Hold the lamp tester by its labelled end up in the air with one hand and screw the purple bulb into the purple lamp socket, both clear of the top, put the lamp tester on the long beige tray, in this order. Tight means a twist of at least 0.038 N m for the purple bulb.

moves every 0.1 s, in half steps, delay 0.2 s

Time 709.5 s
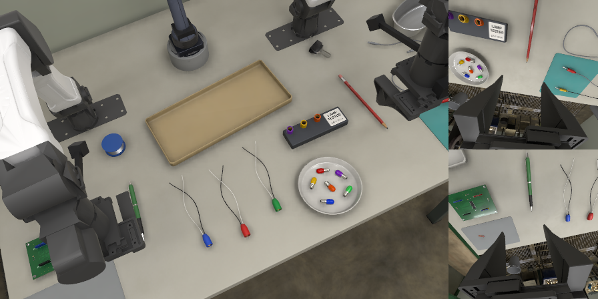C561 R435671306500600501591499541075 L570670367499600500591501542075

hold
R510500503498498499500 L500502500497502501500
R524502506496498498490 L499504502496508503500
R549502515492494493500 L498504504492516502500
R579500527489492491484 L499506506486526504497
R601500535483488489500 L498508508481532505500
R617502540482488488492 L496510507480536507500
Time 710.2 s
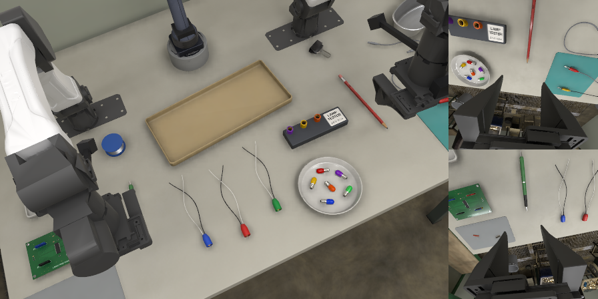C561 R441671307503600498590499544057 L570671368498600497593503536074

R620504539483488486500 L495510509480536507500
R620506539483488486493 L495510509480538507500
R615506536482488488500 L495508509479538509500
R614506533482488488492 L495508509479538509496
R614512533483488489500 L496508507480536507500
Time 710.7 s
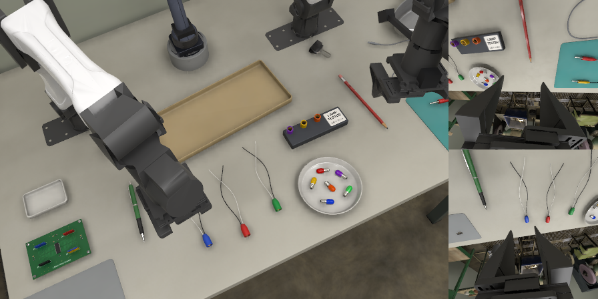C561 R468672316514598485585496553042 L569674370490598484599511507072

R619520536482486488491 L496510507480536507500
R621524537482486488500 L496510507478538506500
R619520534482488488496 L495510509478538506500
R619520534483488486500 L495510509480538507500
R619524536483488486500 L495510509479536509497
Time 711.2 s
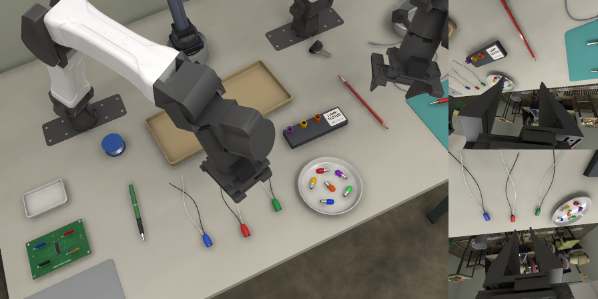C561 R494676324525593474577497563021 L569676372478594473596516476068

R618526538482488488500 L494508511479536509500
R617526537482488488500 L491508511477538508500
R610528536483488489500 L491508511480536507500
R604530535485490490500 L492508510480536507500
R592530532489492491500 L495506509484530507500
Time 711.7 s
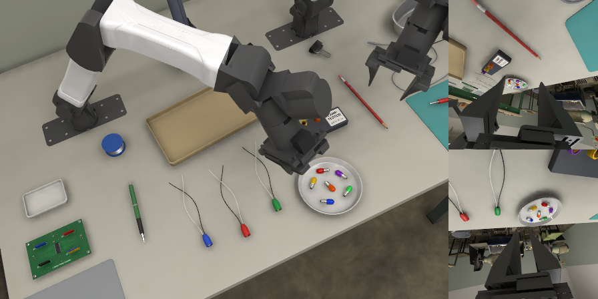C561 R521681333538586465570499571021 L567678374463587467583515447065

R576532528492496493500 L494504506488524505500
R557530520496498495500 L495504504494514503500
R540524511 L496502503
R525512505
R511506501
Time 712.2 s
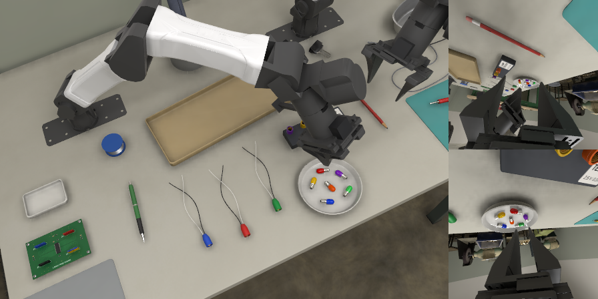C561 R539688339544581461566500575021 L567679376455583467571511431065

hold
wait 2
R505510496499500502500 L498502504498504504500
R509518489498498504500 L499504506495510504500
R513530484497494505500 L498506508490518506500
R514536483496492507500 L495508509487524507500
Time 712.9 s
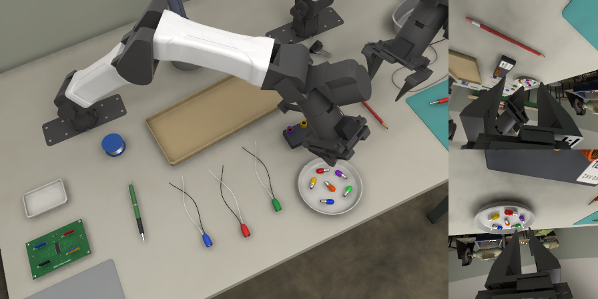C561 R541689339544581461566500575021 L567679376454582467571511430065

R510538485 L494508511484528507500
R508532490 L493510512483530506500
R505526496499498502500 L494508511483530506500
R503518499 L493508508484530507500
R503510499 L494506506487524507500
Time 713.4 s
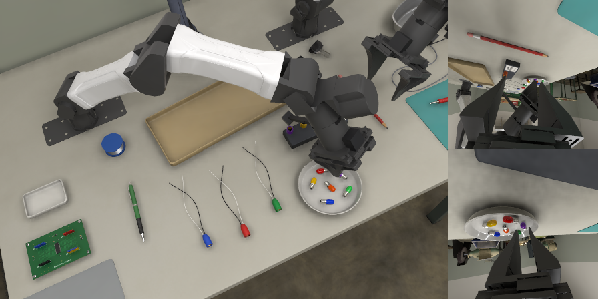C561 R544695336543582461563504578021 L566681378446578468558507419065

R503506499 L497504505491516504500
R500502500 L499500502495508502500
R500500500
hold
hold
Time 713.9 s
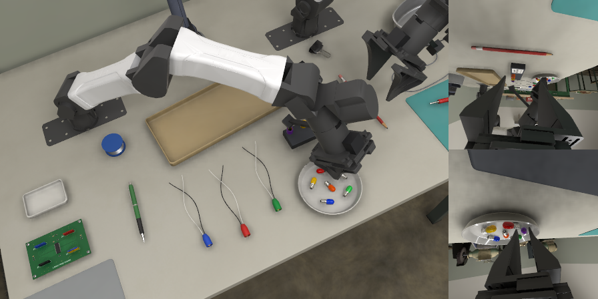C561 R544697336543582461563504578021 L566682380437573472541500409065

R500498500
R500498500500500500487
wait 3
R498498499
R500496500500498500497
R499490502 L498500499
R495478504 L490502497
R490464506502500501500 L480504491
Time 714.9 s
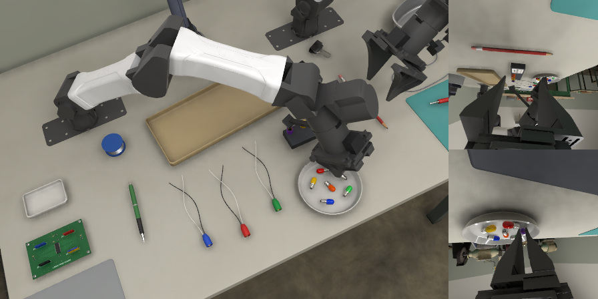C561 R544697336543582461563504578010 L566682380437573472541500409065

R481452510504502502500 L461508483
R471446519506504501500 L445512476
R457448520515508502500 L434518470499500502500
R448458519524510502500 L433518468
R440466522530514503500 L444514474
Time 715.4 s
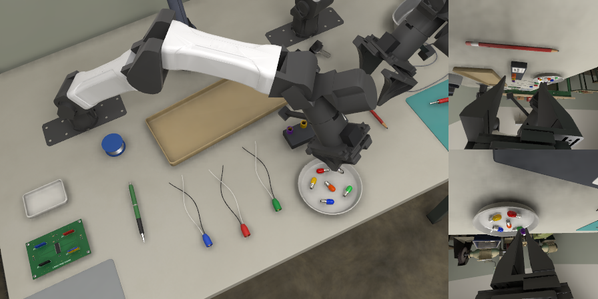C561 R541689338542583462563503577010 L559684377437573472541500409065

R436468517533516502500 L458506481
R440474513530514503500 L476502489
R453480511525512505500
R472488505
R486492501506504501500
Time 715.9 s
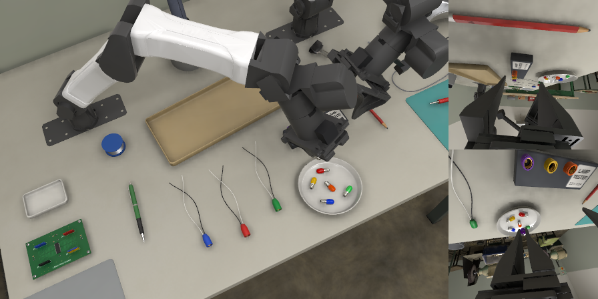C561 R529682342538590477571488570010 L549687372437572472541500409065

hold
hold
R498498504
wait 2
R491496504507502499500 L496508503503498504500
R480492507512506500500 L495518504506498506500
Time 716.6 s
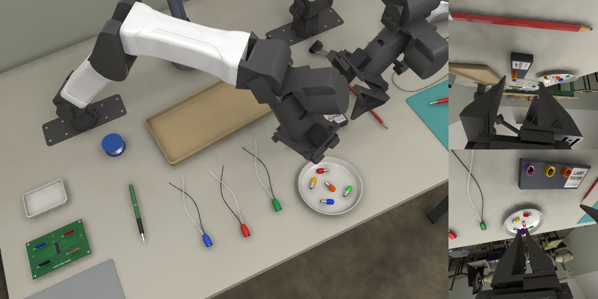C561 R525680342536591481573486567010 L548687372437572472540500409065

R466486511520510502500 L493532505511498506500
R454482513526514503500 L491540504511498506500
R444478515532516504500 L491542504509498505500
R438476516535516503500 L491540500
R437474515535516503500 L492532498
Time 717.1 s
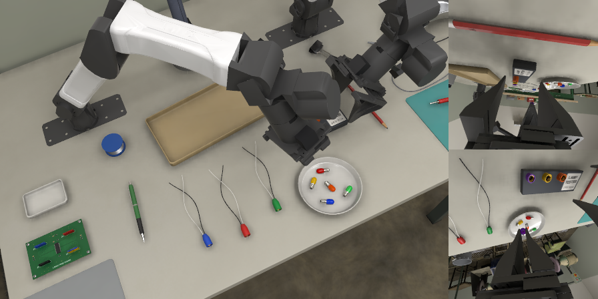C561 R520679343534593489576479561010 L547692373435572475541506409065

R440476513532516504500 L495522497
R453480511526514503500 L496512498
R466484508518510501500
R481490505
R491494504504502500500
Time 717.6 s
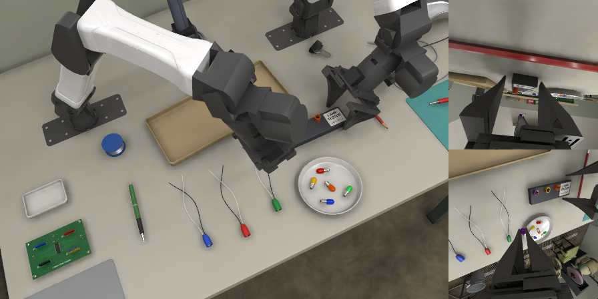C561 R507674346532594508583468545010 L546698373434572477541508409065

hold
hold
hold
L498500499499500502460
L498500499499500502460
L498500499499500502460
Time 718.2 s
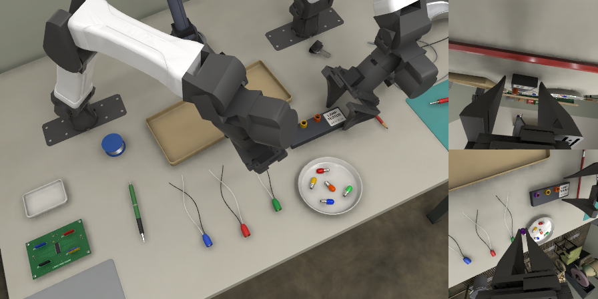C561 R505673346532594511584467543010 L546698373434572477541508409065

L498500499500500500460
L498500499500500500490
L500496500502500501490
L500490500502500501490
L498476499
R498496504 L494462499497498501500
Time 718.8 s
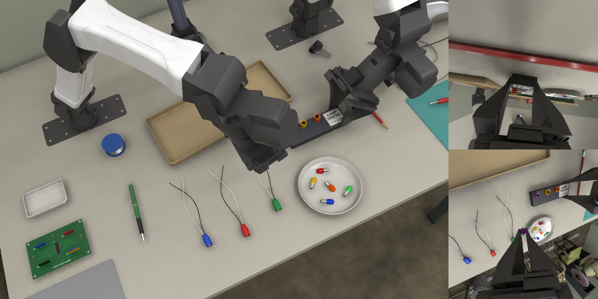C561 R505673346532594511584467543010 L546698373434572477541509409044

R491496504506502501500 L484452496493496496500
R484496505511504501500 L471452491489494494500
R469490510518508501500 L453454486483492489500
R456484514524512502500 L440460481479488484500
R443480516532516504500 L430464477474486481500
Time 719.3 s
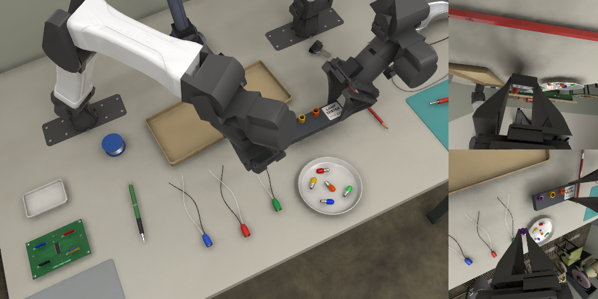C561 R504673347532594512584466542010 L544692372436572474543506410044

R434478516537518504500 L426466477474486481500
R430476514537518502500 L423468478472486480500
R430476514537518502500 L423472478472484480500
R435474514537518502500 L423474478469484481500
R439476515535516503500 L424476476469484481500
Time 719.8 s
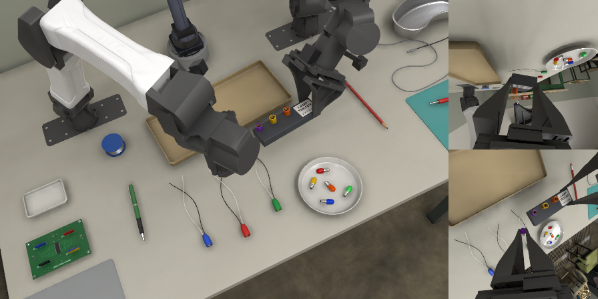C561 R490669350532590531589460522010 L528683368451574454550481416044

R453478511527512501500 L427478476469486481500
R468484508518508501500 L432478478471486482500
R483490506 L444478481476488485500
R493494505504502500500 L460482485482490490500
L477484487
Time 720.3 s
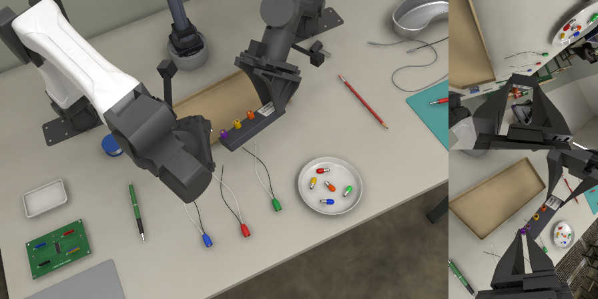C561 R478665352535581547591460502010 L511679364469569434554455428044

L487488491
hold
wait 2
R500502504500500500500
R498506508497500501500
R498512508495500504500
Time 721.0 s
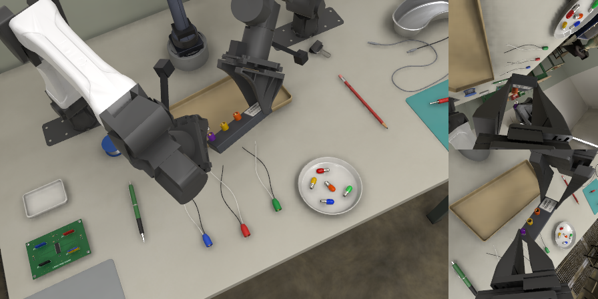C561 R477664352535581548592460501010 L506677363475566429553449433044

R496516507494500506500
R498516504
R499512502496502503500
hold
hold
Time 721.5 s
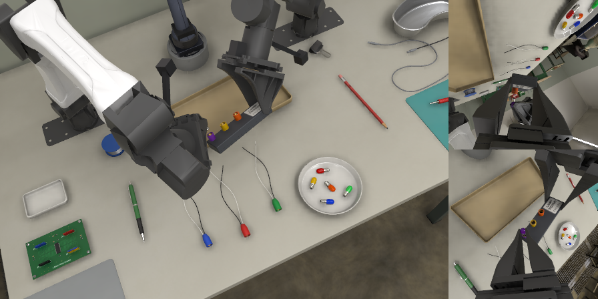C561 R477667354533583546593462502010 L506677363475566429553449433044

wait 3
R501500498497500501500
R500502496496500500500
R501502494493500501500
R501502494493500501500
hold
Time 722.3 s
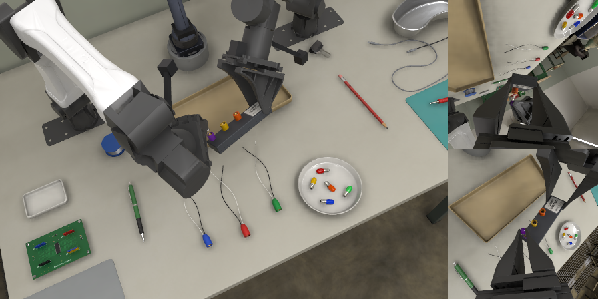C561 R477668354532584544593463502010 L506677363475566429553449433044

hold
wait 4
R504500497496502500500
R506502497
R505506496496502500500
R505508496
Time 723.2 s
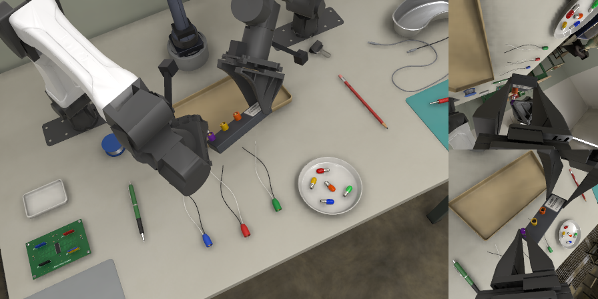C561 R477668353532585542593463503010 L506677363475566429554449433044

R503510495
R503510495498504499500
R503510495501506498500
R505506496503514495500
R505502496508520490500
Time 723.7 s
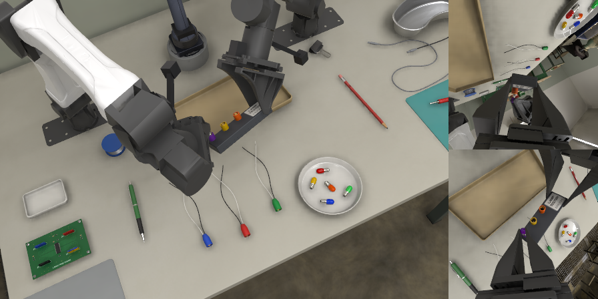C561 R478670352533585540593463502010 L507677363475566429554449433044

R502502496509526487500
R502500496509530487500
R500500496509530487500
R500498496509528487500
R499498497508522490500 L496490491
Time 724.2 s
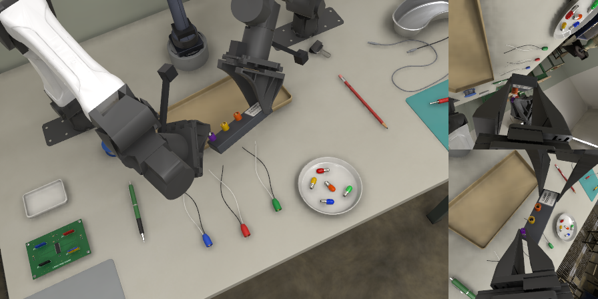C561 R478670352547579539588456483010 L507677363475566429554449433044

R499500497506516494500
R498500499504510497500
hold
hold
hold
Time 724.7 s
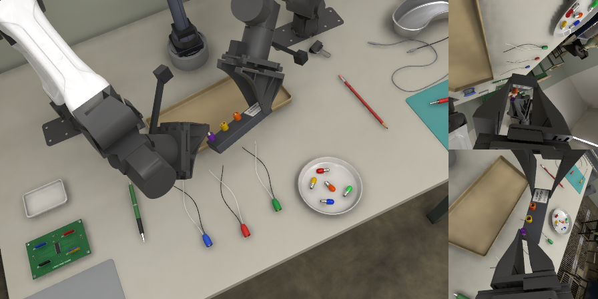C561 R478670352557573537582451470010 L506677363475566429554448433044

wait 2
R497498501
R496494503499498502500
R495492504499496502500
R494492503500488504500
R495492504500478509500
R496496503500470512500
R496498503499466513500
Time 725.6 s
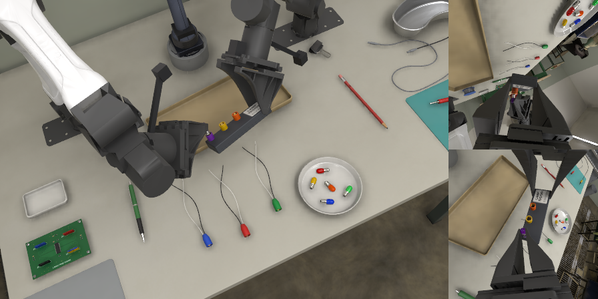C561 R478669352556574537583452471010 L506677363474565429554448433044

R495502502498466512500
R497502501498468512500
R498502499497474510500
R500502500498482508500
hold
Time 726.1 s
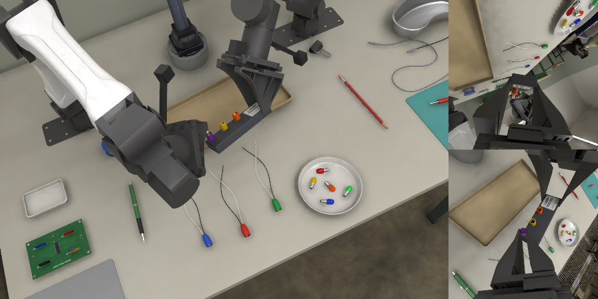C561 R477668353539578548591459492010 L506677363474565429554448433044

hold
hold
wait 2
R499502497503498499500
R500504496504496500500
R502504496507494499500
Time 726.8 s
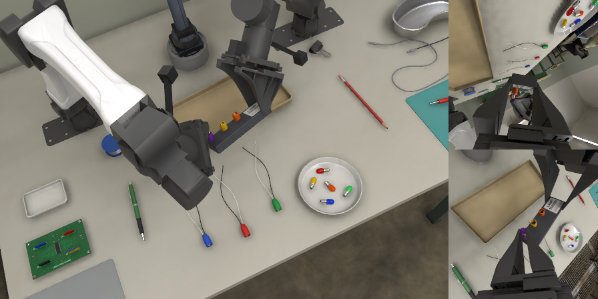C561 R477668353531580551593463501010 L506677363474565429554448433044

R502506496507496499500
R502506496505500498500
R504508497504504497500
R503506499506510494500
R501504498509518491500
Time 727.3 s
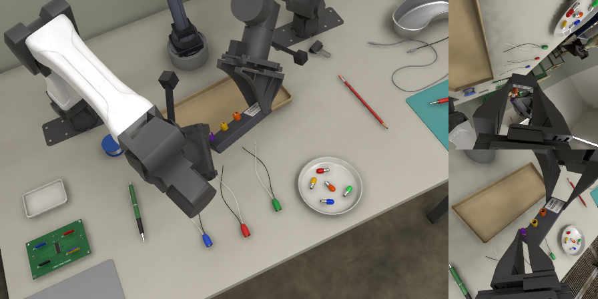C561 R477669352530578555593463501010 L506677363475566429554448433044

R501502498511526488500
R499500497511530488500
R499498497511530488500
R499498497511530488500
R498498499510524490500
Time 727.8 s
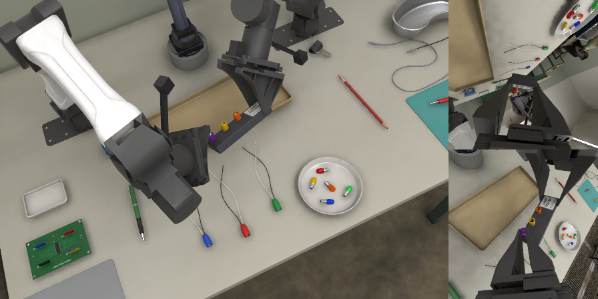C561 R478670352544571555589456485010 L506677363475566429554449433043

R497498501508518493500 L499492493496500500500
hold
L498494495
hold
hold
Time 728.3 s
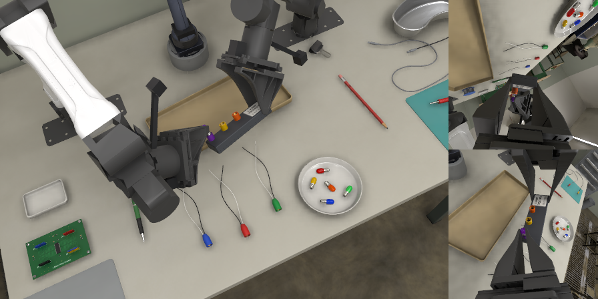C561 R478669352558564551581451468010 L506677363475566429554449434043

hold
R497498501502500501526
hold
R497498501
R497498501
R497498501494500503500
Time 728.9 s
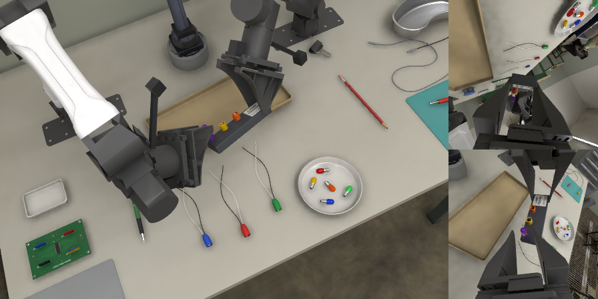C561 R478669352558564551581452468036 L506677363475566429554449433043

R497498501484500507500
R497498501473500512500
R497498501466502516500
R500498500461502517500
R500500500461502517500
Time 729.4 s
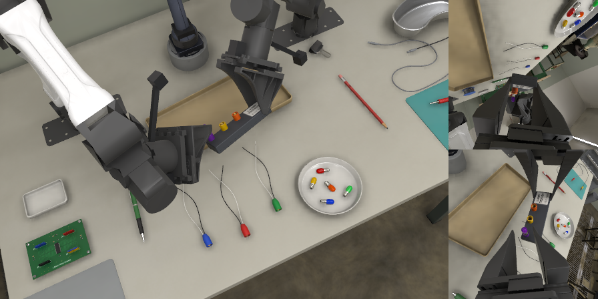C561 R477669352555570546583453472036 L506677363475566429554449433043

R500500500459500516500
R501498498458500514500
R501498498457500513500
R502498496457500511500
R502500496457500511500
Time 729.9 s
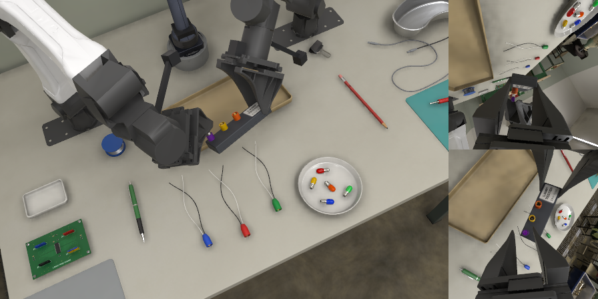C561 R477669353544588518590457488036 L506677363475566429554449433043

R502502496458500509500
R502502496457500508500
R502502496456500505500
R502502496456498505500
R502502496459498505500
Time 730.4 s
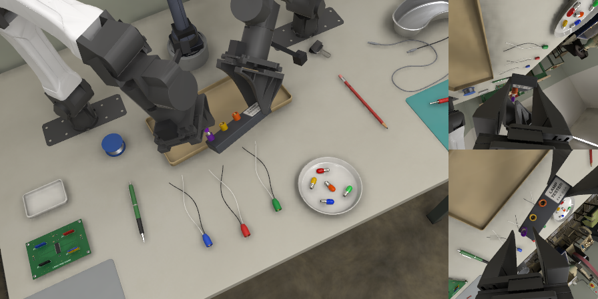C561 R477669352537592487593463503036 L506677363475566429554449433043

R504502497464498503500
R502500496472500501500
R501500498484500500500
hold
hold
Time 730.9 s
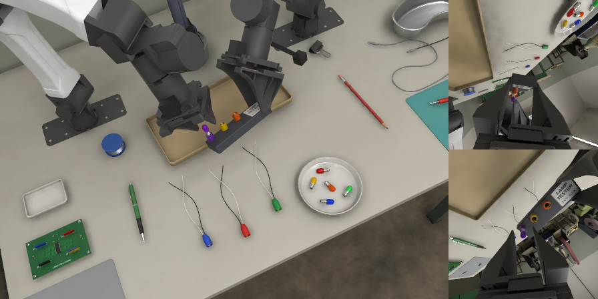C561 R477670352535586462594468514036 L506677363475566429554449433043

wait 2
R500496491496504500500
R501496487494504503500
R501496487492494507500
R502500492490482510500
R499504497488474514500
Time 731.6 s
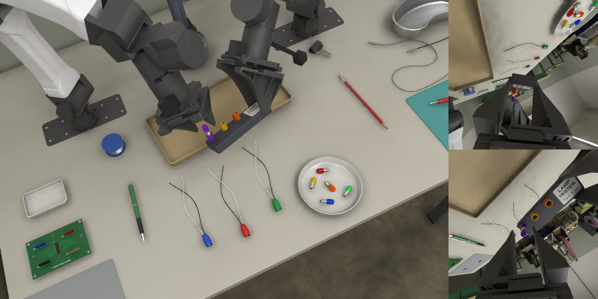C561 R477670351534585460594469515036 L506677363475566429554449433043

R499504497487472516500
R502502496487468516500
R502502496485464519500
R501502498484460521500
R501504498484458521500
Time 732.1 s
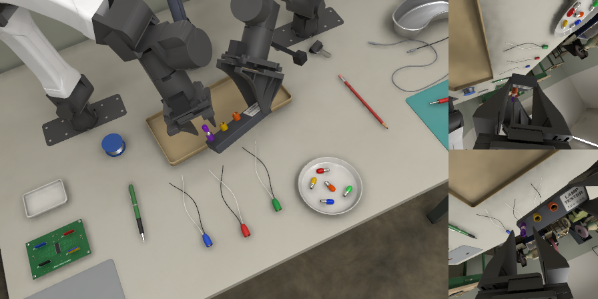C561 R478670350533585458593480531036 L506677363475566429554449433043

R501504498484458521500
R500504496481458522500
R502502496481458522500
R502502496482456520500
R502500496481454522500
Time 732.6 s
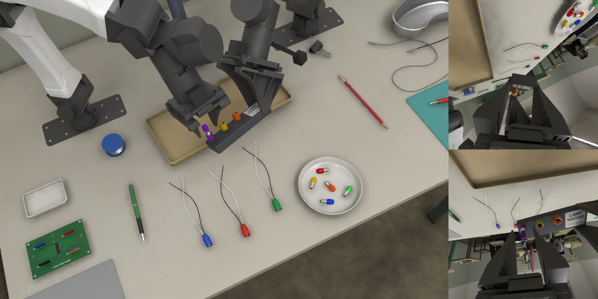C561 R478671350533585459577501563036 L506677363475566429554449433043

R502500496481456522473
R503498499495490504500
R500498500513534484500
R502498501529572464500
R504498502536594451497
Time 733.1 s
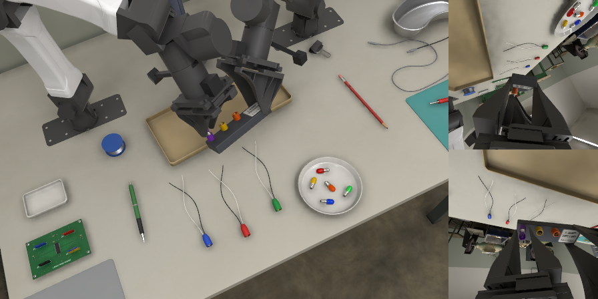C561 R478671349532585458554520582012 L506677363475566429554449433044

R504496502541604447500
R503496499541606447500
R503496499541606447500
R503498499541606447500
R503498499536594451500
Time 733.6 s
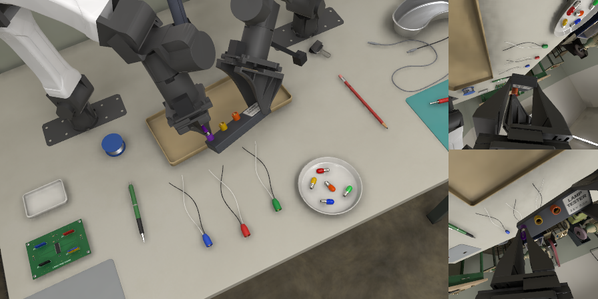C561 R478671349532585458594477525010 L506676362474565428554448434043

R500500500528574461511
R500498500509524487500
R500498500490472515500
R500500500473428536500
R500502500463406546500
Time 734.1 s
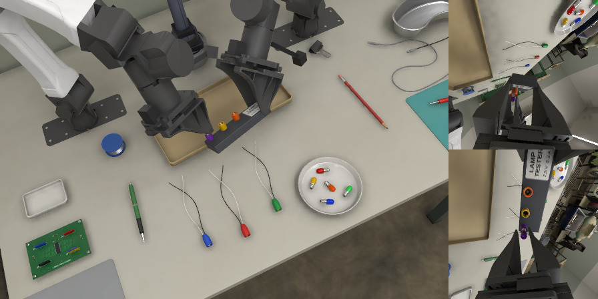C561 R478671349532585458577451460021 L506676362474565428554448434043

R498500499460396551500
R498500499459394553500
R498500499459394553500
R498500499459396553500
R498500499462406548500
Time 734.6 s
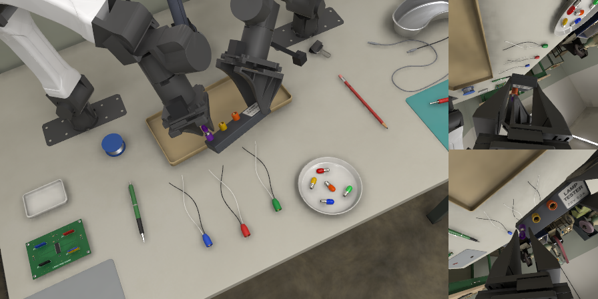C561 R478671349533585458594476524021 L506676362474565428554448434043

R498500499471426536488
R498500499491476513500
R502500501512530486500
R501502503528572465497
R501500503538594452500
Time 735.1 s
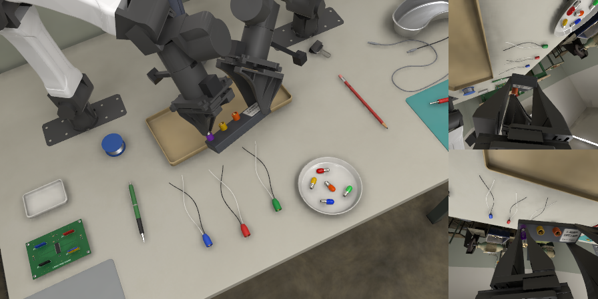C561 R478671349532585458555520581010 L506677362474565429554448434043

R501500503541602447500
R501498503542606445500
R499498502541608447500
R500498500541606447500
R502500501538594452500
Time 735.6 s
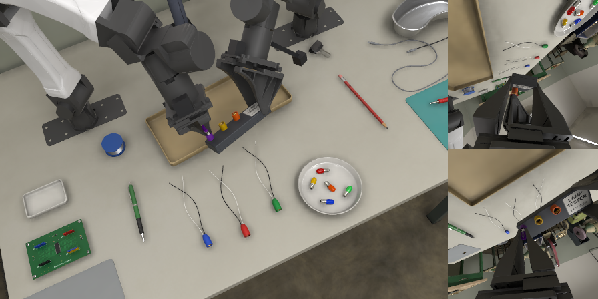C561 R478671349533585458594477525010 L506676362474565428554448434043

R502500501529572464511
R502498501509522489500
R502498501490472515500
R499498502473428536500
R497498501465406547500
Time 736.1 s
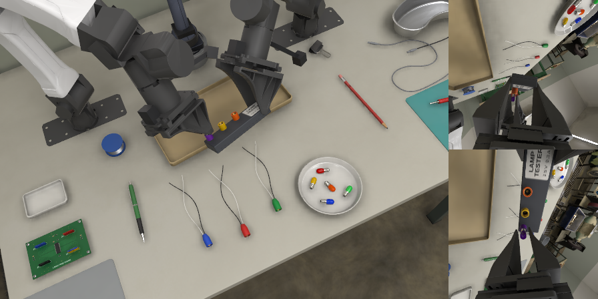C561 R478671349532585458577451460021 L506676362474565428554448434043

R497498501460396551500
R498500499459394553500
R498500499459394553500
R498500499460396551500
R498500499463406546500
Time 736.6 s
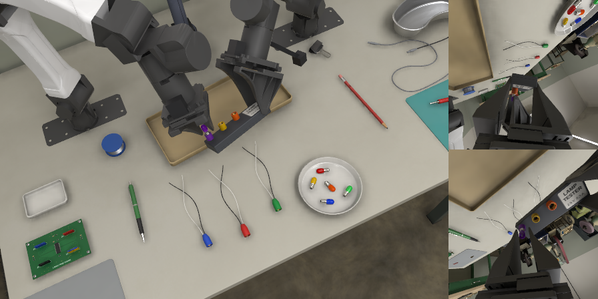C561 R478671349533585458594476524021 L506676362474565428554448434043

R499502497469422540500
R499500497479450525500
hold
hold
hold
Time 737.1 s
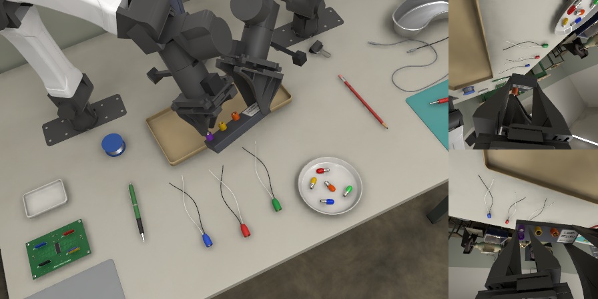C561 R478671349533585459552520583021 L506676362474565428554448434043

R495496497
R493492496
hold
R496494498500504500488
R497498496509524489500
R498498499519552474500
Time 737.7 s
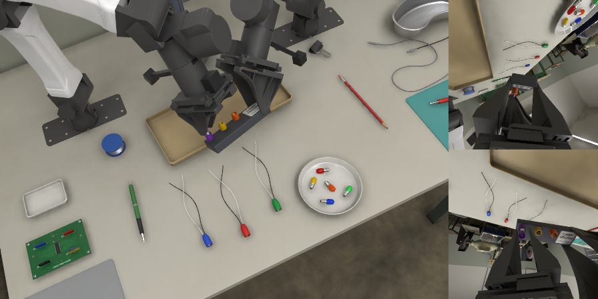C561 R477670349533585459548523585021 L506676362474565428554448434043

R498498499530578462497
R498498499537596454500
R500498500540604449500
R501498498541608447500
R501498498541608447500
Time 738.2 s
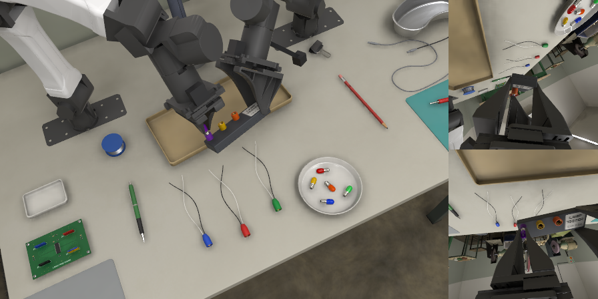C561 R477670349532585459577502564010 L506676362474565428554448434043

R501498498540606449500
R501498498535594453500
R501498498527574463511
R499498497509524489500
R501500498488472514500
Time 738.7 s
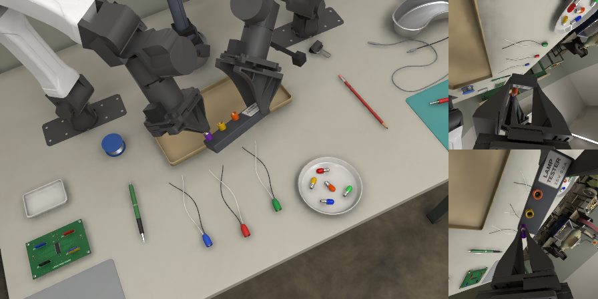C561 R477670349532585459585454473010 L505676362474564428554448434043

R500500500472428535500
R498500499463406546500
R499500497459396553500
R499500497458394555500
R496500498458394555500
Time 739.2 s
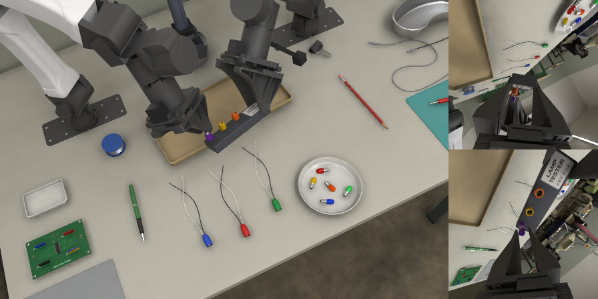C561 R477670349533585458593462497021 L506676362474565428554448434043

R496500498459394553500
R498500499463406546500
R498500499471428536488
R498500499491478513500
R498500499509530487500
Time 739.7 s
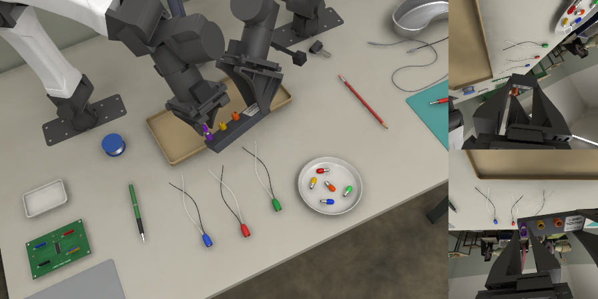C561 R477670349533585459566511574021 L506676362474565428554448434043

R500500500527572464497
R499500502537594454500
R500500500540602449500
R500498500541606447500
R501498498541606447500
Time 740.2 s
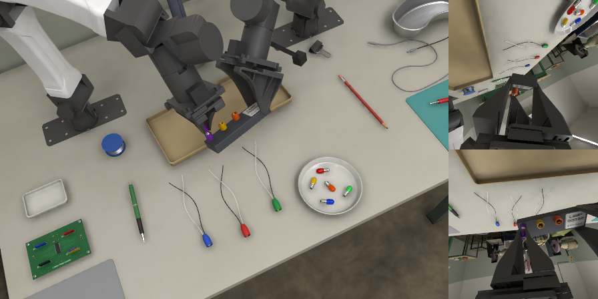C561 R477670349532585458582497557010 L506676362474565428554448434043

R501498498541606447500
R500498500537594454500
R500498500527574463511
R500498500509524489500
R501498498488472514500
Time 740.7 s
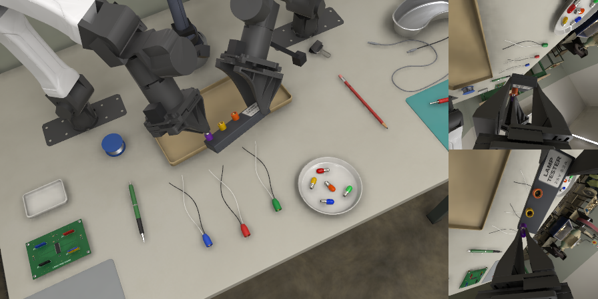C561 R477670349532585458585455473010 L506676362474564428554448434043

R501498498472428535500
R501500498463406546500
R498500499460398551500
R498502499459394553500
R496502498459394553500
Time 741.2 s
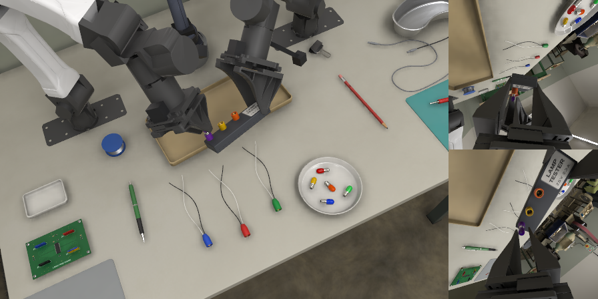C561 R478670349533585458593463497021 L506676362474565428554448434043

R498502499459394553500
R498500499462406548500
R498500499470426538488
R498500499491476513500
R497500501510530485500
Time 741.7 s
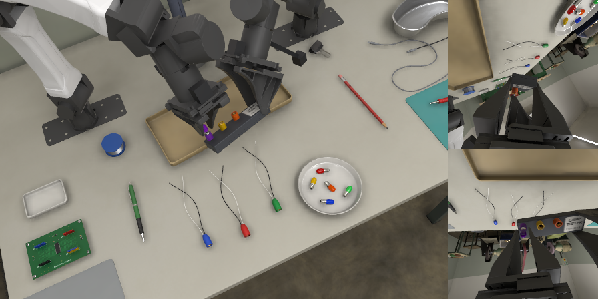C561 R477670349533585459566510574021 L506676362474565428554448434043

R499500502527572464497
R499500502537594454500
R500498500541604450500
R500498500541606447500
R500498500541608447500
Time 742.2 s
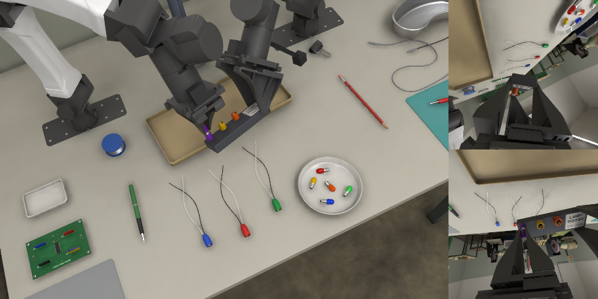C561 R477670349533585458577502564010 L506676362474565428554448434043

R501498498540606449500
R501498498538594452500
R501498498531578460500
R501498498519550474500
hold
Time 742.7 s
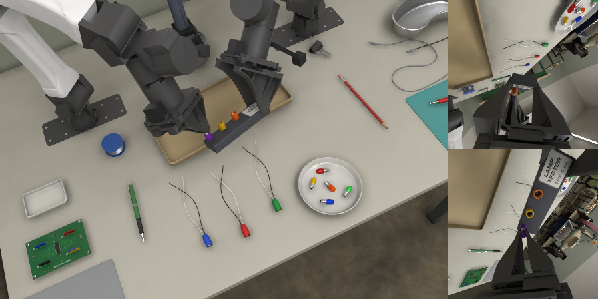C561 R477670349532585458585455473010 L505676362474564428554448434043

hold
hold
R501498498490476510511
R501498498479448525500
R501498498469420540500
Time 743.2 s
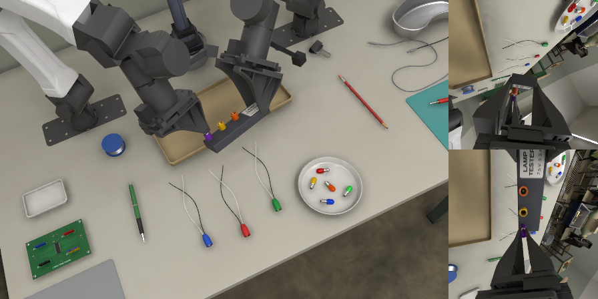C561 R477670349532585459572449453010 L505676362474564428555448434043

R500500500462406548500
R498502499460396551500
R498502499459394553500
R496500498458392555500
R498500499458396552500
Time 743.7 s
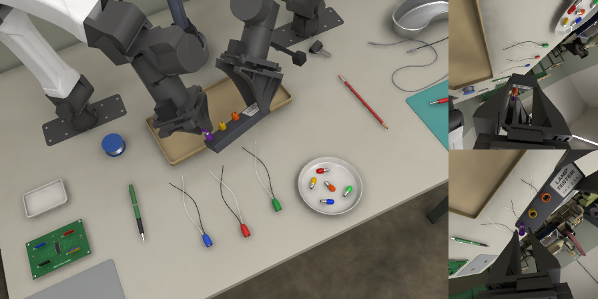C561 R478670349533585458594471515021 L506676362474565428554448434043

R498500499462406548500
R499500497471426536488
R498498499491478513500
R498500499509530487500
R499500502528572465497
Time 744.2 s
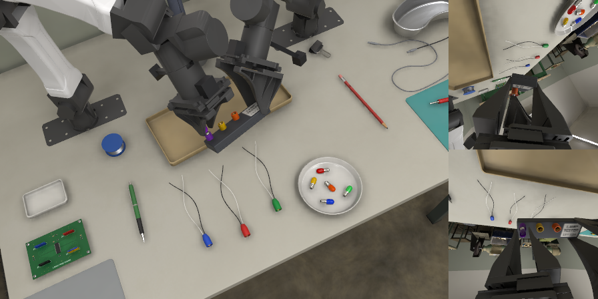C561 R478670349533585459557517580014 L506676362474565428554448434043

R499500502537594454500
R500500500541604447500
R500500500541608447500
R500498500541608447500
R500498500540604449500
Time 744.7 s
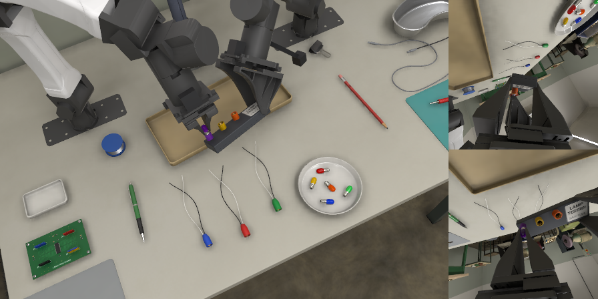C561 R477670349532585458590487542010 L506676362474565428554448434043

R500498500535594453500
R500498500529572464511
R503498499509522487500
R503498499491470513500
R502500501474428534500
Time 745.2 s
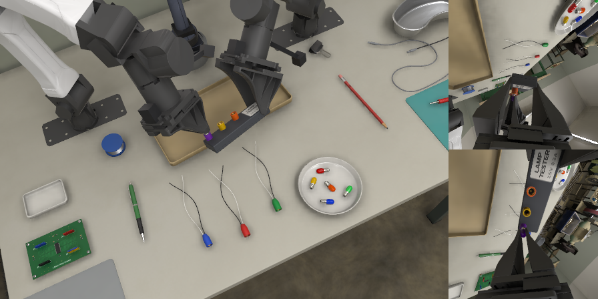C561 R477670349532585458579452462019 L505676362474564428554448434043

R500500500466406545500
R500500500460396551500
R499500502459394553500
R499500502458394552500
R498500499458396552500
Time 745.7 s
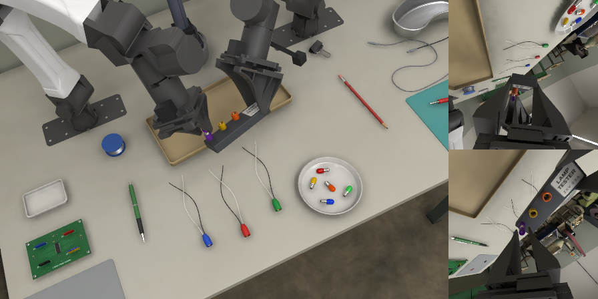C561 R478670349533585459594467506021 L506676362474565428554448434043

R498500499463406546500
R498500499473428537488
R498500499491478513500
R496502498509530487500
R497502501528572465497
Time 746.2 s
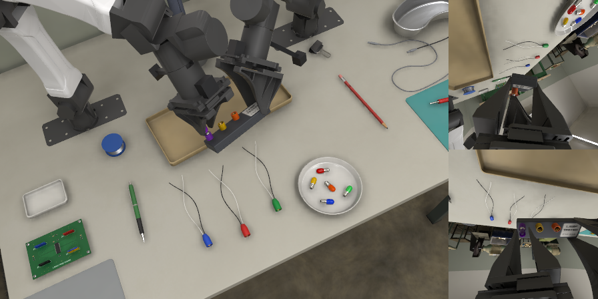C561 R478670349533585459561514578021 L506676362474565428554448434043

R499500502537594454500
R499500502540602449500
R498500499540606449500
R498500499541608447500
R498500499540604449500
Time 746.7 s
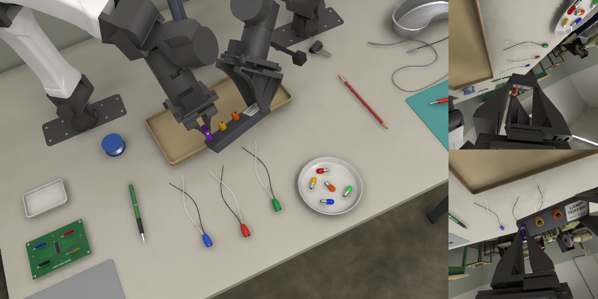C561 R477670349533585458590486542010 L506676362474565428554448434043

R498498499537594454500
R500498500529574464511
R500498500509522489500
R500500500490470515500
R500500500472428535500
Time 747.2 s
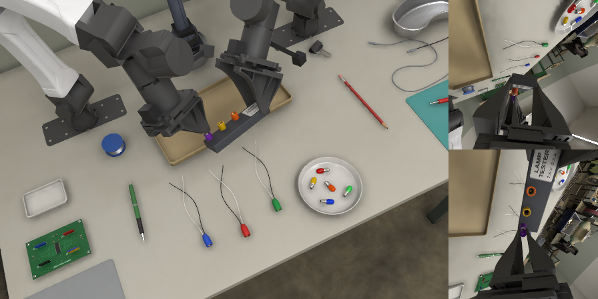C561 R477670349532585458579451462021 L506676362474565428554448434043

R500500500463406546500
R498500499460396551500
R498500499459394553500
R498500499458394555500
R498500499459396553500
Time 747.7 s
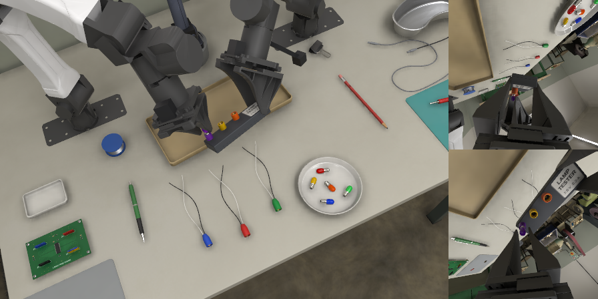C561 R477670349533585458594471515021 L506676362474565428554448434043

R498500499463406546500
R498500499470422538500
R498500499479452525500
R501500498491478513500
hold
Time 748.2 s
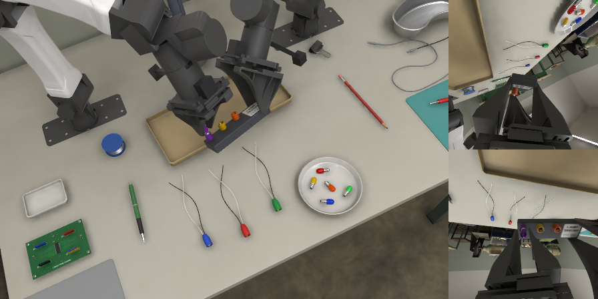C561 R477670349533585459556517581021 L506676362474565428554448434043

hold
hold
R498500499509526489488
R498500499521554475500
R498498499531580460500
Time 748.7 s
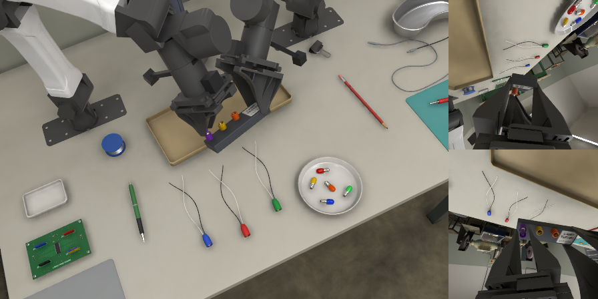C561 R478670349533585459547523585021 L506676362474565428554448434043

R498498499538596452497
R500498500540604449500
R500498500540606449500
R498498499540606449500
R498498499541606447500
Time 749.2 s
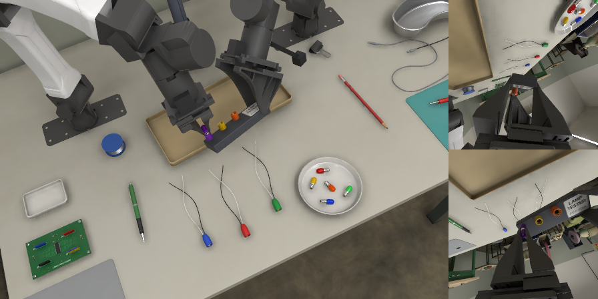C561 R477670349532585458592481534010 L506676362474564428554448434043

R498498499535594453500
R498498499529574464511
R499498502509522489500
R499498502491470513500
R500498500472428535500
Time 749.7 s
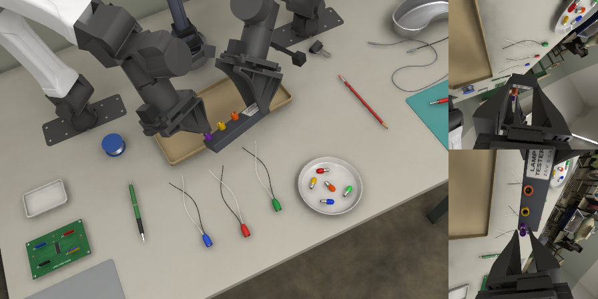C561 R477670349532585458577451459021 L505676362474564428554448434043

R500500500463406546500
R498500499460398551500
R499500502459394553500
R500500500458392555500
R498500499459394553500
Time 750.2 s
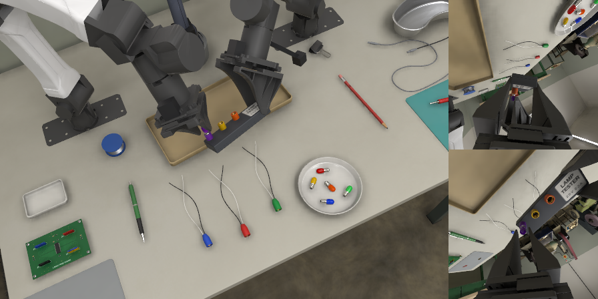C561 R477670349533585458594475524021 L506676362474565428554448434043

R499500497462406548500
R496500498471426536488
R496500498491478513500
R498500499511530488500
R498500499527572467497
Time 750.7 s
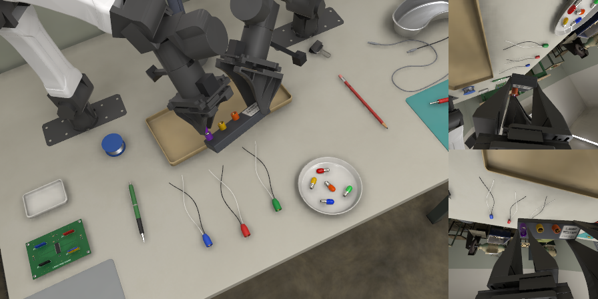C561 R477670349533585459554519582010 L506676362474565428554448434043

R498498499536594456500
R498498499540604449500
R498500499540606449500
R498500499541608447500
R498500499540606449500
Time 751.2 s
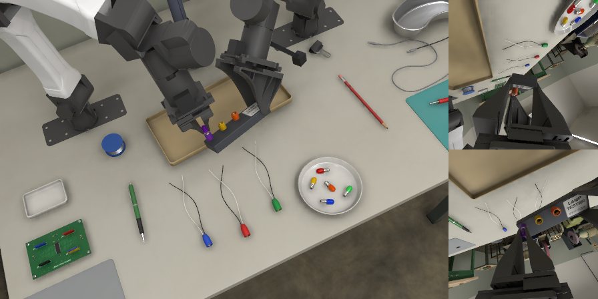C561 R477670349532585459590486542010 L506676362474565428554448434043

R498498499535596453500
R498498499529574464511
R498498499509524489500
R499500497488472514500
R500500500472430535500
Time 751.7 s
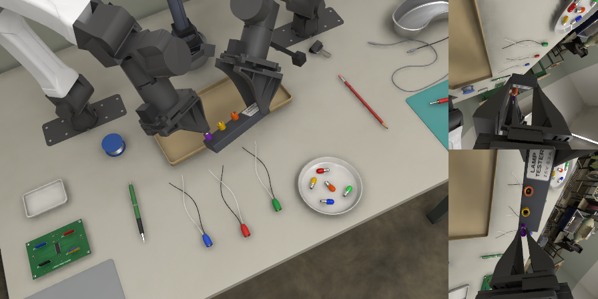C561 R477670349533585458577451459020 L505676362474564428554448434043

R500500500465406547500
R499500497459396553500
R499500497459394553500
R498500499457392554500
R496500498458396552500
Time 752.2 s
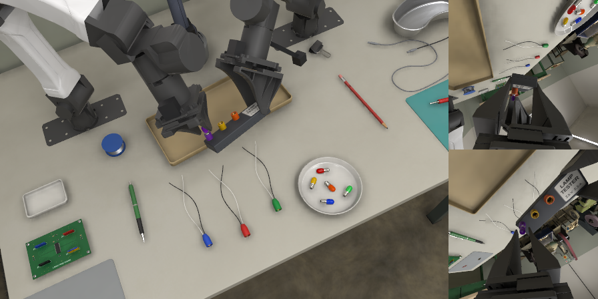C561 R477670349533585459594471515021 L506676362474565428554448434043

R498500499462406548500
R498498499471426536488
R500500500491476513500
R500500500511528488500
R500500500527572467497
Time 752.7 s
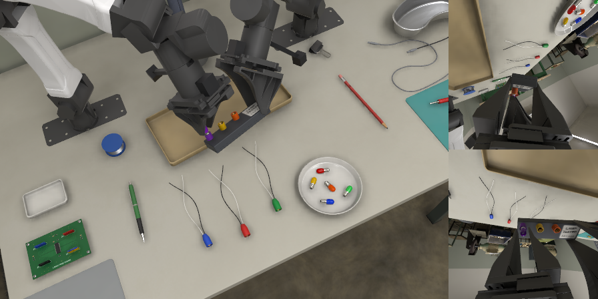C561 R477669349533585458557517580021 L506676362474565428554448434043

R500500500537594454500
R500498500540604449500
R500498500541606447500
R500498500541608447500
R500498500540606449500
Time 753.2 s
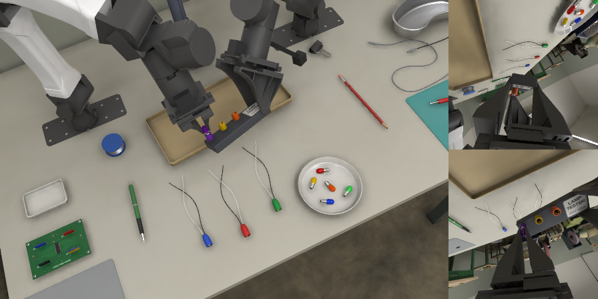C561 R477670349532585458592482534010 L506676362474565428554448434043

R499498497537594454500
R499498497530578462500
R501498498519550474500
hold
hold
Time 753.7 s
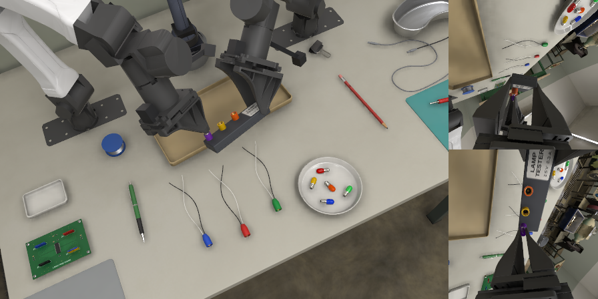C561 R477670349532585459576451457010 L506676362474564428555448434043

hold
R498498499490476510511
R499498497479448525500
R501498498470420538500
R500500500463406546500
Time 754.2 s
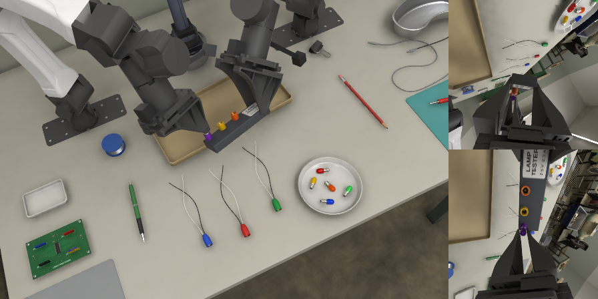C561 R477670349533585458578451461021 L506676362474564428554448434043

R498500499460396551500
R497500501457394554500
R498500499457394554500
R498502499459396553500
R498502499465406547500
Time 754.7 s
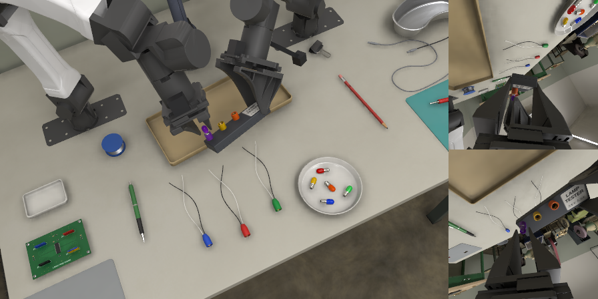C561 R477669349533585458590485541021 L506676362474565428554448434043

R498500499473426537488
R498500499491476513500
R498500499509530487500
R498500499526572466497
R500500500537594454500
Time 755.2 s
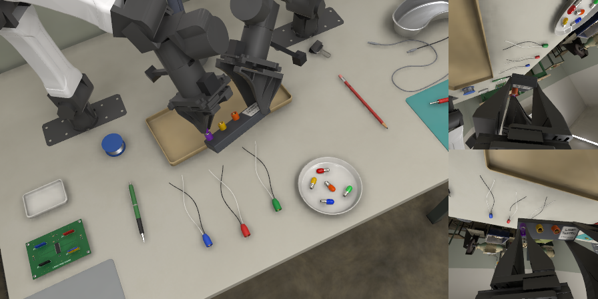C561 R477670349533585459557517580010 L506676362474565428554448434043

R501500498540602449500
R501498498541608447500
R499498497540608449500
R499496497540606449500
R499496497535594453500
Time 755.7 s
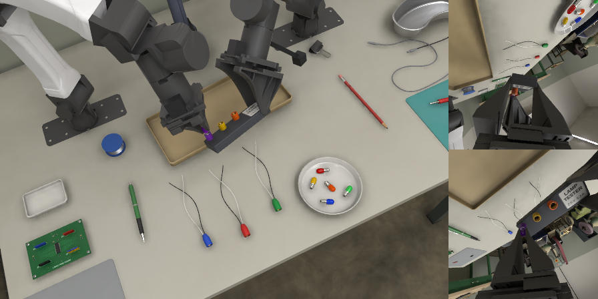C561 R477670349532585459595472516010 L506676362474565428554448434043

R501498498527574463511
R501498498509524489500
R500498500488472514500
R500498500472430535500
R498500499463406546500
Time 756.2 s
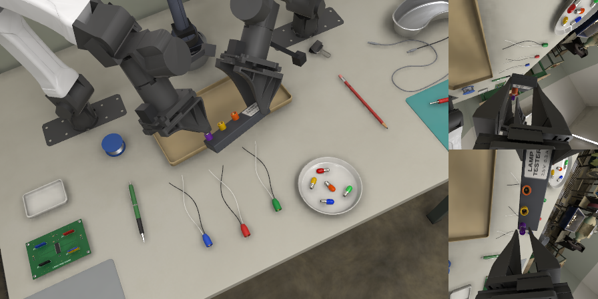C561 R477670349532585458577451460021 L506676362474564428554448434043

R499500497460396551500
R496502498458394555500
R496502498458394555500
R496502498459396553500
R499500497463406546500
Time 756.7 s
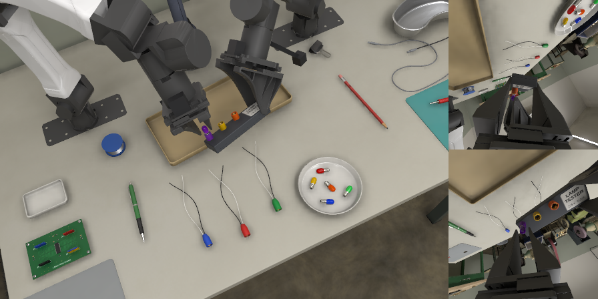C561 R477669349533585458590486541021 L506676362474565428554448434043

R500500500471426536488
R500500500491476513500
R498500499509530487500
R500500500528572465497
R500500500537594454500
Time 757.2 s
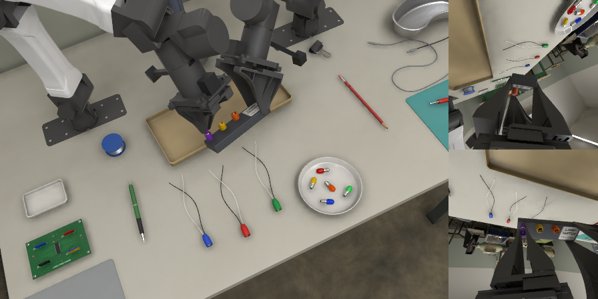C561 R477670349533585458557517580010 L506676362474565428554448434043

R499500497540604449500
R499498497541608447500
R499498497541608447500
R499498497540606449500
R499498497535594453500
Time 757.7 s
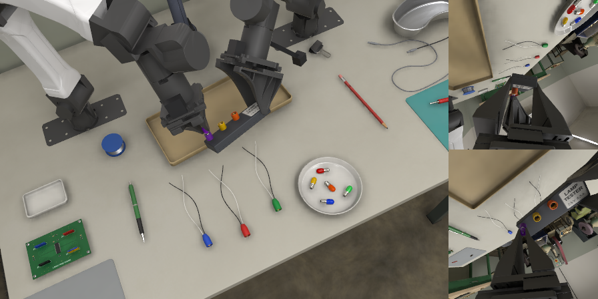C561 R477670349532585459595472516010 L506676362474565428554448434043

R499498497527574464511
R499498497509524489500
R500498500488472514500
R500500500472430535500
R498500499463406546500
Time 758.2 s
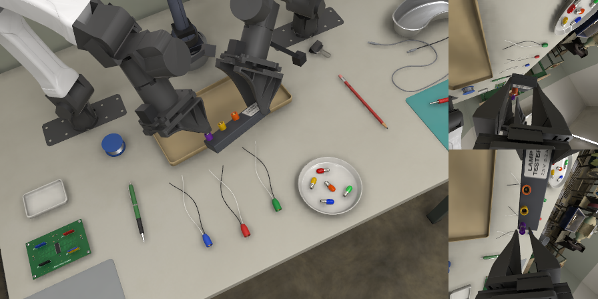C561 R477670349532585459577451460021 L506676362474564428554448434043

R498502499460396551500
R498500499459394553500
R498500499457394554500
R496500498458396552500
R498502499462406548500
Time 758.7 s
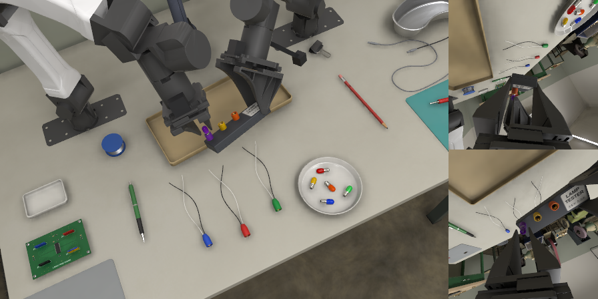C561 R477670349533585459592480533021 L506676362474565428554448434043

R498500499469422540500
R498500499481452526500
R498500499491478511500
hold
hold
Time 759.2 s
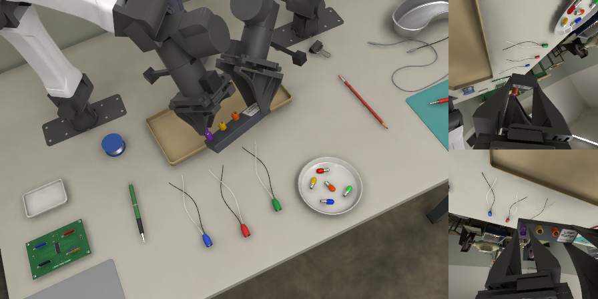C561 R477670349533585459549523584021 L506676362474565428554448434043

hold
R501500498509526489488
R501500498519552474500
R498500499530580462500
R498498499537596454497
R498498499540604449500
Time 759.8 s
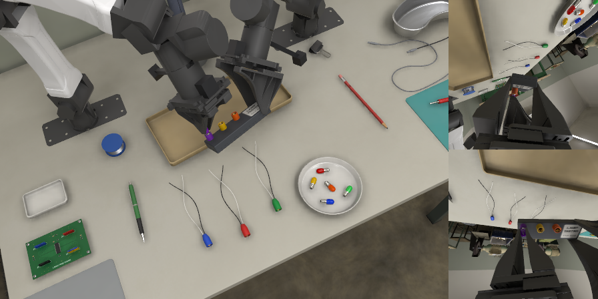C561 R477670349533585458566511575010 L506676362474565428554448434043

R499498497541606447500
R499498497541608447500
R499498497540606449500
R497498496535596453500
R497498496527576464511
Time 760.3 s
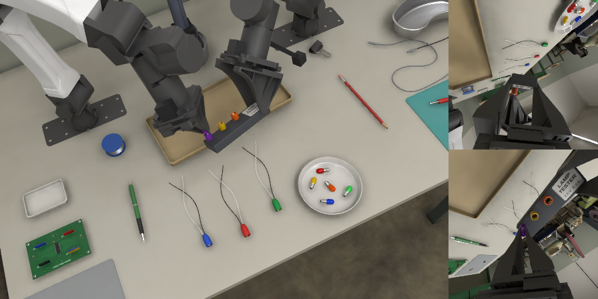C561 R477670349533585459593463498010 L506676362474564428555448434043

R497498496508524490500
R499498497487472516500
R499500497472428535500
R497500496463406546500
R496500500459396553500
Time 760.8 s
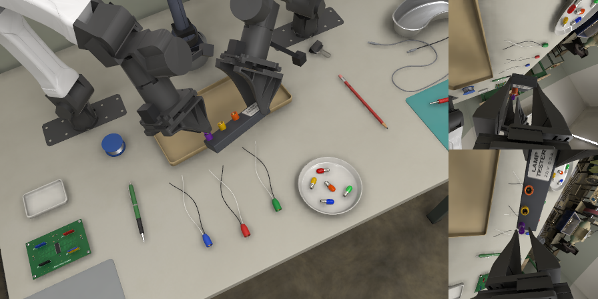C561 R477669349533585458584454473021 L506676362474565428554448434043

R497500501458394555500
R497500501458394555500
R498500499459396553500
R498500499463406546500
R500500500471426536488
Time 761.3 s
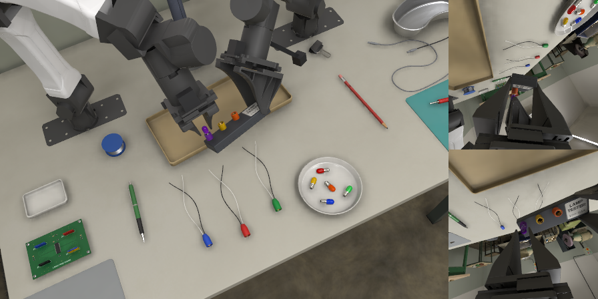C561 R477669349533585458582496557021 L506676362474565428554448434043

R500500500491478513500
R501500498509530487500
R499500497527572464497
R499500497537594454500
R499500497540604449500
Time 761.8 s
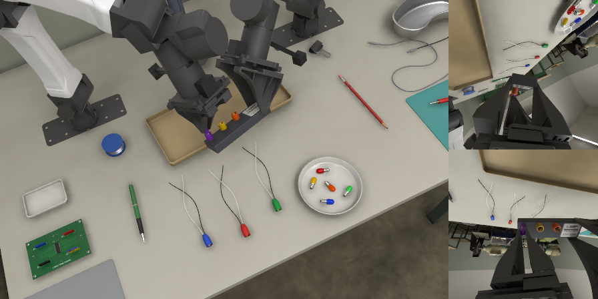C561 R477669349533585458561515578010 L506676362474565428554448434043

R499500497540606449500
R499498497540608449500
R499498497539606451500
R499498497534594455500
R497498496527574463511
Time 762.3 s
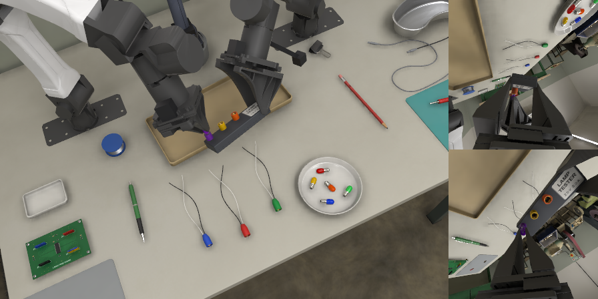C561 R477670349532585459593463498010 L506676362474564428554448434043

R499498497508524486500
R498498499488472514500
R500498500472428535500
R499500497463408546500
R499502497460398551500
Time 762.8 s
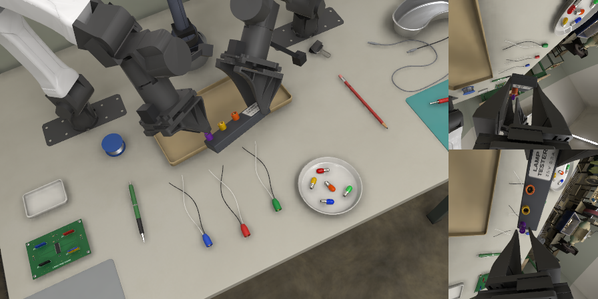C561 R477669349533585459585454473021 L506676362474565428554448434043

R499502497458394555500
R499500497457392554500
R498500499458396552500
R498500499462406548500
R498500499473428537488
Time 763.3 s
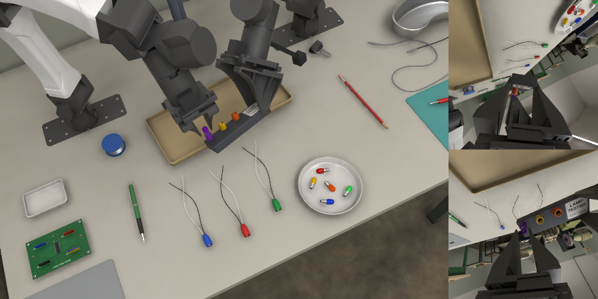C561 R477669349533585458582496557021 L506676362474565428554448434043

R498500499491478513500
R497500501509530487500
R498500499527570467497
R496500498537594454500
R498500499540604449500
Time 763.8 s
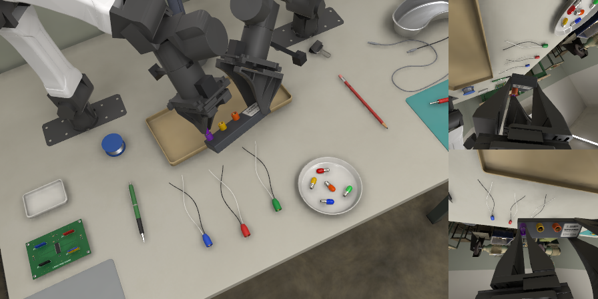C561 R477670349533585458566511574010 L506676362474565428554448434043

R499498497541608447500
R500498496540608449500
R501496494538608448500
R499496493534598455500
R498496495528584461500
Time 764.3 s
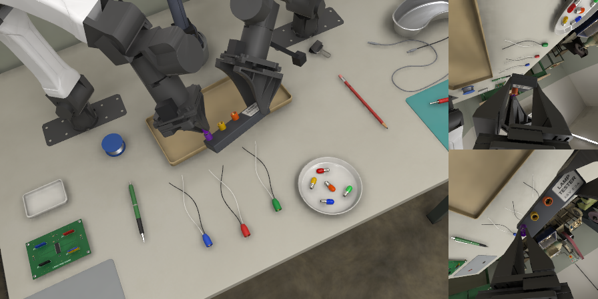C561 R477670349533585460593464499010 L506676362474564428554448434043

R500496496518554476500
R500496496508526486500
hold
hold
hold
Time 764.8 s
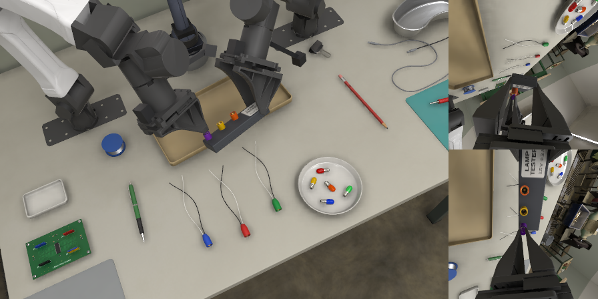C561 R477670349532585459573450454010 L505676362473564428554448434043

R503496495499506497518
hold
hold
hold
hold
hold
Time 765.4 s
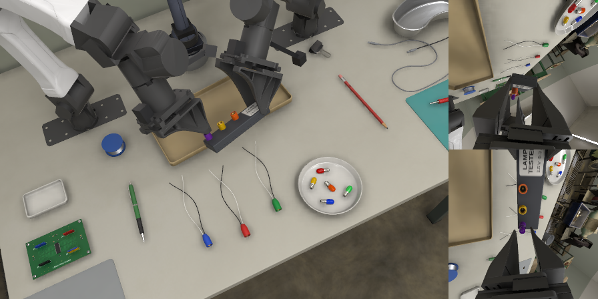C561 R477670349532585459572450453028 L506676362474565428554448434043

R501494498
R499490502
R493480508
R486466513
R481460510 L501498498
R472464501 L497500501502498501500
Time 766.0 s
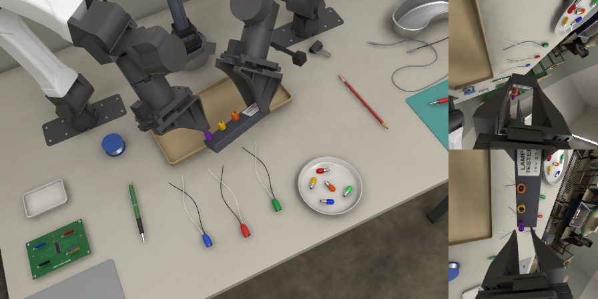C561 R476668349533585458572449452028 L506676362474565428554448434043

R464474482 L486502508506500506500
R458484461 L468502517513500514500
R457492446 L450502525518502521500
R455496441 L437506531522502526500
R462498449 L432510533526504528500
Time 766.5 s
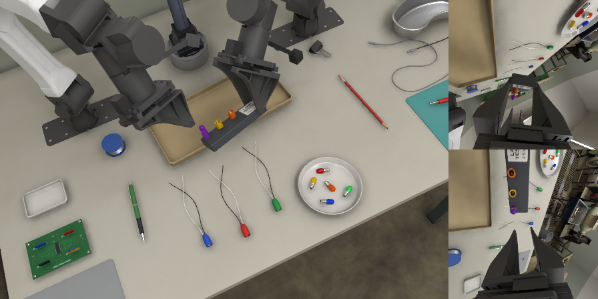C561 R469661346532585458571449452028 L502678365471568433556455430043

R473498462 L432510533527504529500
R483500477 L431512535527504529500
L431514535526504528500
L437520531523504524500
L450522525516502520500
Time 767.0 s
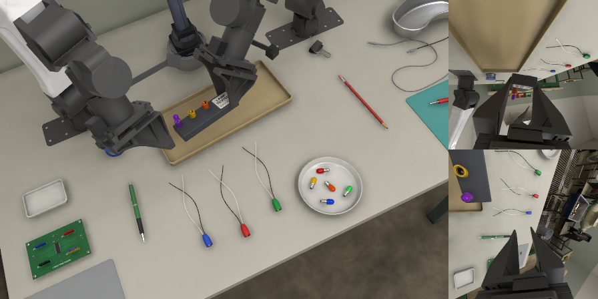C561 R462661337532585458571449451028 L489680373457574448560481422043

L464522515509502516500
L479518505
L488510498
hold
L493498496
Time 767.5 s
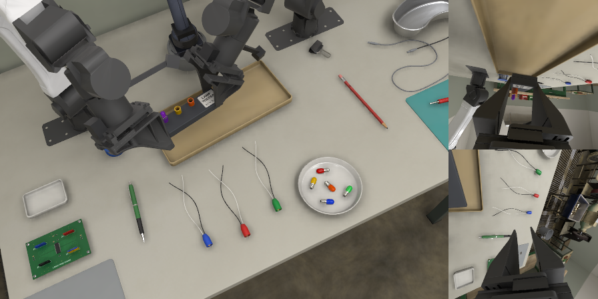C561 R462661337532585458571449451028 L480687379447574460560499420043

hold
hold
hold
L494500494498500504500
L497508494
L498518495501498503500
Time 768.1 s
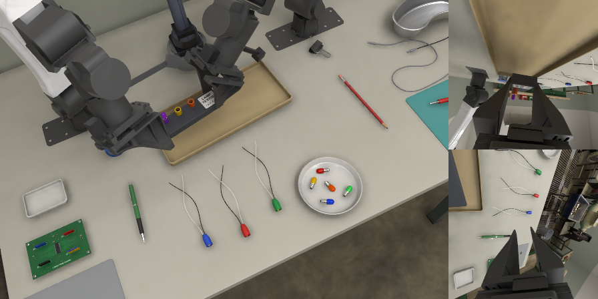C561 R462661337532585458571449451028 L480688379447574460560499420043

L501528494504498502500
L503532495
L500530496501498503500
L497526496
L496520495498500504500
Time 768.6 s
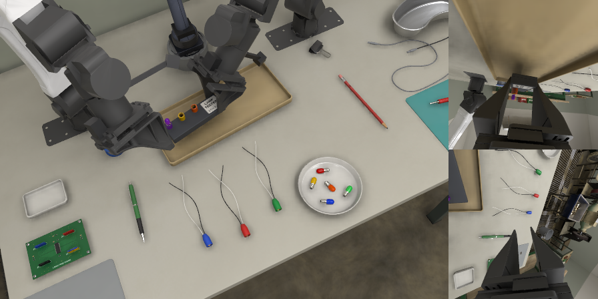C561 R462661337532585458571449451028 L482692379448576461561501421043

L496514495
L494506494
hold
hold
L495498497
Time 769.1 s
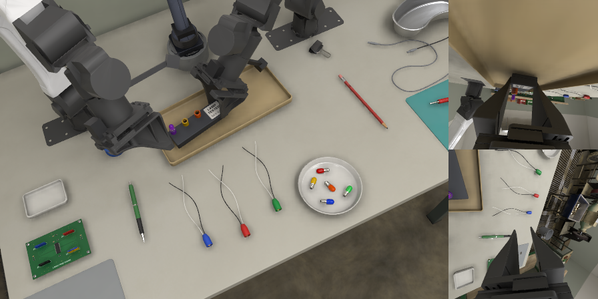C561 R462661337532585458571449451028 L482698379448576461561502421043

hold
hold
L495498497499500502521
hold
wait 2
L497494496
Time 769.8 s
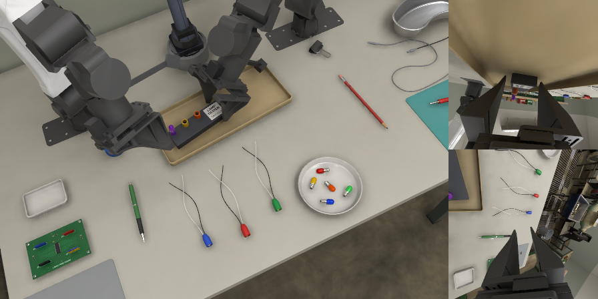C561 R462661337532585458571449451028 L482699379448576461561502421064

L497486496501500498500
L498474499505500496500
L502460501508500490500
L510450508510500485500
L518442512511500483500
L533438518514500483500
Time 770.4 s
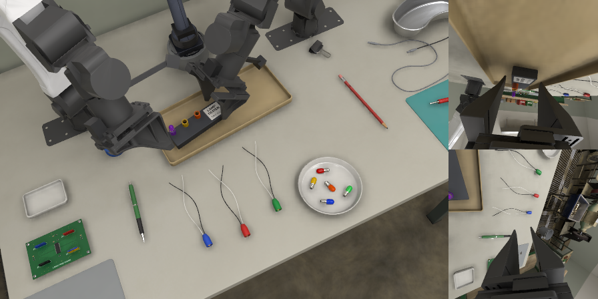C561 R462661337532585458571449451028 L482695379450578463561502421064

L549436523514500483500
L554442523510500485500
L545456518508500490500
L528474511504500493500
hold
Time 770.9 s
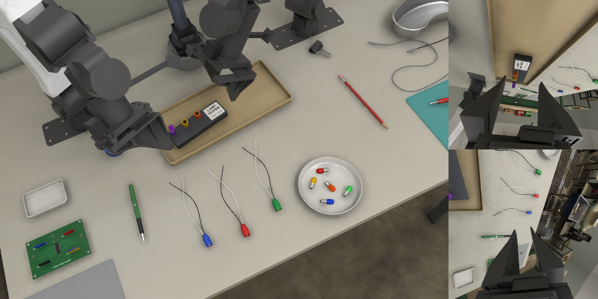C561 R462661337532585458571449451028 L490681383461587471562502421064

hold
hold
hold
hold
hold
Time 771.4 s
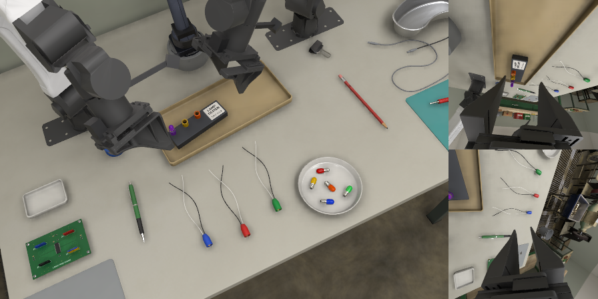C561 R462661337532585458571449451028 L493678384463589472562501421064

hold
hold
hold
hold
hold
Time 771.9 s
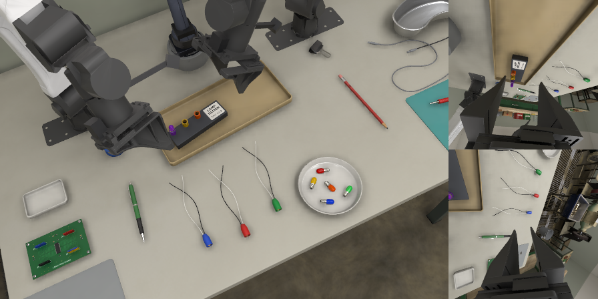C561 R462661337532585458571449451028 L493678384463589472562501421064

hold
hold
hold
hold
hold
hold
hold
hold
hold
hold
hold
hold
hold
hold
hold
hold
hold
hold
hold
hold
hold
hold
hold
hold
hold
L504498502
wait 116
done
